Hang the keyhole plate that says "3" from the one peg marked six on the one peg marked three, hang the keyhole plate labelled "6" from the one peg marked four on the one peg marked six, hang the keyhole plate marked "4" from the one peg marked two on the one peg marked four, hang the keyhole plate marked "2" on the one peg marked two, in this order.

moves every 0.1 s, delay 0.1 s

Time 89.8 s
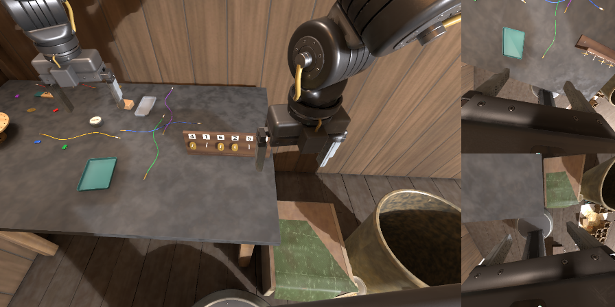C552 R525587310500600500599500510110e585499314 L416587352500600500599500510110e390505297

hold
B495500506
B483500520
R499499498 L499499497 B467499538
B454498553
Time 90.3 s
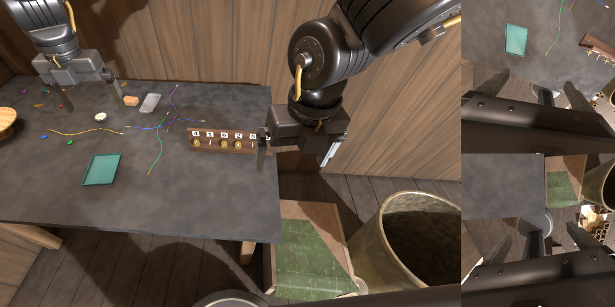C552 R525587310500600499599500510110e586499312 L416587352500600499599500510110e390504298

L497496491 B448497561
B446497562
L500499499 B452498554
L503501504 B464499540
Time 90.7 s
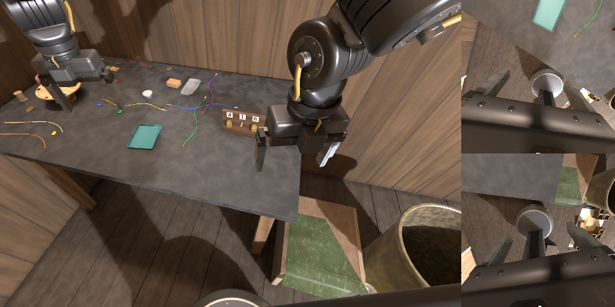C552 R526586311500600501599500510110e588499317 L416586352500600500599500510110e392505303

B480499523
L503502506
B499500500
L501502503 B499500501
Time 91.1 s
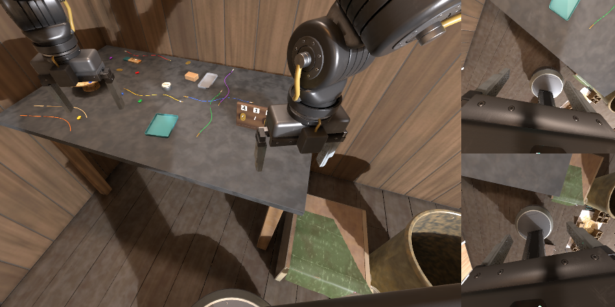C552 R525587310500600500599500510110e585499315 L416586352500600500599500510110e389505297

R501500499 B497500503
L500498497 B496500505
B495500507
B494500508
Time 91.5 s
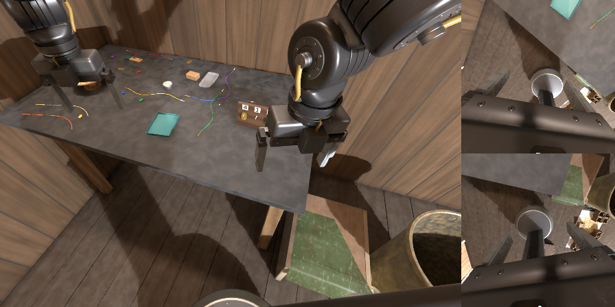C552 R525587310500600500599500510110e586499315 L416586352500600500599500510110e390505298

B493500508
B492500508
B492500510
B491500511
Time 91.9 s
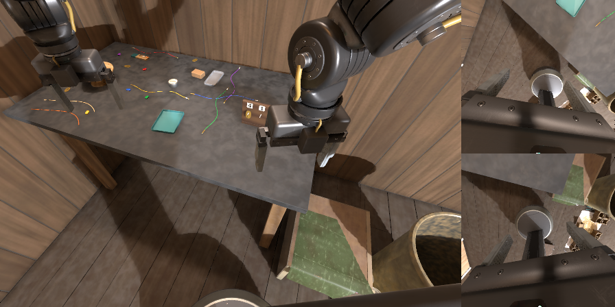C552 R525587310500600500599500510110e586499314 L416587352500600500599500510110e390505297

B490500511
B490500511
B490500512
B489500513
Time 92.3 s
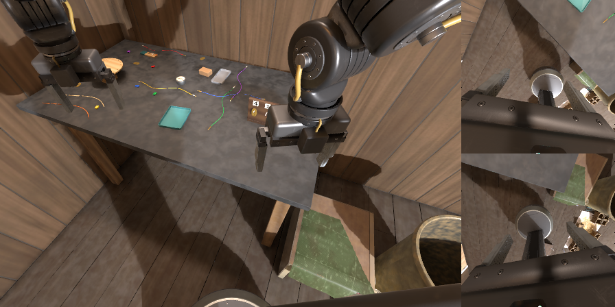C552 R525587310500600500599500510110e586499314 L416587352500600500599500510110e390505298

B489500513
B489500513
B489500512
B489500512
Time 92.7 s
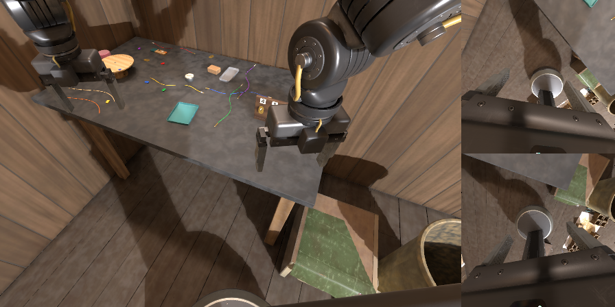C552 R525587310500600500599500510110e586499315 L416587352500600500599500510110e390505298

B489500512
B490500512
B491500511
B491500511
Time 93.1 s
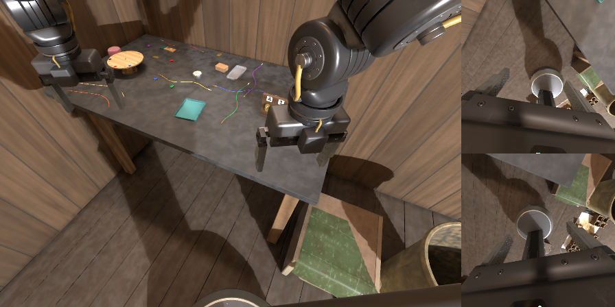C552 R525587310500600500599500510110e586499314 L416587352500600500599500510110e390505298

B491500510
B492500509
B493500508
B494500507
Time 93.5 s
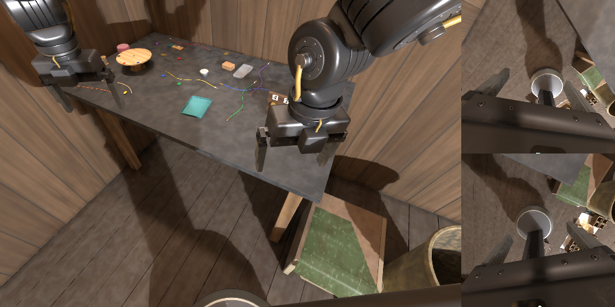C552 R525587310500600500599500510110e586499315 L416587352500600500599500510110e390505297

B495500506
B496500504
B497500503
B498500502
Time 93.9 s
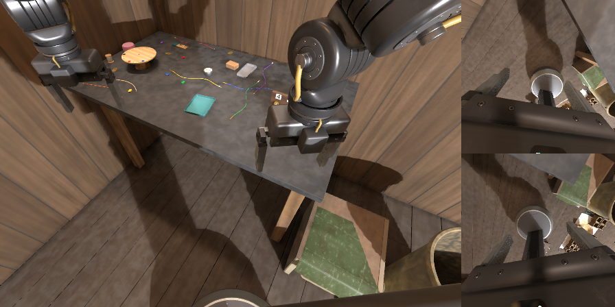C552 R525587310500600500599500510110e585499314 L416587352500600500599500510110e390505297

hold
B499500501
hold
B499500502
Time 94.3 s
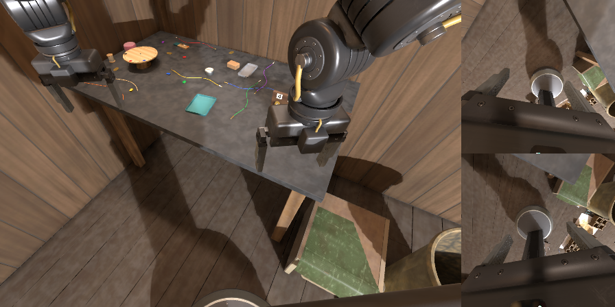C552 R525587310500600500599500510110e585499314 L416587352500600500599500510110e389505297

B498500503
B497500504
B496500504
B496500505
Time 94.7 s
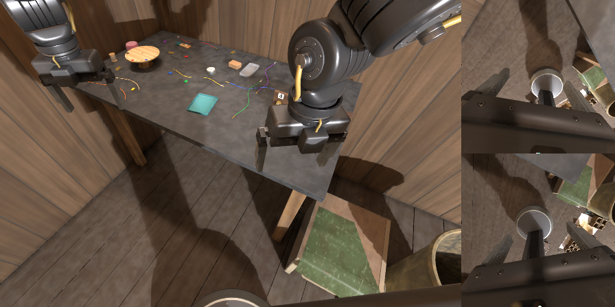C552 R525587310500600500599500510110e585499314 L416587352500600500599500510110e390505297

B495500505
B495500506
B495500506
B495500506
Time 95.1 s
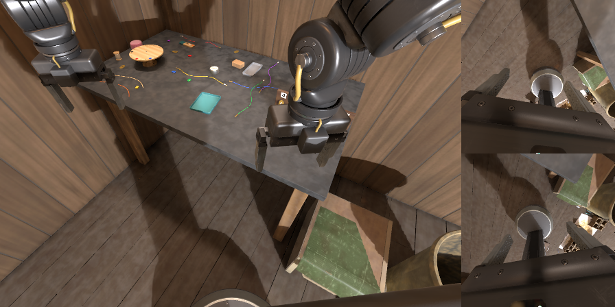C552 R525587310500600500599500510110e586499314 L416587352500600500599500510110e390505297

B494500506
B495500506
B495500506
B496500505
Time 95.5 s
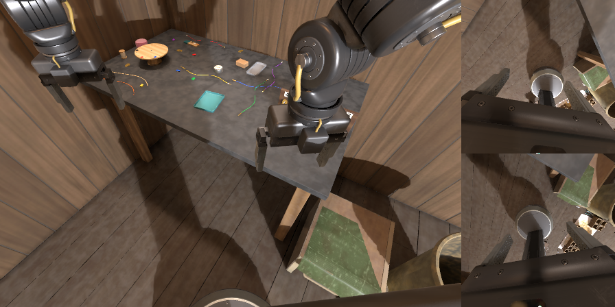C552 R525587310500600500599500510110e586499314 L416587352500600500599500510110e390505297

B496500504
B501500499
hold
hold
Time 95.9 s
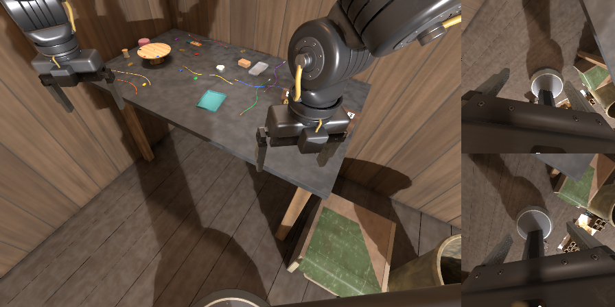C552 R525587310500600500599500510110e585499315 L416586352500600500599500510110e389505297

hold
hold
hold
hold
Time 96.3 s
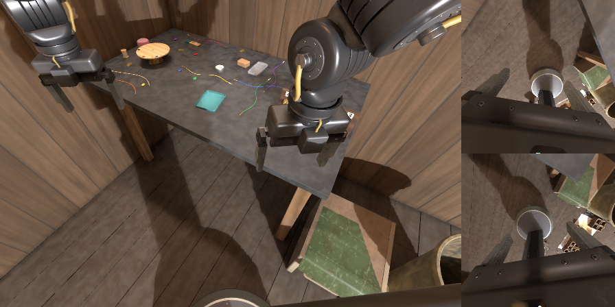C552 R525587310500600500599500510110e585499314 L416587352500600500599500510110e389505297

hold
hold
hold
hold
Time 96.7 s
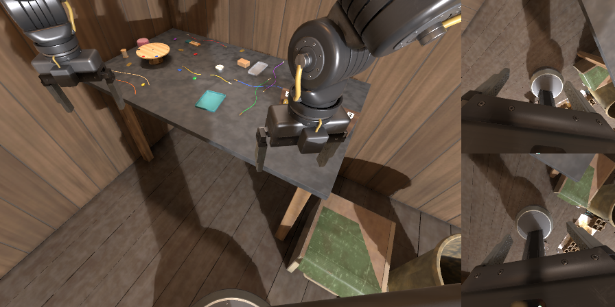C552 R525587310500600500599500510110e585499314 L416587352500600500599500510110e389505296

hold
hold
hold
hold
hold
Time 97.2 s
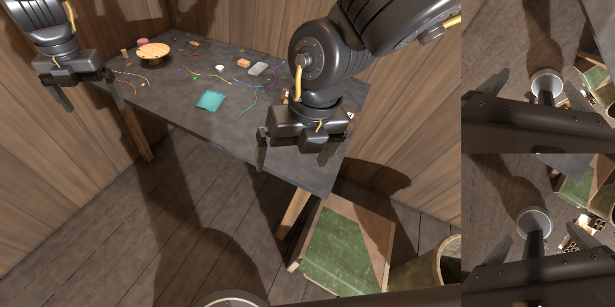C552 R525587310500600500599500510110e585499314 L416587352500600500599500510110e389505297

B502500498
B504500495
B505500493
B505500494
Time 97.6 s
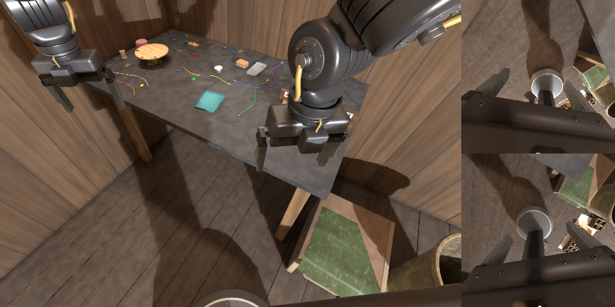C552 R525587310500600500599500510110e585499315 L416587352500600500599500510110e389505296

R501500501500502500460 B499500502
R501502504501509500460 L499499499
R502504507503519500460 L497499496
R505507515505534500460 L499499497
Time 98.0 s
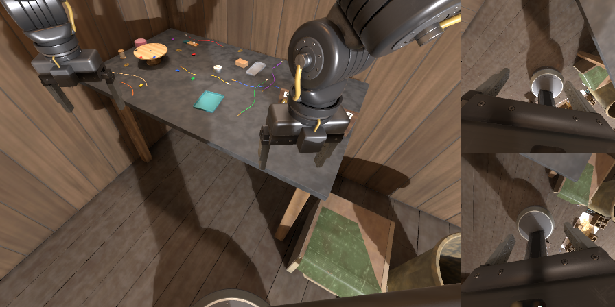C552 R526587311500600501600500502091e585499315 L416587352500600500599500510110e389505297

R511512525506545500460 L502501502
R513515530508552501464e501506504
R513515529509555503500e499502502
R511513527510556504500e497495498
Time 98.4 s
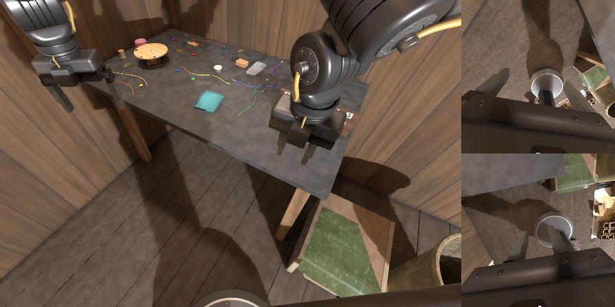C552 R530592320502600509583503444035e586502316 L416587352500600500599500510110e389504296

R510512526510556506500e497499500 L499499498
R511512527510555507500e499505503
R511513529510555508500
R512514528511555509500
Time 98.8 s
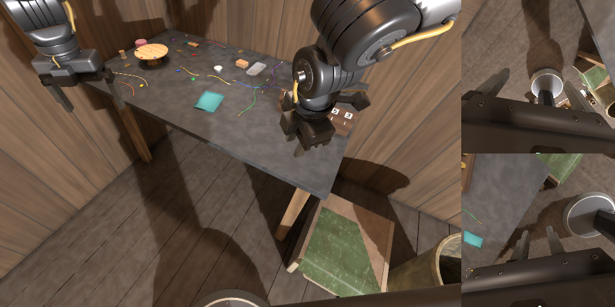C552 R534597332505598519520518404034e586502317 L416587352500600500599500510110e390505297

R512513527512555511500
R510512525512555512500e500511507
R510511526512554513500e499510507
R510512526512554514500e499512507
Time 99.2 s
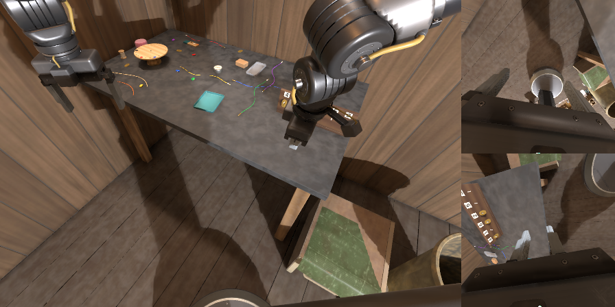C552 R538602342509595528446529421034e585507320 L416587352500600500599500510110e389505297

R511512526513553515500e500512507
R511513525514552516500
R511512525515552517500
R511512525515552519500e495507505
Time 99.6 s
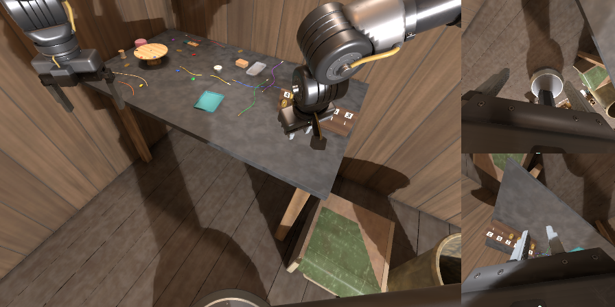C552 R543608353513592537404521483034e585512323 L416587352500600500599500510110e389505296

R510511525515551520500e494504504
R511511526516551521500e496509505
R510512525516550522500e499516507
R511512526517550523500
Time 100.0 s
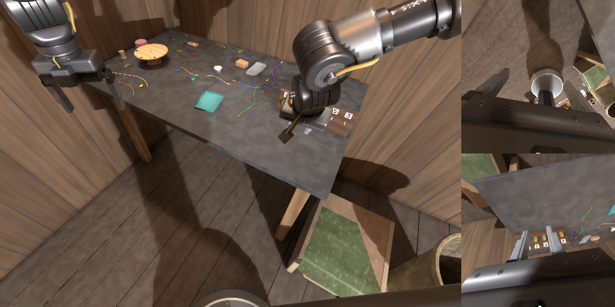C552 R547612363517588545415490552034e584516325 L416587352500600500599500510110e390505297

R511512525517549523500
R511512525518548524500
R511511525519547525500
R511512526520547526500e502519506
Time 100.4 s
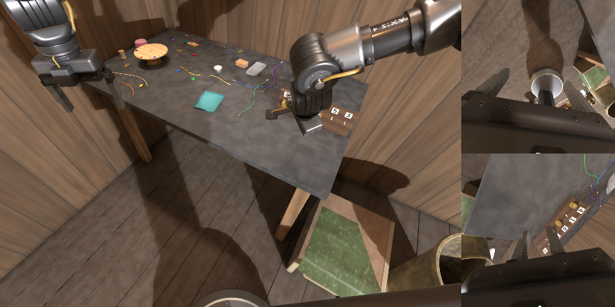C552 R551617373522583552473454585034e584524328 L416587352500600500599500510110e389505297

R511512526520546527500e500520506
R511512526521545528500e500522506
R511512526522544529500e502524505
R512512526523543529500e501526505
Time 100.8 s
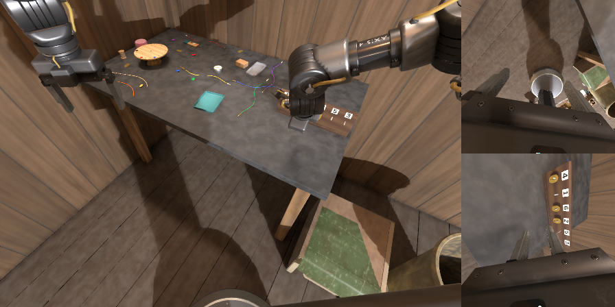C552 R556622384528576558544436563034e584533331 L416587352500600500599500510110e389505297

R512513527523542530500e502526504
R512514527524542531500
R512515525524539530500
R510513521521533526500
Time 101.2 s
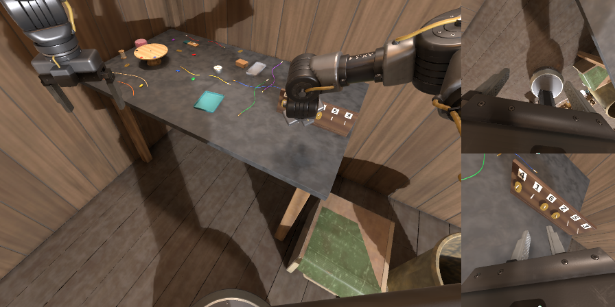C552 R560627394533570564589454504034e584543333 L416587352500600500599500510110e389505297

R508511517518526521500e505530500
R506511514517522519500e513545496
R510517516516519516500e515552493
R516525522516517511500e511554492
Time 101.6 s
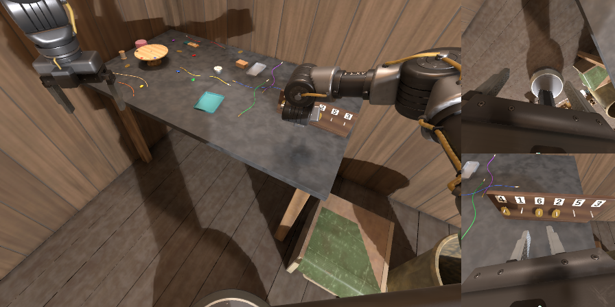C552 R563633401537564567592486463034e587557333 L416587352500600500599500510110e389505297

R516525524514512506500e506542492
R513522518510507502500e503530493
R507512511506503500500e503516496 L500500500
R502504505503500499500 L499500499
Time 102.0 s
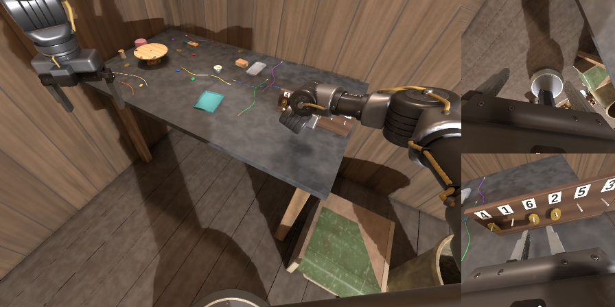C552 R569642409544556570585500447034e589574330 L416587352500600500599500510110e389505296

hold
R499499500
hold
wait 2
R502501506e501503499
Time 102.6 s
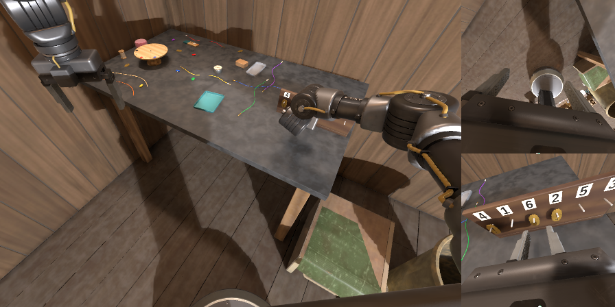C552 R569642410544554572585500448034e589575329 L416587352500600500599500510110e389505297

R504502511e502506498
R506502514e502506498
R507502514e502506498
R506502511500499500500
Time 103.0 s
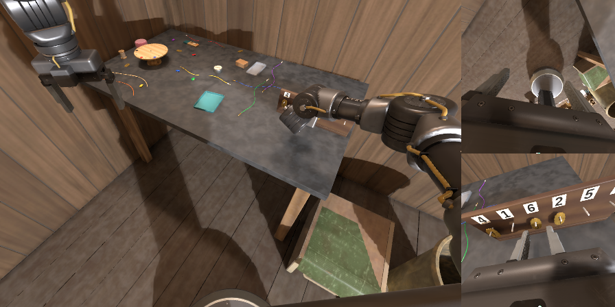C552 R571643414544554572585500448034e590577329 L416587352500600500599500510110e389505297

R505501508
R503500505
hold
R500500500
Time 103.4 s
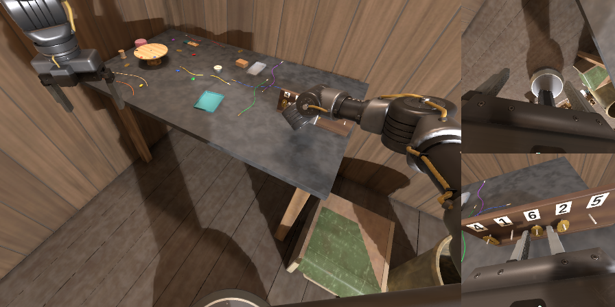C552 R573643417544554572586500448034e590578329 L416587352500600500599500510110e389505297

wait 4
R500500499
hold
hold
hold
R501500500500500500484
hold
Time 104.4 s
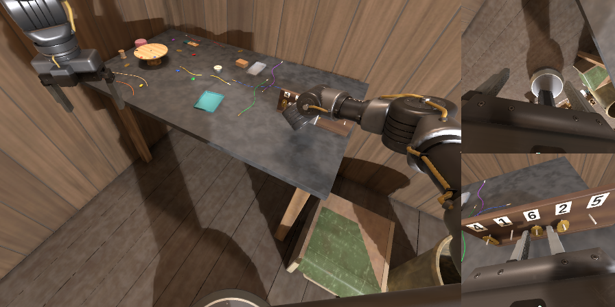C552 R573643417543554572586500448034e590578329 L416587352500600500599500510110e389505297

hold
hold
hold
R499499500500500500494
hold
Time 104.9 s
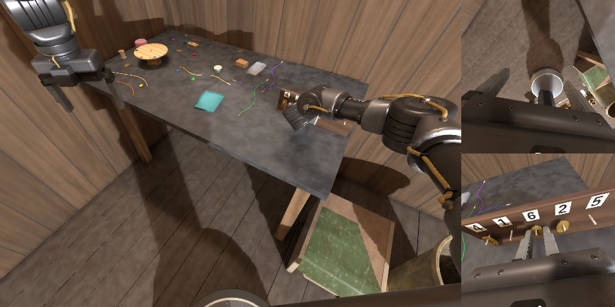C552 R573643417543554572586500448021e590578329 L416587352500600500599500510110e389505297

hold
hold
R499499497
R498498495
R496498492
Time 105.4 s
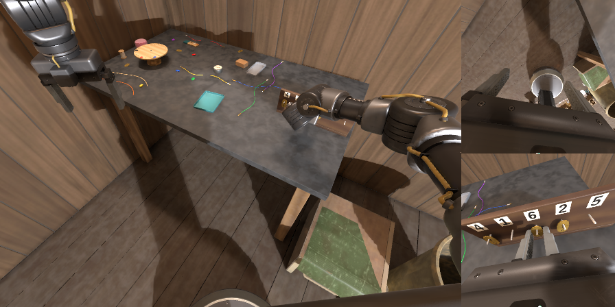C552 R572643417543554572586500449021e590578329 L416587352500600500599500510110e389505297

R495498489
R497498482e512512492
R504497477e522517486
R523498472e537515479
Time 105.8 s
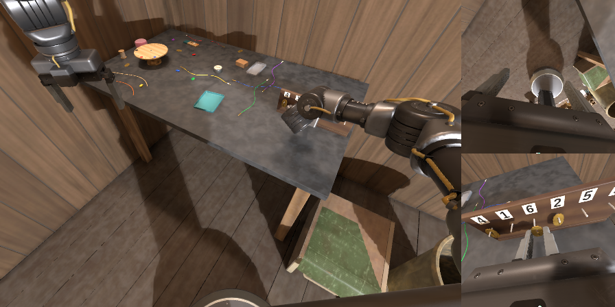C552 R571642411543555572586500449021e593579327 L416587352500600500599500510110e390505297

R540499471e545504476
R550500470e550495474
R550501471
R547501473 L500500500
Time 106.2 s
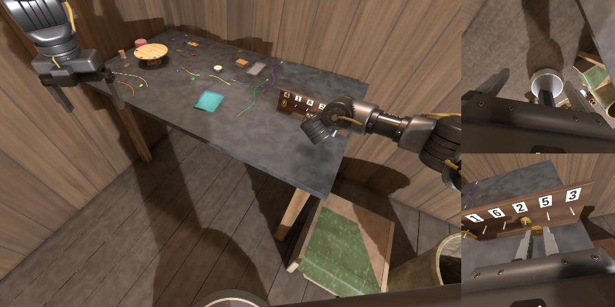C552 R586642400543554572586500449021e609582319 L416587352500600500599500510110e389505297

R540501479
R528501491
R517501502
R507501506
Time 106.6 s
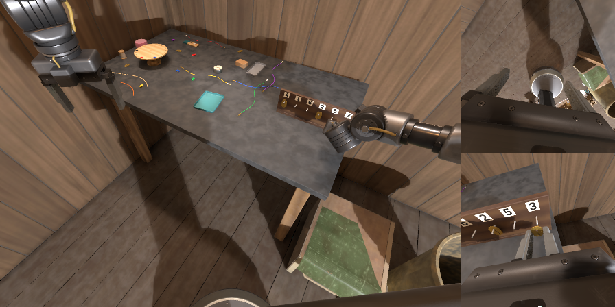C552 R600642394543554572586500449021e623578309 L416587352500600500599500510110e389505297

hold
hold
hold
hold
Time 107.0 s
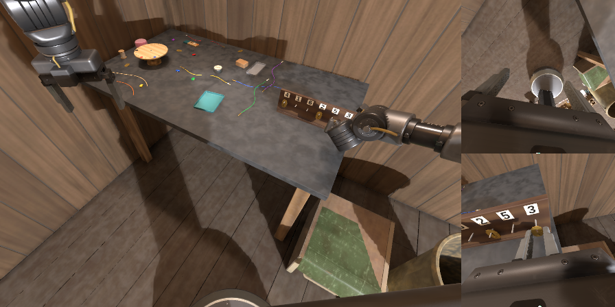C552 R601643395543554572586500448021e624578309 L416587352500600500599500510110e389505297

hold
hold
R501500503
R503500505500501500500
R504501507
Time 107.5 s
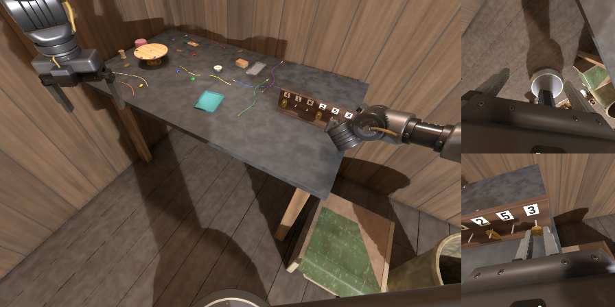C552 R602643396543554572586500448021e624578309 L416587352500600500599500510110e389505297

R505501507
R504502507
R504502506
hold
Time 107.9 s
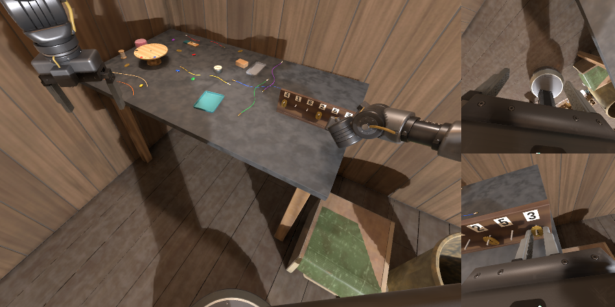C552 R603643398544555571585500448021e623577310 L416587352500600500599500510110e389505297

hold
hold
R500500500500500500513
hold
hold
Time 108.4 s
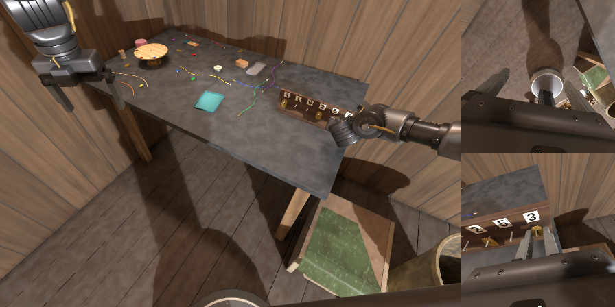C552 R604643399544554571585500448027e623577310 L416587352500600500599500510110e389505297

hold
hold
hold
hold
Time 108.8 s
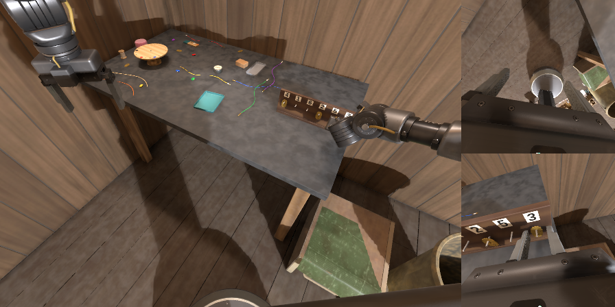C552 R604643399544554571585500448034e622577310 L416587352500600500599500510110e389505297

R495498492e501498500
R490497486
R481496484
R473497489
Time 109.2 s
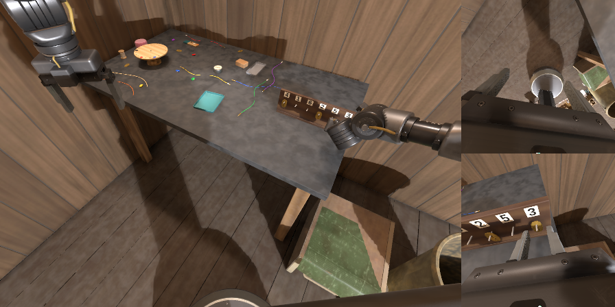C552 R601643396544554572585500448034e623577310 L416587352500600500599500510110e389505297

R462498505e475521513
R455499520
R450500529
R449500531
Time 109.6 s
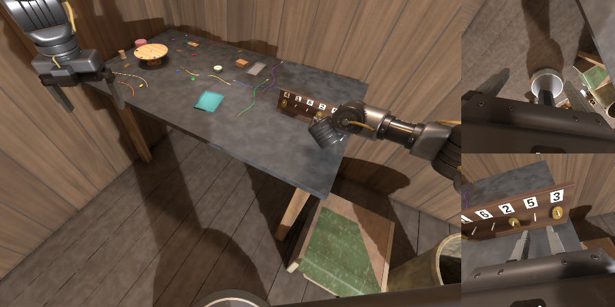C552 R586642399544555571585500448034e614584314 L416587352500600500599500510110e389505297

R450499531
R450498530
R450498530e445496522
R450500530e442493520
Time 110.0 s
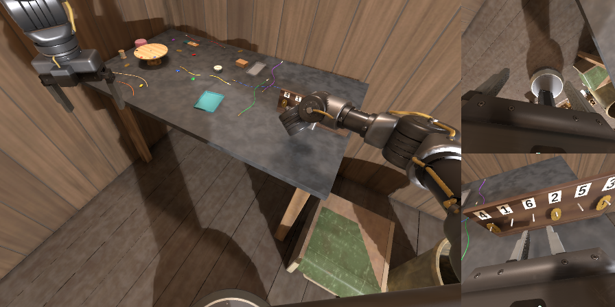C552 R566642411544555571585500447034e594587324 L416587352500600500599500510110e389505297

R455499529e444492516
R462499526
R479499522
R494500517
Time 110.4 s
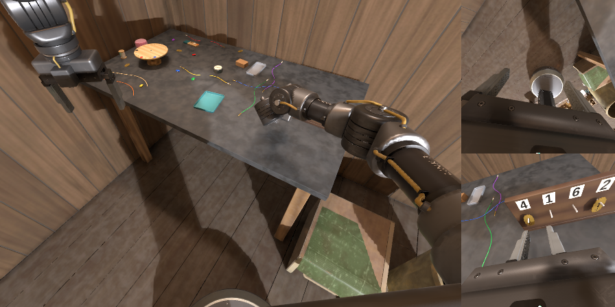C552 R550642422544555571585500447034e573584330 L416587352500600500599500510110e390505297

R503500510
hold
hold
hold
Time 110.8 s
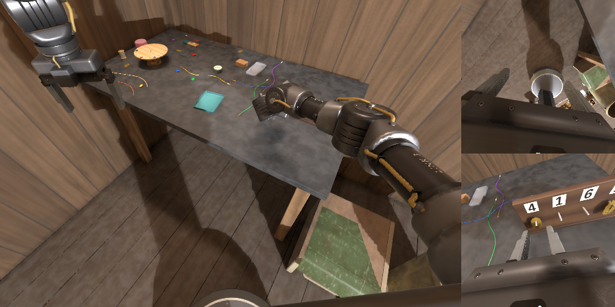C552 R549642425544555571585500448034e567583331 L416587352500600500599500510110e389505297

hold
R501500500
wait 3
R503501505
R507502510
R508502513
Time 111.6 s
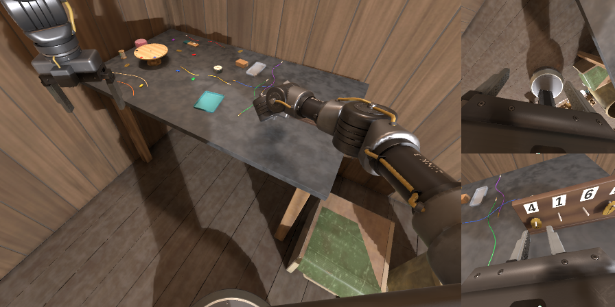C552 R550643426544554571585500448034e567583331 L416587352500600500599500510110e389505297

R506502511
R503501506
hold
hold
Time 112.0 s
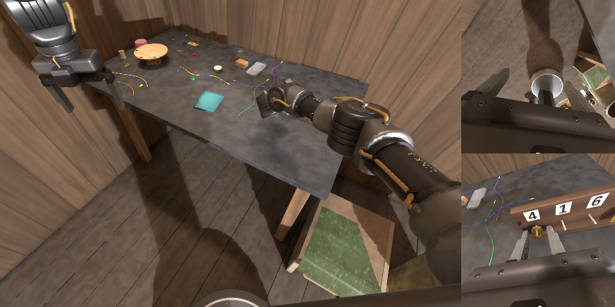C552 R552644430544555571585500448034e564583332 L416587352500600500599500510110e389505297

R501500500500500500483
hold
R500500500
hold
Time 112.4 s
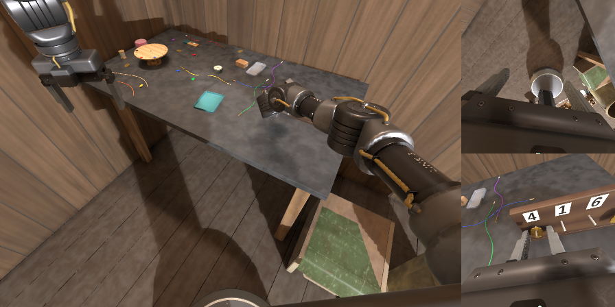C552 R553644430544555571585500448030e564583332 L416587352500600500599500510110e389505297

hold
hold
R499499498500500500494
R497497495
R496497492
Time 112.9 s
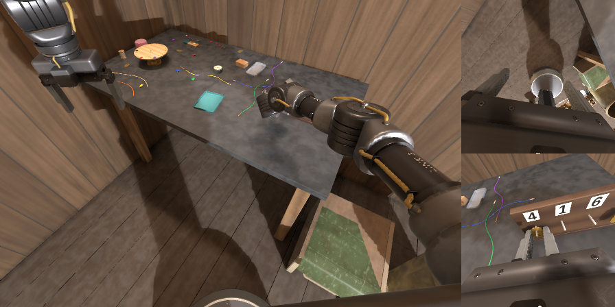C552 R552643430544555571585500448021e564583332 L416587352500600500599500510110e389505297

R495498489
R497498483
R504498477e524502497
R522498473
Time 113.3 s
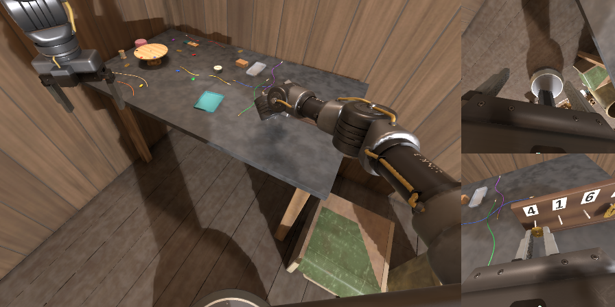C552 R551642425544555571585500448021e568584331 L416587352500600500599500510110e389505297

R538499472
R545500474
R541501479
R529501491
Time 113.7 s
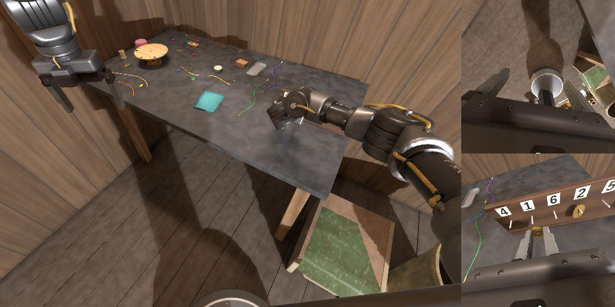C552 R562642415544555572585500448021e586585327 L416587352500600500599500510110e389505297

R517501502e510494499
R507500506
hold
hold
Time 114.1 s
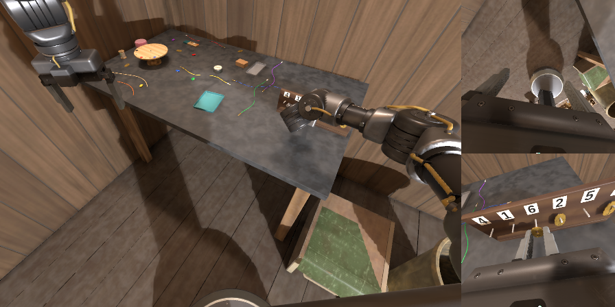C552 R571642414544554571585500448021e593584326 L416587352500600500599500510110e389505297

hold
hold
hold
hold
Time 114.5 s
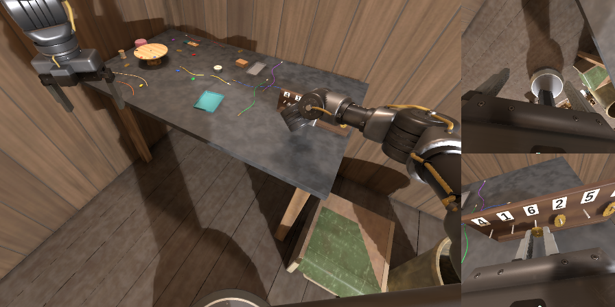C552 R571642414544555571585500448021e593583326 L416586352500600500599500510110e389505297

R501501503
R503501505
R504501507
R504501507
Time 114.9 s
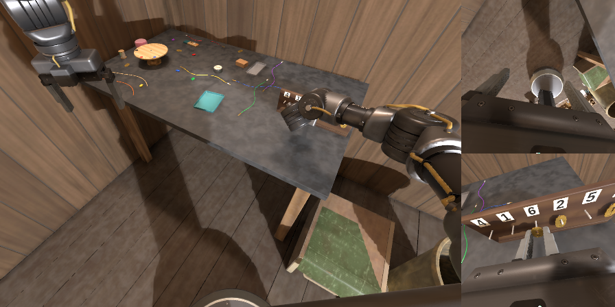C552 R571642415544555571585500448021e593583326 L416586352500600500599500510110e389505297

R504502507
R504502506
hold
R501500501
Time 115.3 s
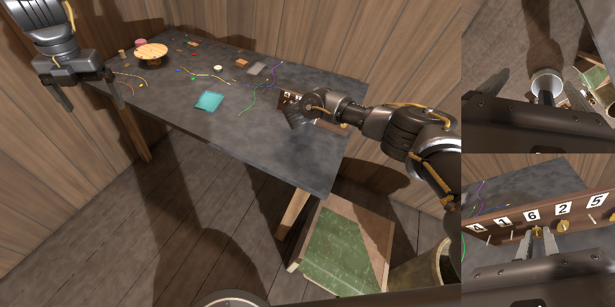C552 R573643418544555571585500448021e592582327 L416587352500600500599500510110e389505297

hold
hold
R500499500500501500513
hold
hold
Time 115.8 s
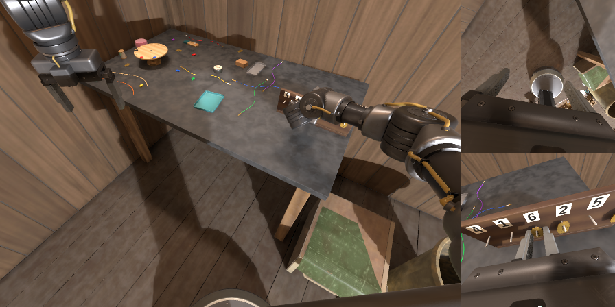C552 R573643418544555571585500447021e592582327 L416586352500600500599500510110e389505297

hold
hold
hold
R500500500
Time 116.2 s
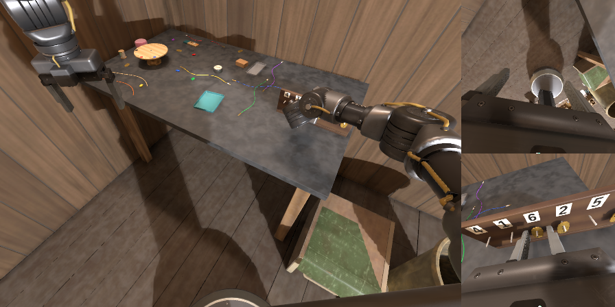C552 R573643418545555571585500447034e591583327 L416586352500600500599500510110e389505297

R499500498
R495499492
R492498484
R494497475
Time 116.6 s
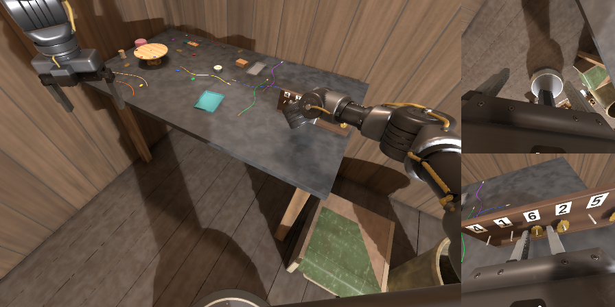C552 R572643417545555571585500447034e592583326 L416587352500600500599500510110e389505297

R502497472e520507491
R517498474
R527499482500500500500
R525501494
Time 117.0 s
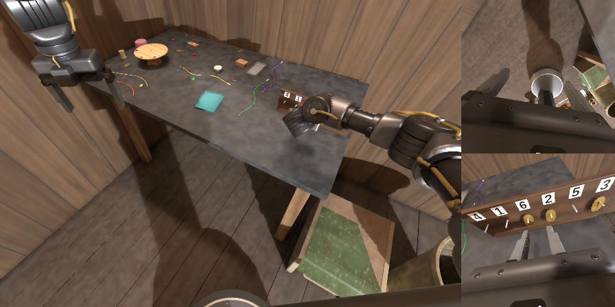C552 R573642407544554571585500447034e599586323 L416587352500600500599500510110e390505297

R516502504
hold
R502500502
hold
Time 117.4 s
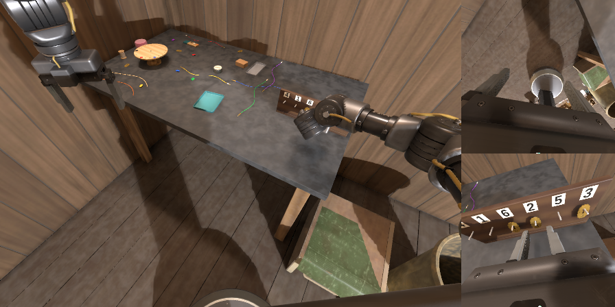C552 R580643406544555571585500447034e604584321 L416587352500600500599500510110e389505297

hold
hold
hold
hold
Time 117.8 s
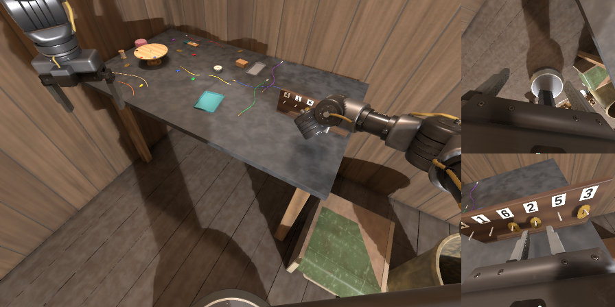C552 R580643406544555571585500447034e604584321 L416587352500600500599500510110e389505297

R503500506
R506501511
R508502512
R506502510
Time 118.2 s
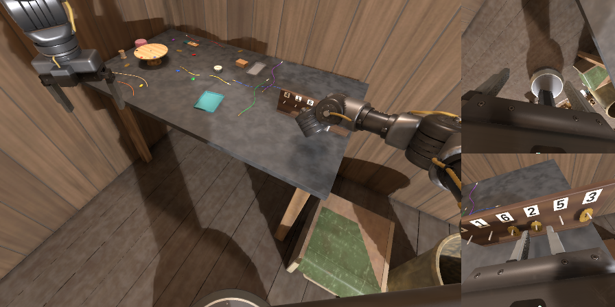C552 R582643409544555571585500447034e604583321 L416587352500600500599500510110e389505297

R504501506
hold
hold
hold
R500500500500500500483
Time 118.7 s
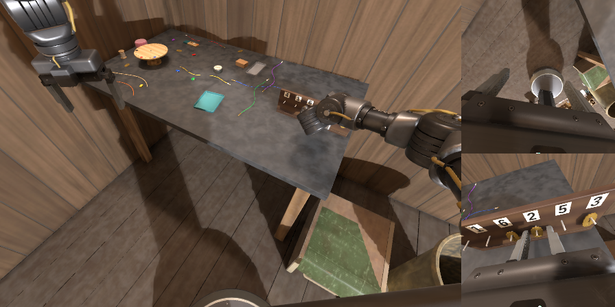C552 R583643411544555571585500447034e603582322 L416587352500600500599500510110e389505297

hold
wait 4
R500499500500500500494
hold
hold
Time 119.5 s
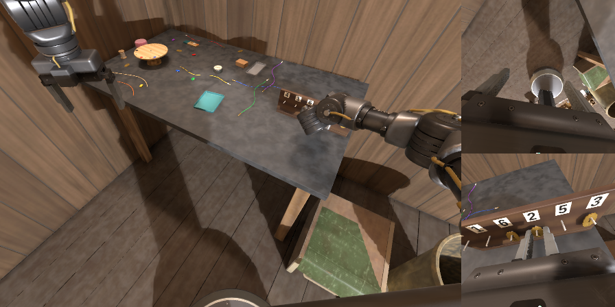C552 R583643411544555571585500447021e603582322 L416587352500600500599500510110e389505297

hold
R499499497
R497498495
R495498492e501501499
R493498491e500501500
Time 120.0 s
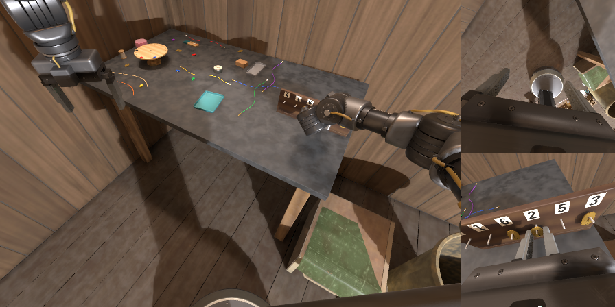C552 R582643410544555571585500447021e604583321 L416587352500600500599500510110e389505297

R486497490e496504501
R477497493
R465498506
R456500521
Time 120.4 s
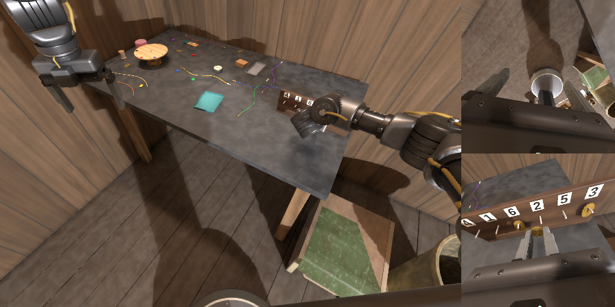C552 R576642407544555571585500448021e602585322 L416587352500600500599500510110e389505297

R451500531
R450500532e442494520
R455499529e444492516
R463498525e450492511
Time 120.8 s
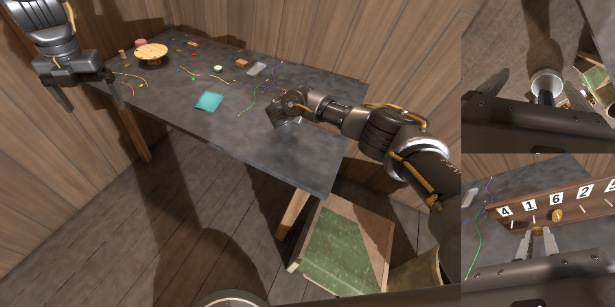C552 R557642418545555571585499447021e582585328 L416587352500600500599500510110e390505297

R480500520
R495500516
R502501510
hold
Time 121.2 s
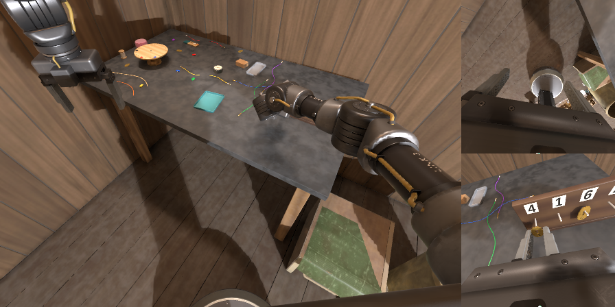C552 R550642426545555571585499447021e566583332 L416587352500600500599500510110e390505297

hold
R500499499
hold
hold
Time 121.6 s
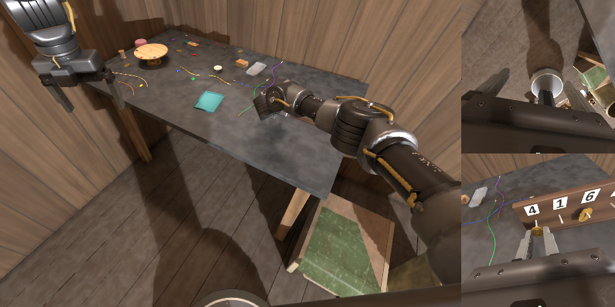C552 R550642426544555571585500447021e566583332 L416587352500600500599500510110e389505297

hold
R502501502
R504502505501499500500
R505502507
R505501507
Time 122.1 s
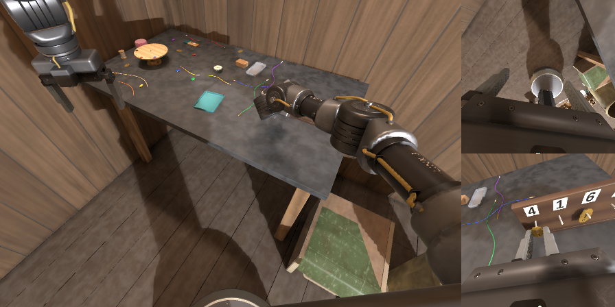C552 R551643427544554571585500447021e565583332 L416587352500600500599500510110e389505297

R504501507
R503501506
hold
R501500501
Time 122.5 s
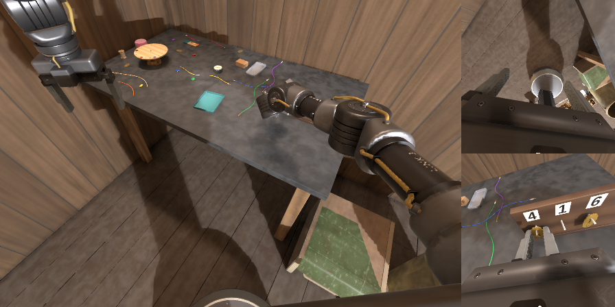C552 R552643430544554572585500448021e564583332 L416587352500600500599500510110e389505297

hold
R501500500
hold
R500500500500500500513
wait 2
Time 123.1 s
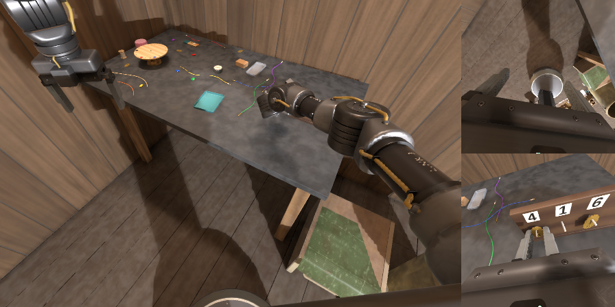C552 R553643430544554572585500448021e564583332 L416587352500600500599500510110e389505297

hold
hold
hold
hold
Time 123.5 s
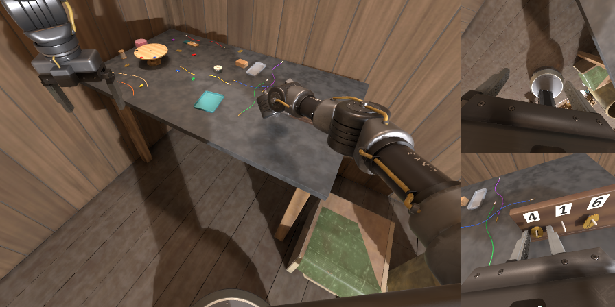C552 R553643430544554572585500448034e564583332 L416587352500600500599500510110e389505297

hold
hold
hold
R496498492 L500500492
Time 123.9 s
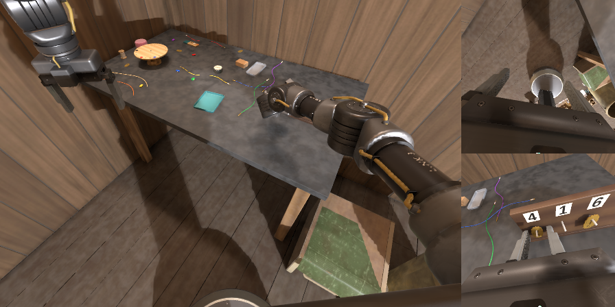C552 R553643430544554572585500448034e564583332 L416587352500600500599500510110e389505297

R491496483 L501500482
R487492470 L501500467
R488487461499500501500e525505496 L502500456
R504481459497498502500 L501500452
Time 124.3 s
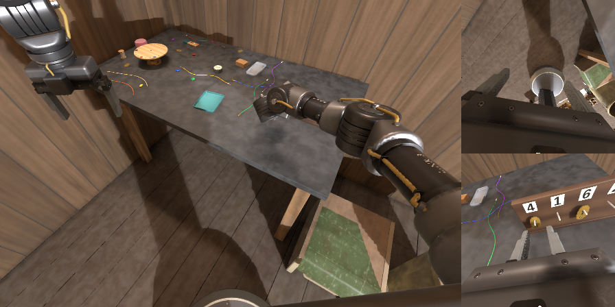C552 R549642422543554572586500448034e569583331 L416587343500600500599500510110e385504293

R523476463494495503500 L501500453e477496476
R539476470489490505500 L502500463
R545477476485485507500 L503500475
R547478477481480507500 L502500487
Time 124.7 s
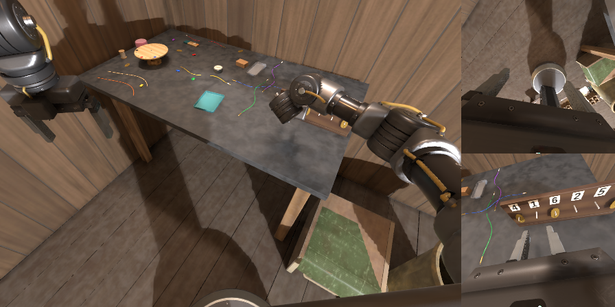C552 R558633409533564570590500457034e587585327 L417587327500600501599500510110e375503284

R544479477480475506500e562468479
R543479475479470504500e559454478
R544480473478466502500e552445478
R542483471478463500500e540444480
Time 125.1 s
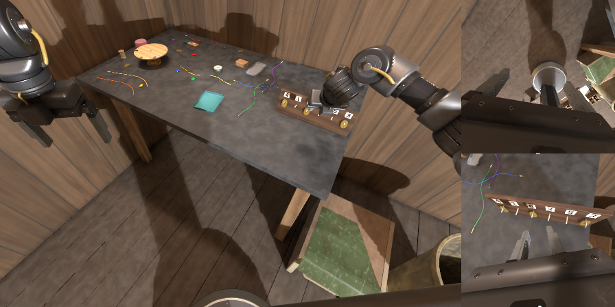C552 R575625399506582557600499491034e612574319 L417587325500600500599500510110e374503283

R541486470479462498500e527450484
R539489471482460496500e516456488
R538492471484459494500e508459493 L500500501
R538495471487459493500e500459497
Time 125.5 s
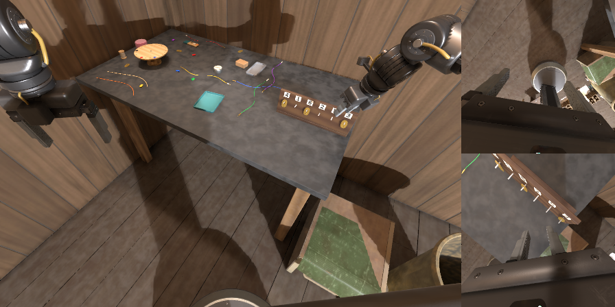C552 R591620388486594531590499543034e624555312 L417587325500600500599500510110e374503283

R536496472489459492500e495461500
R536496473491459491500e492464501
R534495475494458490500e493472501
R534497476496458490500
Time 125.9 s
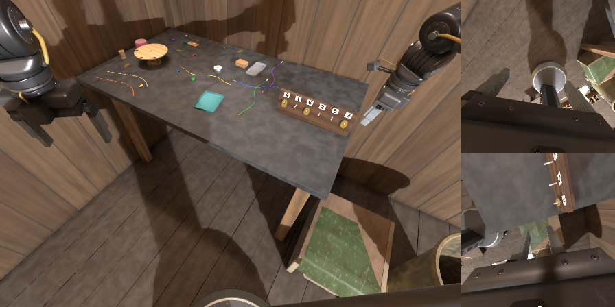C552 R605618377486599509553500585034e624540311 L417587325500600500599500510110e374503283

R533498478497458491500 L499500499
R534498478498458491500
R534497478500457492500
R534496478501457492500
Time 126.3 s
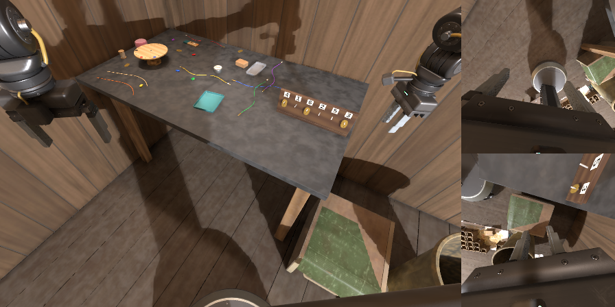C552 R618617368496600501498499600034e624534309 L417587325500600500599500510110e374503283

R534497478502457493500
R534497478502457494500
R535497478502457495500
R535497478503459496500
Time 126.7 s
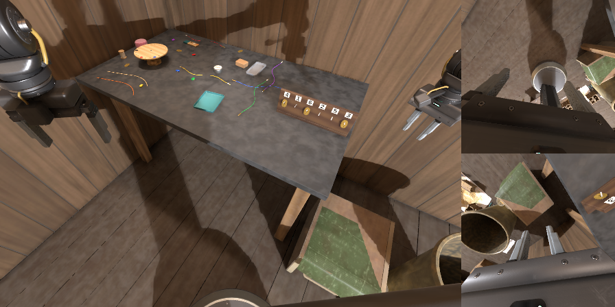C552 R632616360504600503442499582034e632531300 L417587325500600500599500510110e374503283

R533497479503462497500e525509467
R527497483502471498500
R519498488502480499500
R510499494501489499500
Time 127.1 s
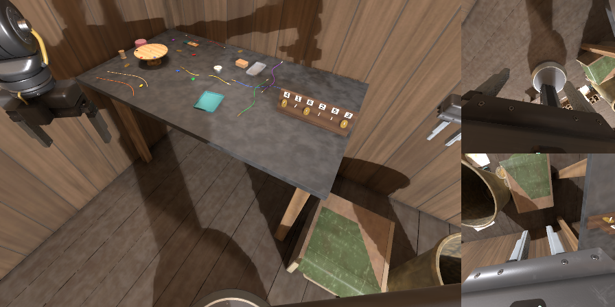C552 R644615353504600509412499547034e641534288 L417587325500600500599500510110e374503283

hold
hold
hold
hold
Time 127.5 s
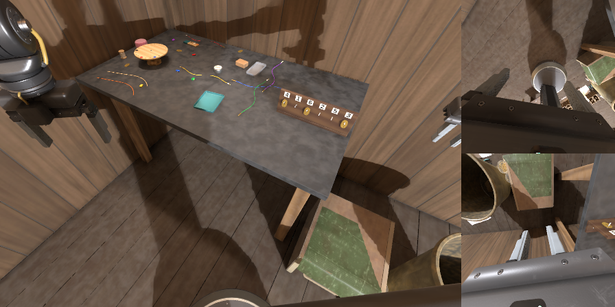C552 R646615351504599510409500541034e643534285 L417587325500600500599500510110e374503283

B501500500
B506500503
B512500507
B519500511
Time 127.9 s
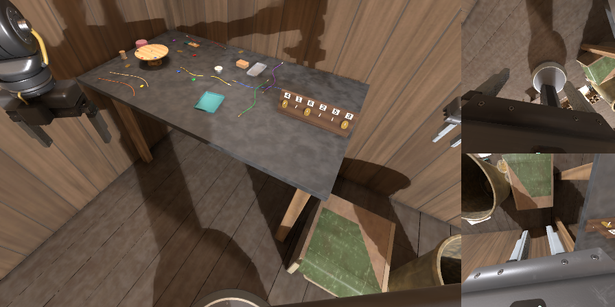C552 R646615352504599510409500541034e643535285 L417587325500600500599500510110e374503283

B525500515
B531501519
B537501523
B542501525
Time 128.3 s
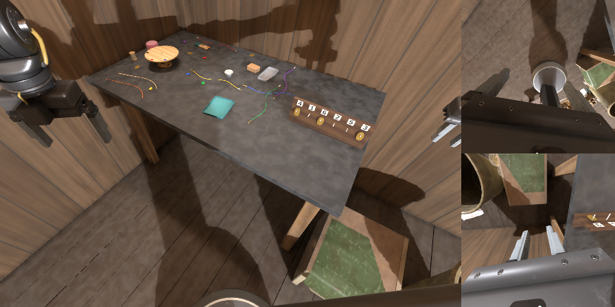C552 R646615351504599510409500541034e644534282 L417587325500600500599500510110e374503282

R499500501 B548501527
B553501531
R499500502 B558502535
B561502537
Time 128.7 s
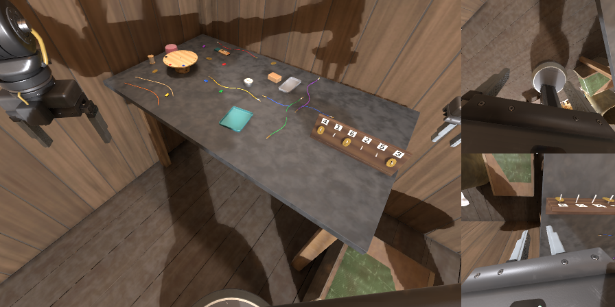C552 R646615352504599510409500541034e644534281 L417587325500600500599500510110e375503282

L498501500 B565502538
B567502539
B570503542
B572503543
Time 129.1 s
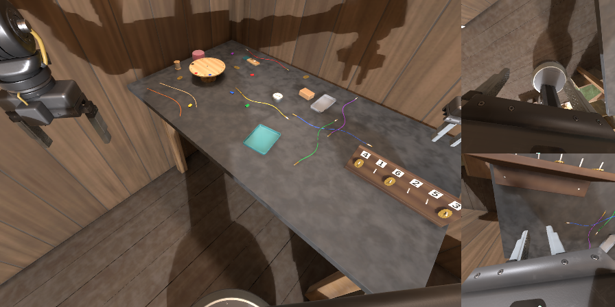C552 R645615352504599510409500541034e644534280 L417587325500600500599500510110e375503281

B574503543
B574503543
L499500500 B575503544
B575503544
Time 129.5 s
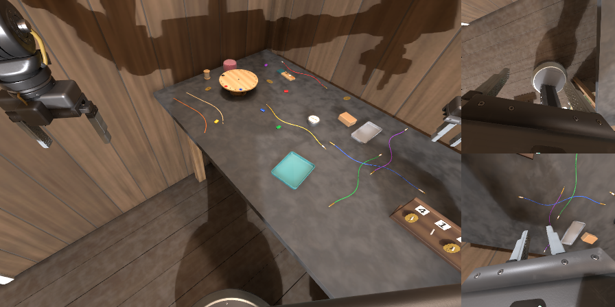C552 R645615352504599510409500541034e644534279 L417587325500600500599500510110e375503280

B574503544
B572503542
B570503541
B566503539
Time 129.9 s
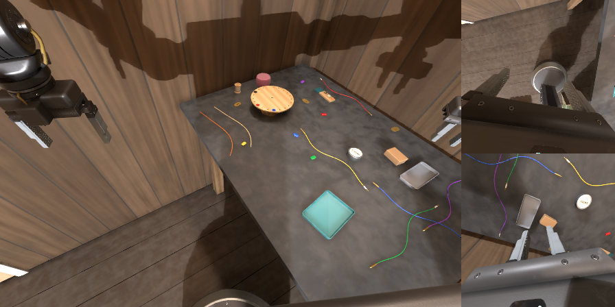C552 R645615352504599510409500541034e644534279 L417587325500600500599500510110e375503280

B563503537
B560502534
B556502531
B552502530
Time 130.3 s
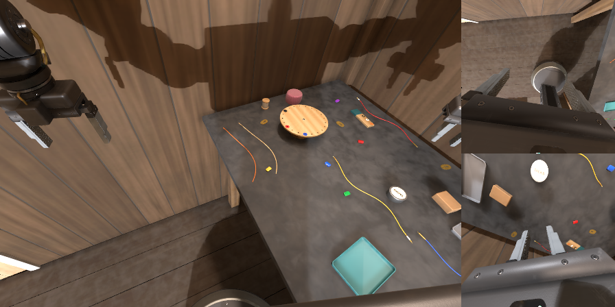C552 R646615352504599510409500541034e644534281 L417587325500600500599500510110e375503281

B547502528
B542502523
B536501520
B529501515
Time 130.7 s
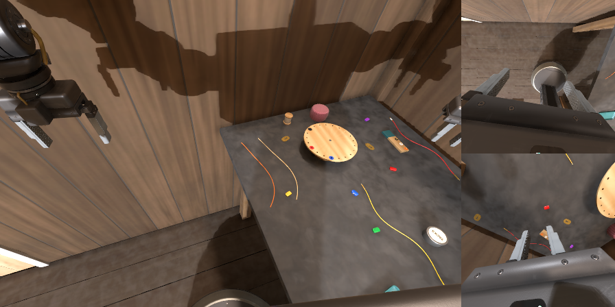C552 R646615351504599509409500541034e644534282 L417587325500600500599500510110e375503281

R502499497 L502498499 B523501513
B517501510
B511501506
L500500498
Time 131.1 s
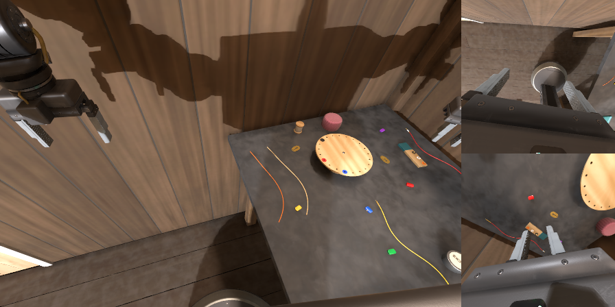C552 R646615351504599510409500541034e643534284 L417587325500600500599500510110e374503282

hold
hold
hold
hold
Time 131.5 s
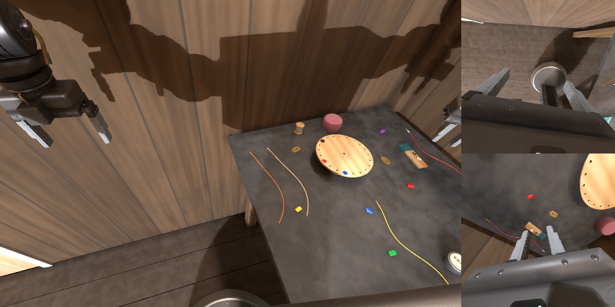C552 R646615352504599510409500541034e643534286 L417587325500600500599500510110e374503283

hold
hold
R500500499
hold
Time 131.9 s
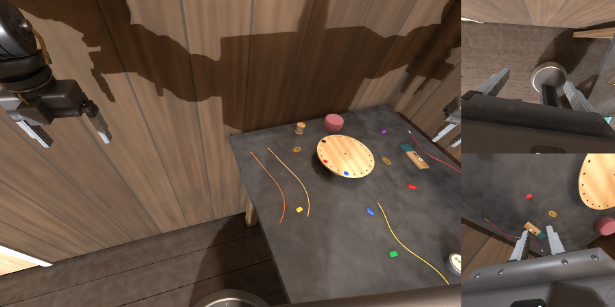C552 R646615351504599510409500541034e643534285 L417587325500600500599500510110e374503283

hold
hold
R492501503500496500500 B500500500
R482502506500490500500
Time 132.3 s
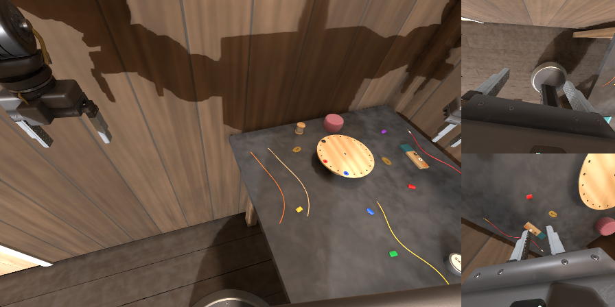C552 R646615351504599510409500541034e643534285 L417587325500600500599500510110e374503283

R468504510499481500500
R457506513499474500500
R449507516499466500500e486499522
R446508517499461501500
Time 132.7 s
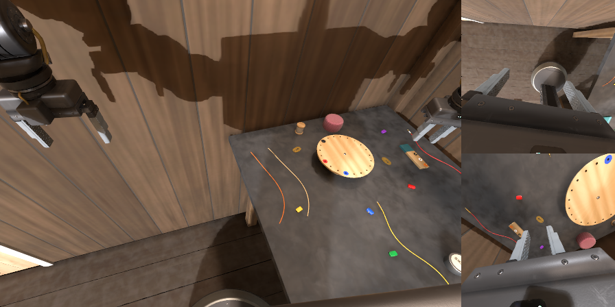C552 R632617356502600510401500514034e640533290 L417587325500600500599500510110e374503283

R448507516498459501500
R449507515498458500500
R452507514499458499500e477501528
R452507514499458500500
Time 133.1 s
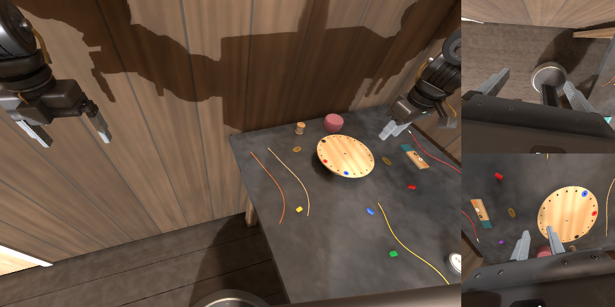C552 R612620362497600507409500459034e632532300 L417587325500600500599500510110e374503283

R453506514499458500500
R454506514499458499500
R454507514499458499500e468503528
R453507514499458499500e465504528
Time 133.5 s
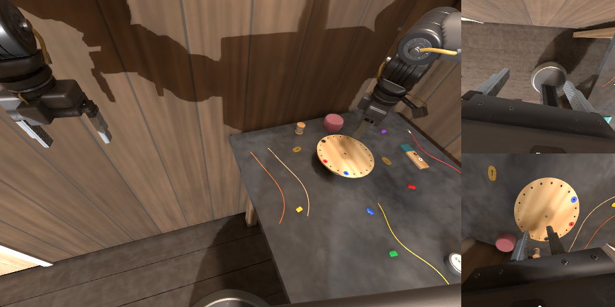C552 R593622367496600503447500415034e621532311 L417587325500600500599500510110e374503283

R452507515500458499500
R451507516500459498500
R450511516500459498500e455505525
R450515516500460498500e455510523
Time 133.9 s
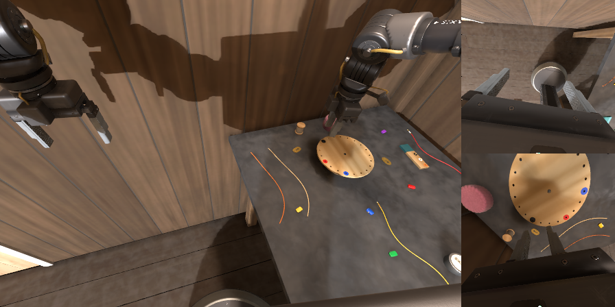C552 R574626374498600500502500400034e606533322 L417587325500600500599500510110e374503283

R458527513501463499500e461518520
R468538511501467499500
R483547506501476499500
R493547503501484500500
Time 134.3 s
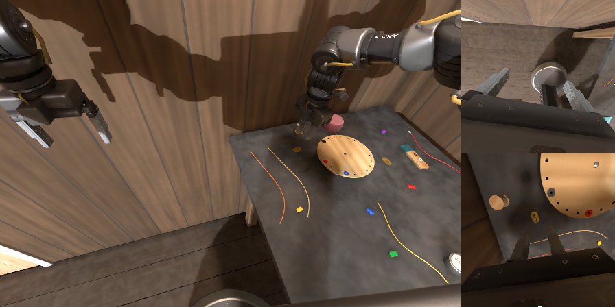C552 R558637379500600499549500413034e590539331 L417587325500600500599500510110e374503283

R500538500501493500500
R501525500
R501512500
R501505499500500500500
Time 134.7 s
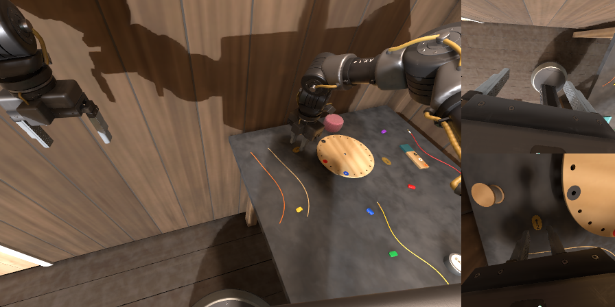C552 R557651379500600500557500418034e585549333 L417587325500600500599500510110e374503283

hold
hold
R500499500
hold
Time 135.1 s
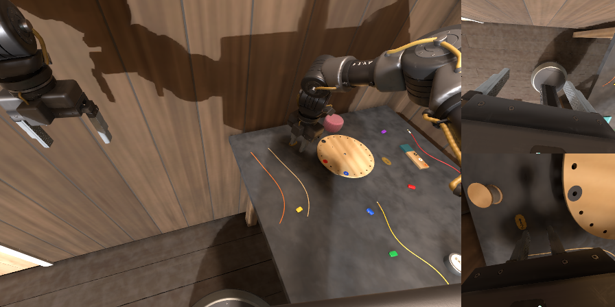C552 R558652379500600500557500418034e585550333 L417587325500600500599500510110e374503283

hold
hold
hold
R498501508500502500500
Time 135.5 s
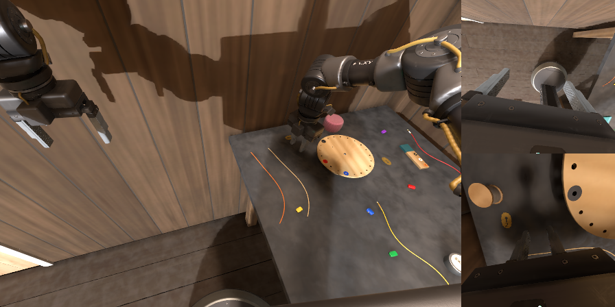C552 R558652379500600500557500418034e585549333 L417587325500600500599500510110e374503283

R496502517500504500500
R495503523500505500500
R495503525500505500500
R495502523500504500500
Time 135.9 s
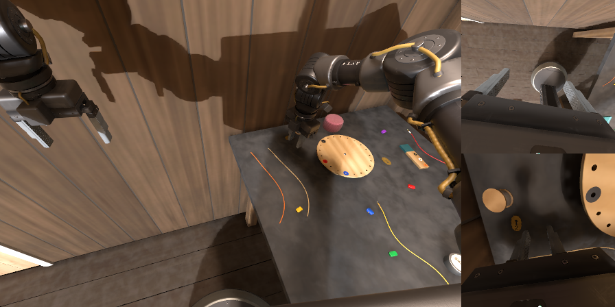C552 R556652385500600500553500415034e579552334 L417587325500600500599500510110e374503283

R495501520500504500500
R498501512
R499500505
hold
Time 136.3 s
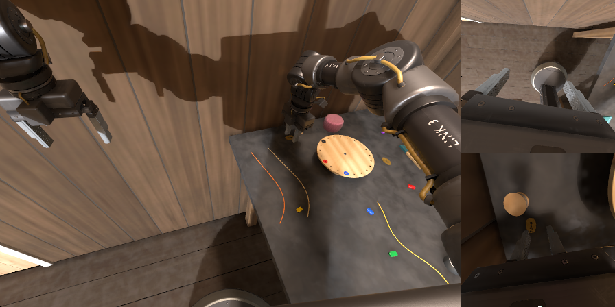C552 R555653392500600499549500413034e569557336 L417587325500600500599500510110e374503283

hold
hold
hold
hold
R500501501500503500500
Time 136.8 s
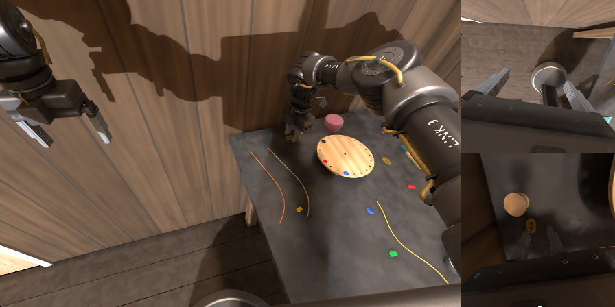C552 R555653392500600500549500413034e568557336 L417587325500600500599500510110e374503283

R500501502501506500500
R499503504500511500500
R498503506500514500500
R497505507500514500500
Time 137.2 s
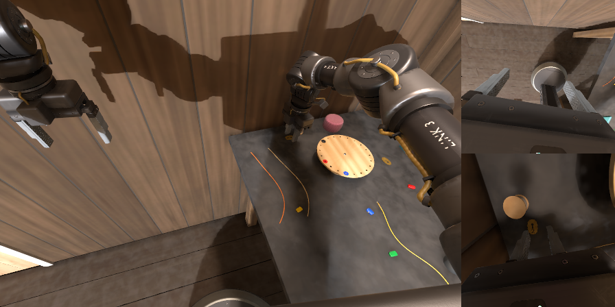C552 R555654393500600500540500408034e567558336 L417587325500600500599500510110e374503283

R498505507500513500500
R499507504500509500500
R499509502500505499500
R500509501501502499500
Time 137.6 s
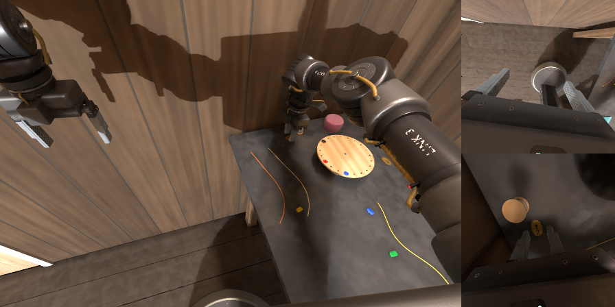C552 R554656395500600500525500403034e561564336 L417587325500600500599500510110e374503283

R500507501
hold
R500502500500500500500
hold
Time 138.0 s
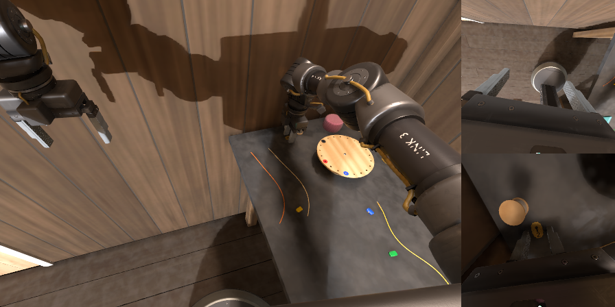C552 R554658396500600500524500403034e560566336 L417587325500600500599500510110e374503283

hold
R500502500500500500484
hold
hold
hold
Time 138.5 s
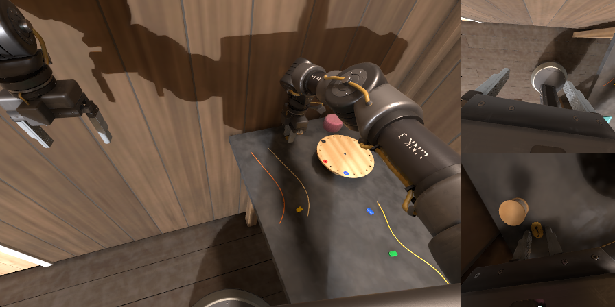C552 R554658396500600500524500403022e560566335 L417587325500600500599500510110e374503283

hold
R500502500500500500496
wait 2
R499502498500500502500
R497502495499500505500
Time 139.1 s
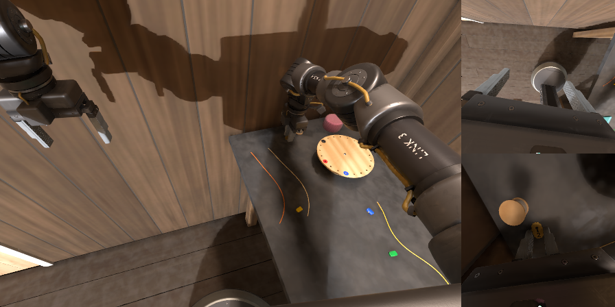C552 R554658396500600500524500403021e559567335 L417587325500600500599500510110e374503283

R493502491498500509500
R489503487497500511500
R487503485496500514500
R488503486496500515500
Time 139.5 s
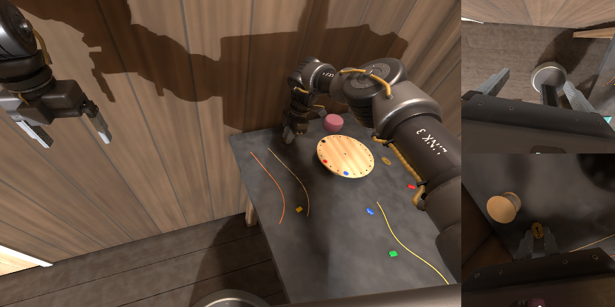C552 R551658393489599498523501403021e567564336 L417587325500600500599500510110e374503283

R489503488496500514500
R490503489497499513500
R492503490498499510500
R494503492498500507500
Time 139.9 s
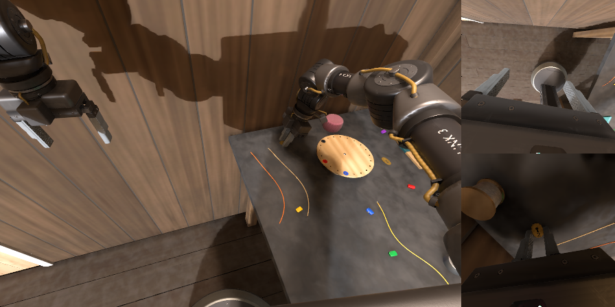C552 R547657388471596493524500403021e576564335 L417587325500600500599500510110e374503283

R496503496
hold
R499504500
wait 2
R500495496
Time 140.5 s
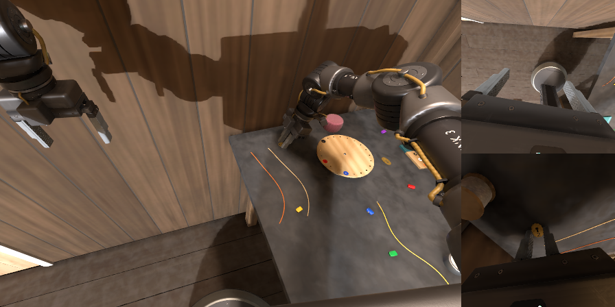C552 R546657387467594492524500403021e579565334 L417587325500600500599500510110e374503283

R501486493500501500500
R503476492500510500500
R504472491500521499500
R504476493500533498500
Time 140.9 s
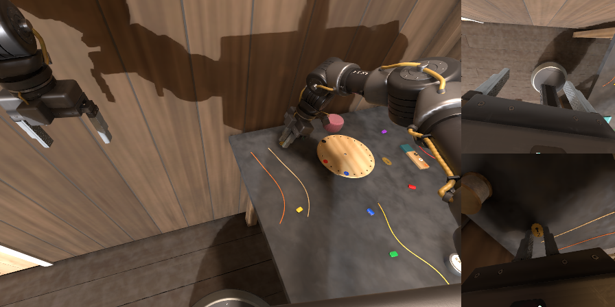C552 R546653384467594493519500402021e586561332 L417587325500600500599500510110e374503282

R503483496500540497500
R503489499499544496500
R502491500498544496500
R503492499497544496500
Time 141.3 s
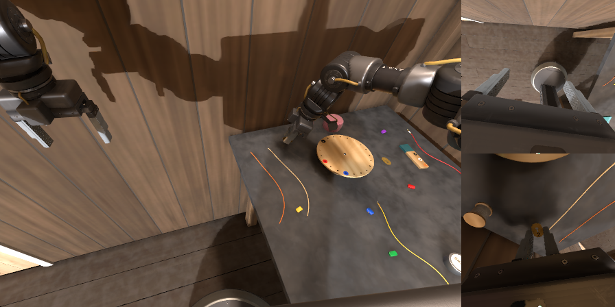C552 R547645382472595509469500405021e600559328 L417587325500600500599500510110e374503283

R504492498497545496500
R504492497496545496500
R504492496495544497500
R503492496494545498500e483491509
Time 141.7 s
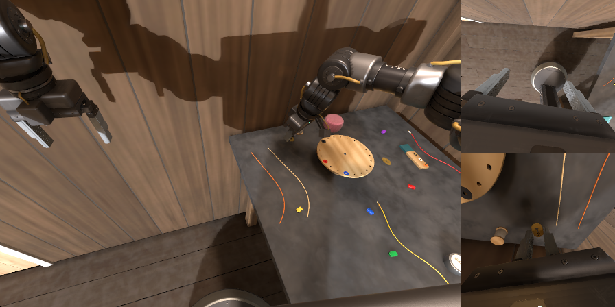C552 R549642382486597519420500440021e601560328 L417587325500600500599500510110e374503283

R503492496494544498500e479480509 Le500501500
R503492496493544499500e477474509 Le499500500
R503491495492545500500e479473507
R503492494492545501500e479476506
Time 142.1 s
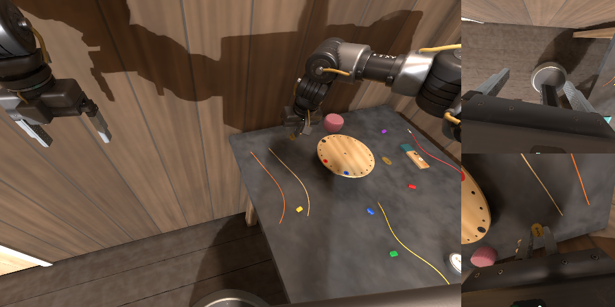C552 R550639380499599515400499496021e594553330 L417587325500600500599500510110e374503283

R503492494492545502500e483480504
R502492495492544504500e489485502
R502492495492544505500e497493500
R502491495493544507500e506498498
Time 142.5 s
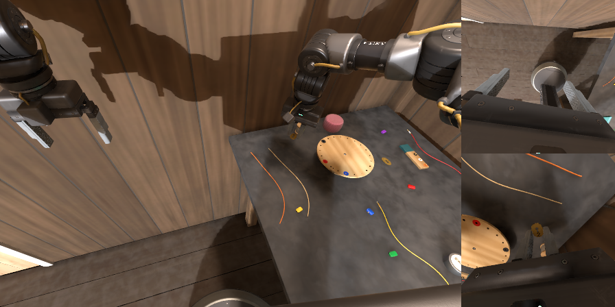C552 R551636378501600504416499555021e587545332 L417587325500600500599500510110e374503283

R501491495494544509500e515497495
R501491496495544511500
R501491497496543512500
R501491498497543513500
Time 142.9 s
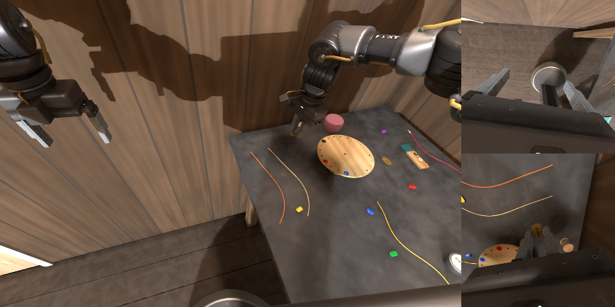C552 R552632376490599497462499593021e592544330 L417587325500600500599500510110e374503283

R502491499498542514500
R503491500501542515500
R504490501504542516500
R505489502507541516500
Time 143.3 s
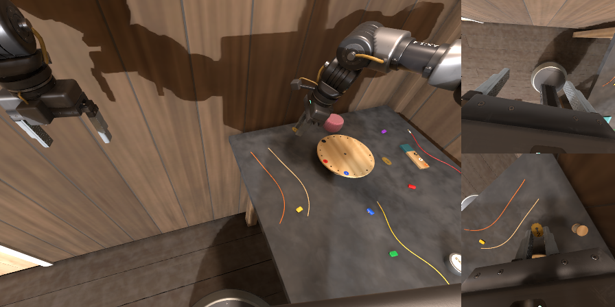C552 R552628376472596507521499598021e608550324 L417587325500600500599500510110e374503283

R507489503509540516500
R510489504512540516500
R512488504516539515500
R515487505519538514500
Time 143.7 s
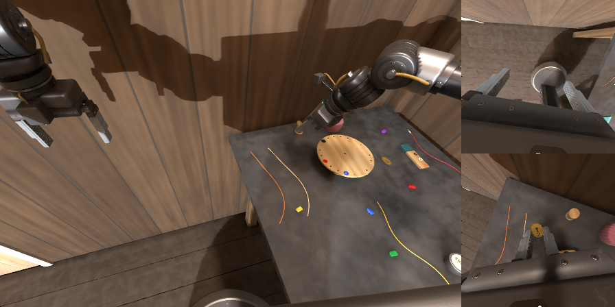C552 R555624377464586536570499571021e625558311 L417587325500600500599500510110e374503283

R517486505522537513500
R520486505524533510500e515517480
R521486504525530508500e510517484
R519488502521523505500
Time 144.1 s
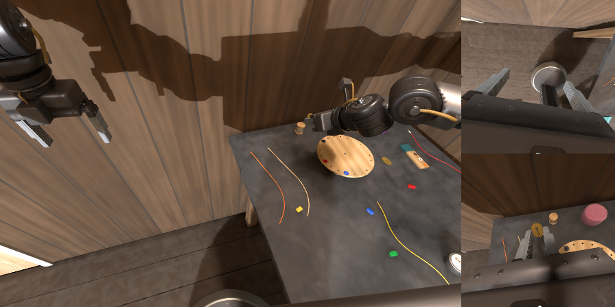C552 R562619379479565573596499529021e634564302 L417587325500600500599500510110e374503283

R514491501515515502500
R508495501509508500500
R503499500
hold
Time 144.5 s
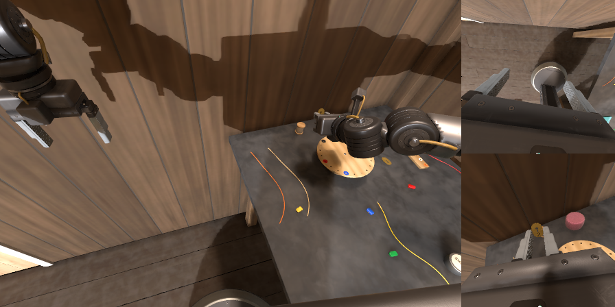C552 R568615380495546589600501505021e636570297 L417587325500600500599500510110e374503283

hold
hold
hold
R500500501
R499500501
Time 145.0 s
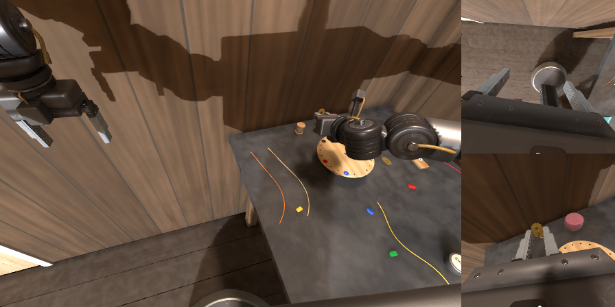C552 R568615380496545589600500504021e636571297 L417587325500600500599500510110e374503283

hold
hold
hold
hold
B498500496
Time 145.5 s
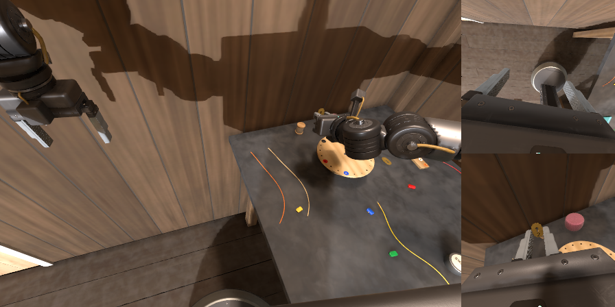C552 R567615380496545589600500505021e636571297 L417587325500600500599500510110e374503283

B496500489
B493500481
R501499499 B490500473
R502499499 B486500465
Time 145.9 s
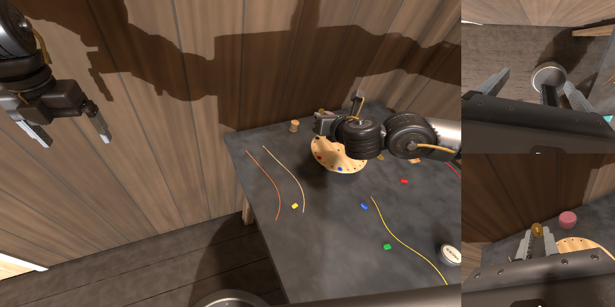C552 R568615380496545589600500505021e636571299 L417587325500600500599500510110e373503282

L501499499 B484501458
L501499500 B481501452
R501500499 B479501446
L501500500 B476501440
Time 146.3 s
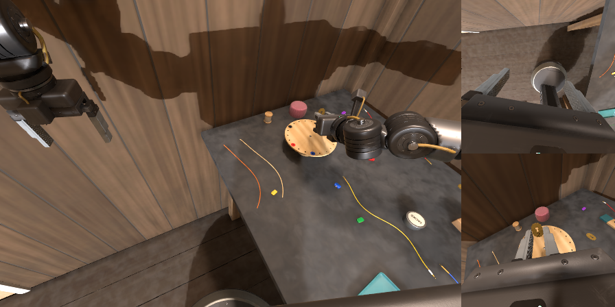C552 R568615380496545589600500505021e635571301 L417587325500600500599500510110e373503281

R501499499500501500500 B474502434
B472502429
B471502427
R500499499 B470502424
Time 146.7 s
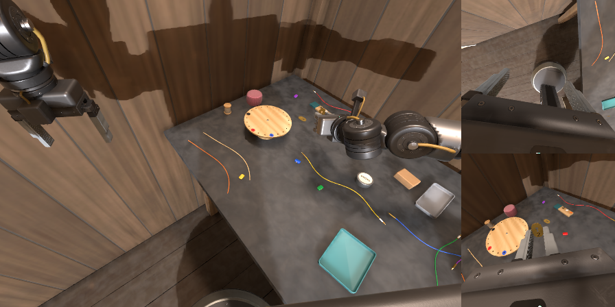C552 R568615380497545589600500504021e634571302 L417587325500600500599500510110e372503281

B468502420
R500500499 B467503416
L501499499 B467503415
B467503416
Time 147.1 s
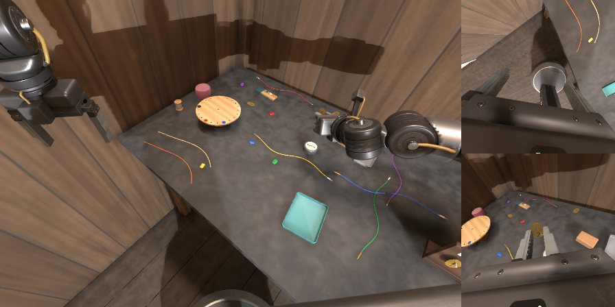C552 R568615380497545589600500504021e633571303 L417587325500600500599500510110e372503280

B467503418
B467503417
B468503419
B469503422
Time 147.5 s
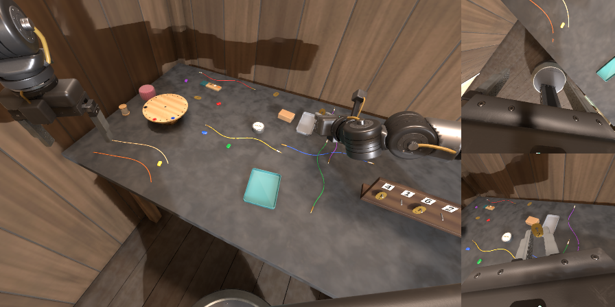C552 R568615380497545589600500504021e634571303 L418587326500600500599500510110e372503281

B470502425
B471502428
L498500499 B473502432
R499499500 B476502437
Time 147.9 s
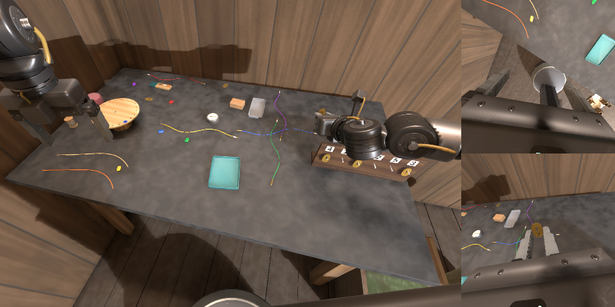C552 R568615380497545589600500504021e634571302 L418587326500600500599500510110e372503282

B478502443
R499500501 B481502451
B483501456
R498500500 L498501500 B485501464
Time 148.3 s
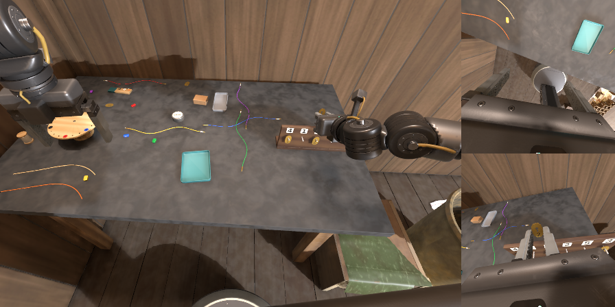C552 R568615380497545589600500504021e635571300 L417587325500600500599500510110e373503282

B488501470
B491501476
R499500501 B495501484
R498500502 L499500500
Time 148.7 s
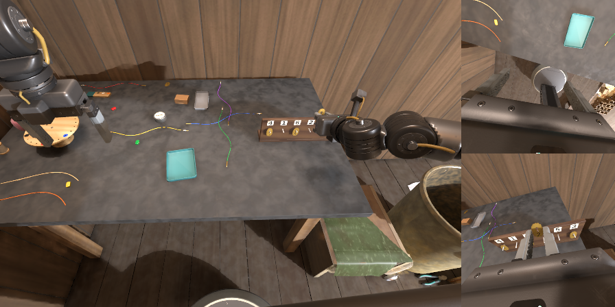C552 R568615380497545589600500504021e635571299 L417587325500600500599500510110e374503283

hold
R499500501
hold
R501500499500499500500
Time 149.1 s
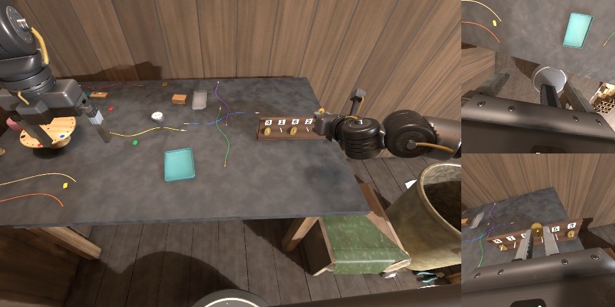C552 R568615380497545589600500504021e636571298 L417587325500600500599500510110e374503283

hold
hold
hold
R499508501 B500500500
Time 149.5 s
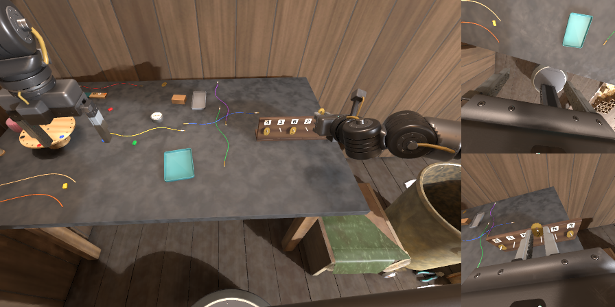C552 R567615380496545589600500505021e636571297 L417587325500600500599500510110e374503283

R499518502
R499532503
R499541504
R498547505e489527503
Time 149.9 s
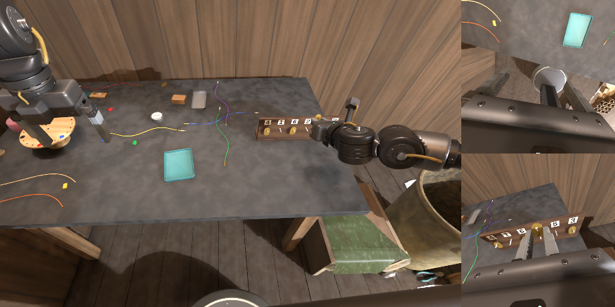C552 R567624381496546589600500504021e635575297 L417587325500600500599500510110e374503283

R497546507e486524506
R498536508
R499524507
R500512504
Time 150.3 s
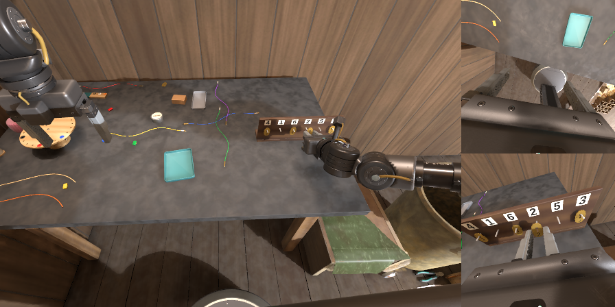C552 R567640384496545589600500504021e631585299 L417587325500600500599500510110e374503283

hold
hold
hold
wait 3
R499500502
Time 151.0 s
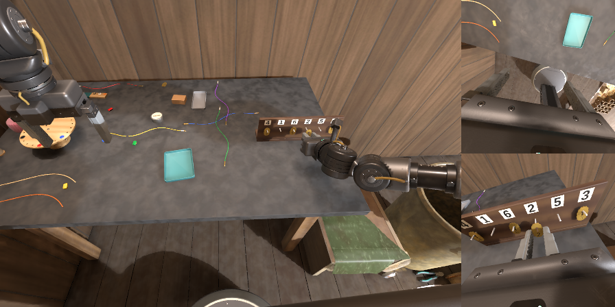C552 R566642384496545589600500505021e629587299 L417587325500600500599500510110e374503283

R498500504
R498500506
R499501507
R500501508
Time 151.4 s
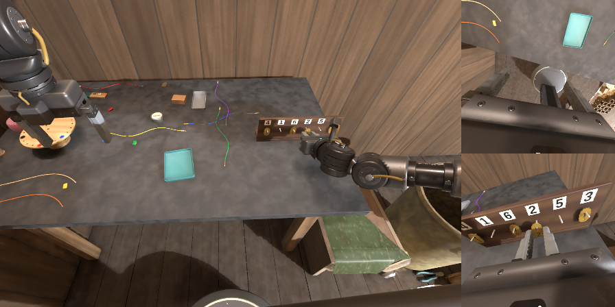C552 R566642386496545589600500505021e629587300 L417587325500600500599500510110e374503283

R500501507
R499501507
R499501506
hold
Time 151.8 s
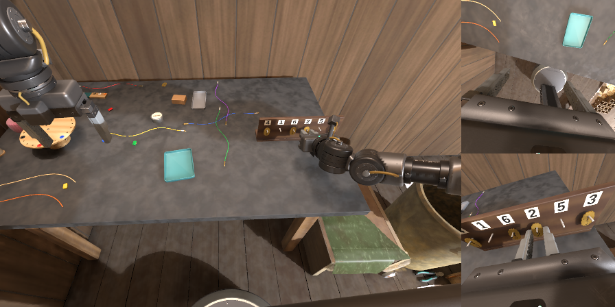C552 R566643389496545589600500505021e627587301 L417587325500600500599500510110e374503283

R500500501
hold
hold
R500500500500500500513
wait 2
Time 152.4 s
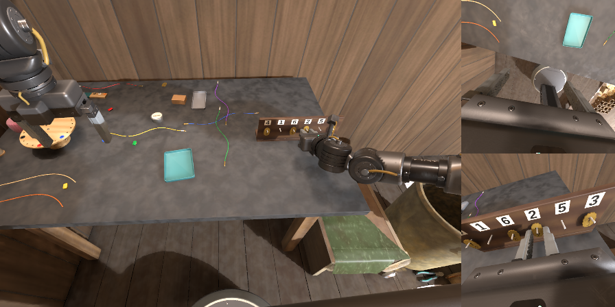C552 R566643390496545589600500505021e627587301 L417587325500600500599500510110e374503283

hold
hold
hold
hold
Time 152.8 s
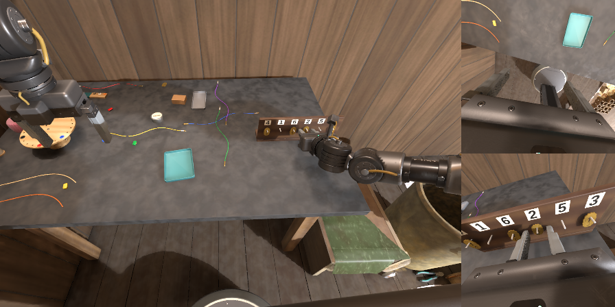C552 R566643390496545589600500505034e627587301 L417587325500600500599500510110e374503283

hold
hold
R501499492
R501497483
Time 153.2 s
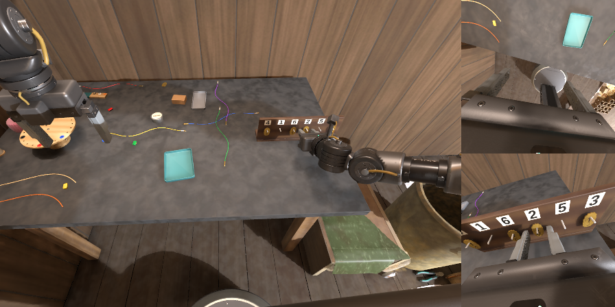C552 R566643390496545589600500505034e627587301 L417587325500600500599500510110e374503283

R501495473
R501492467e511497489
R502489462
R502487463
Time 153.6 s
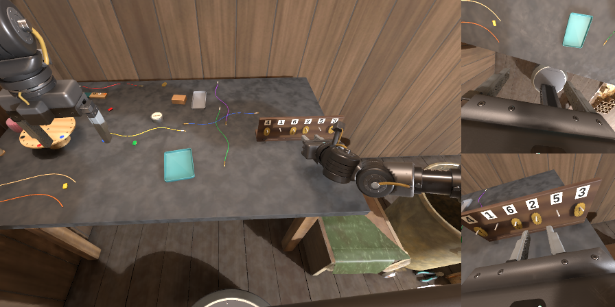C552 R566640379496545589600500505034e631587298 L417587325500600500599500510110e374503283

R501488470
R501491480
R500496489
hold
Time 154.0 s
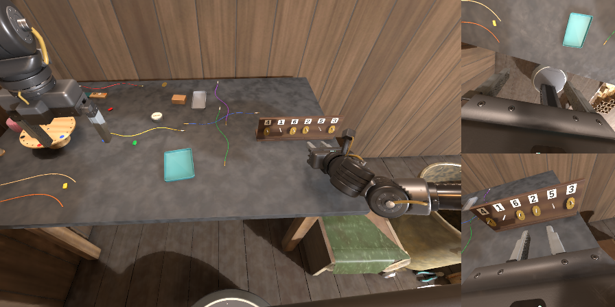C552 R567636368496546589600500505034e634587293 L417587325500600500599500510110e374503283

R500500500
hold
hold
hold
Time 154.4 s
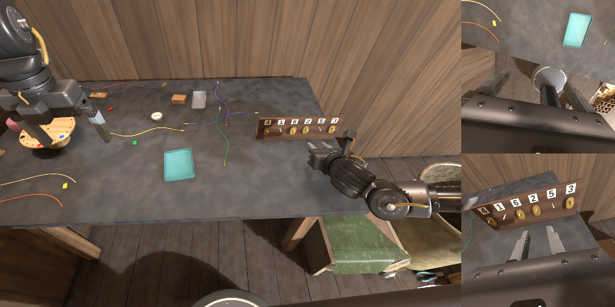C552 R567636367496545589600500505034e634588292 L417587325500600500599500510110e374503283

hold
hold
hold
hold
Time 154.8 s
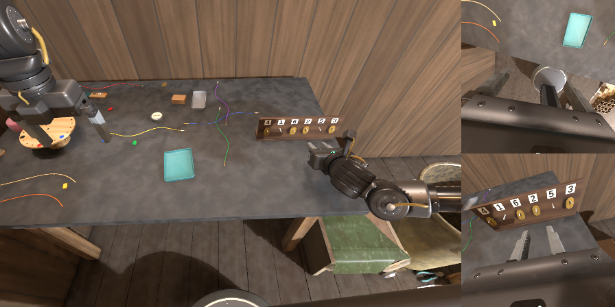C552 R567636367496545589600500505034e634588292 L417587325500600500599500510110e374503283

done
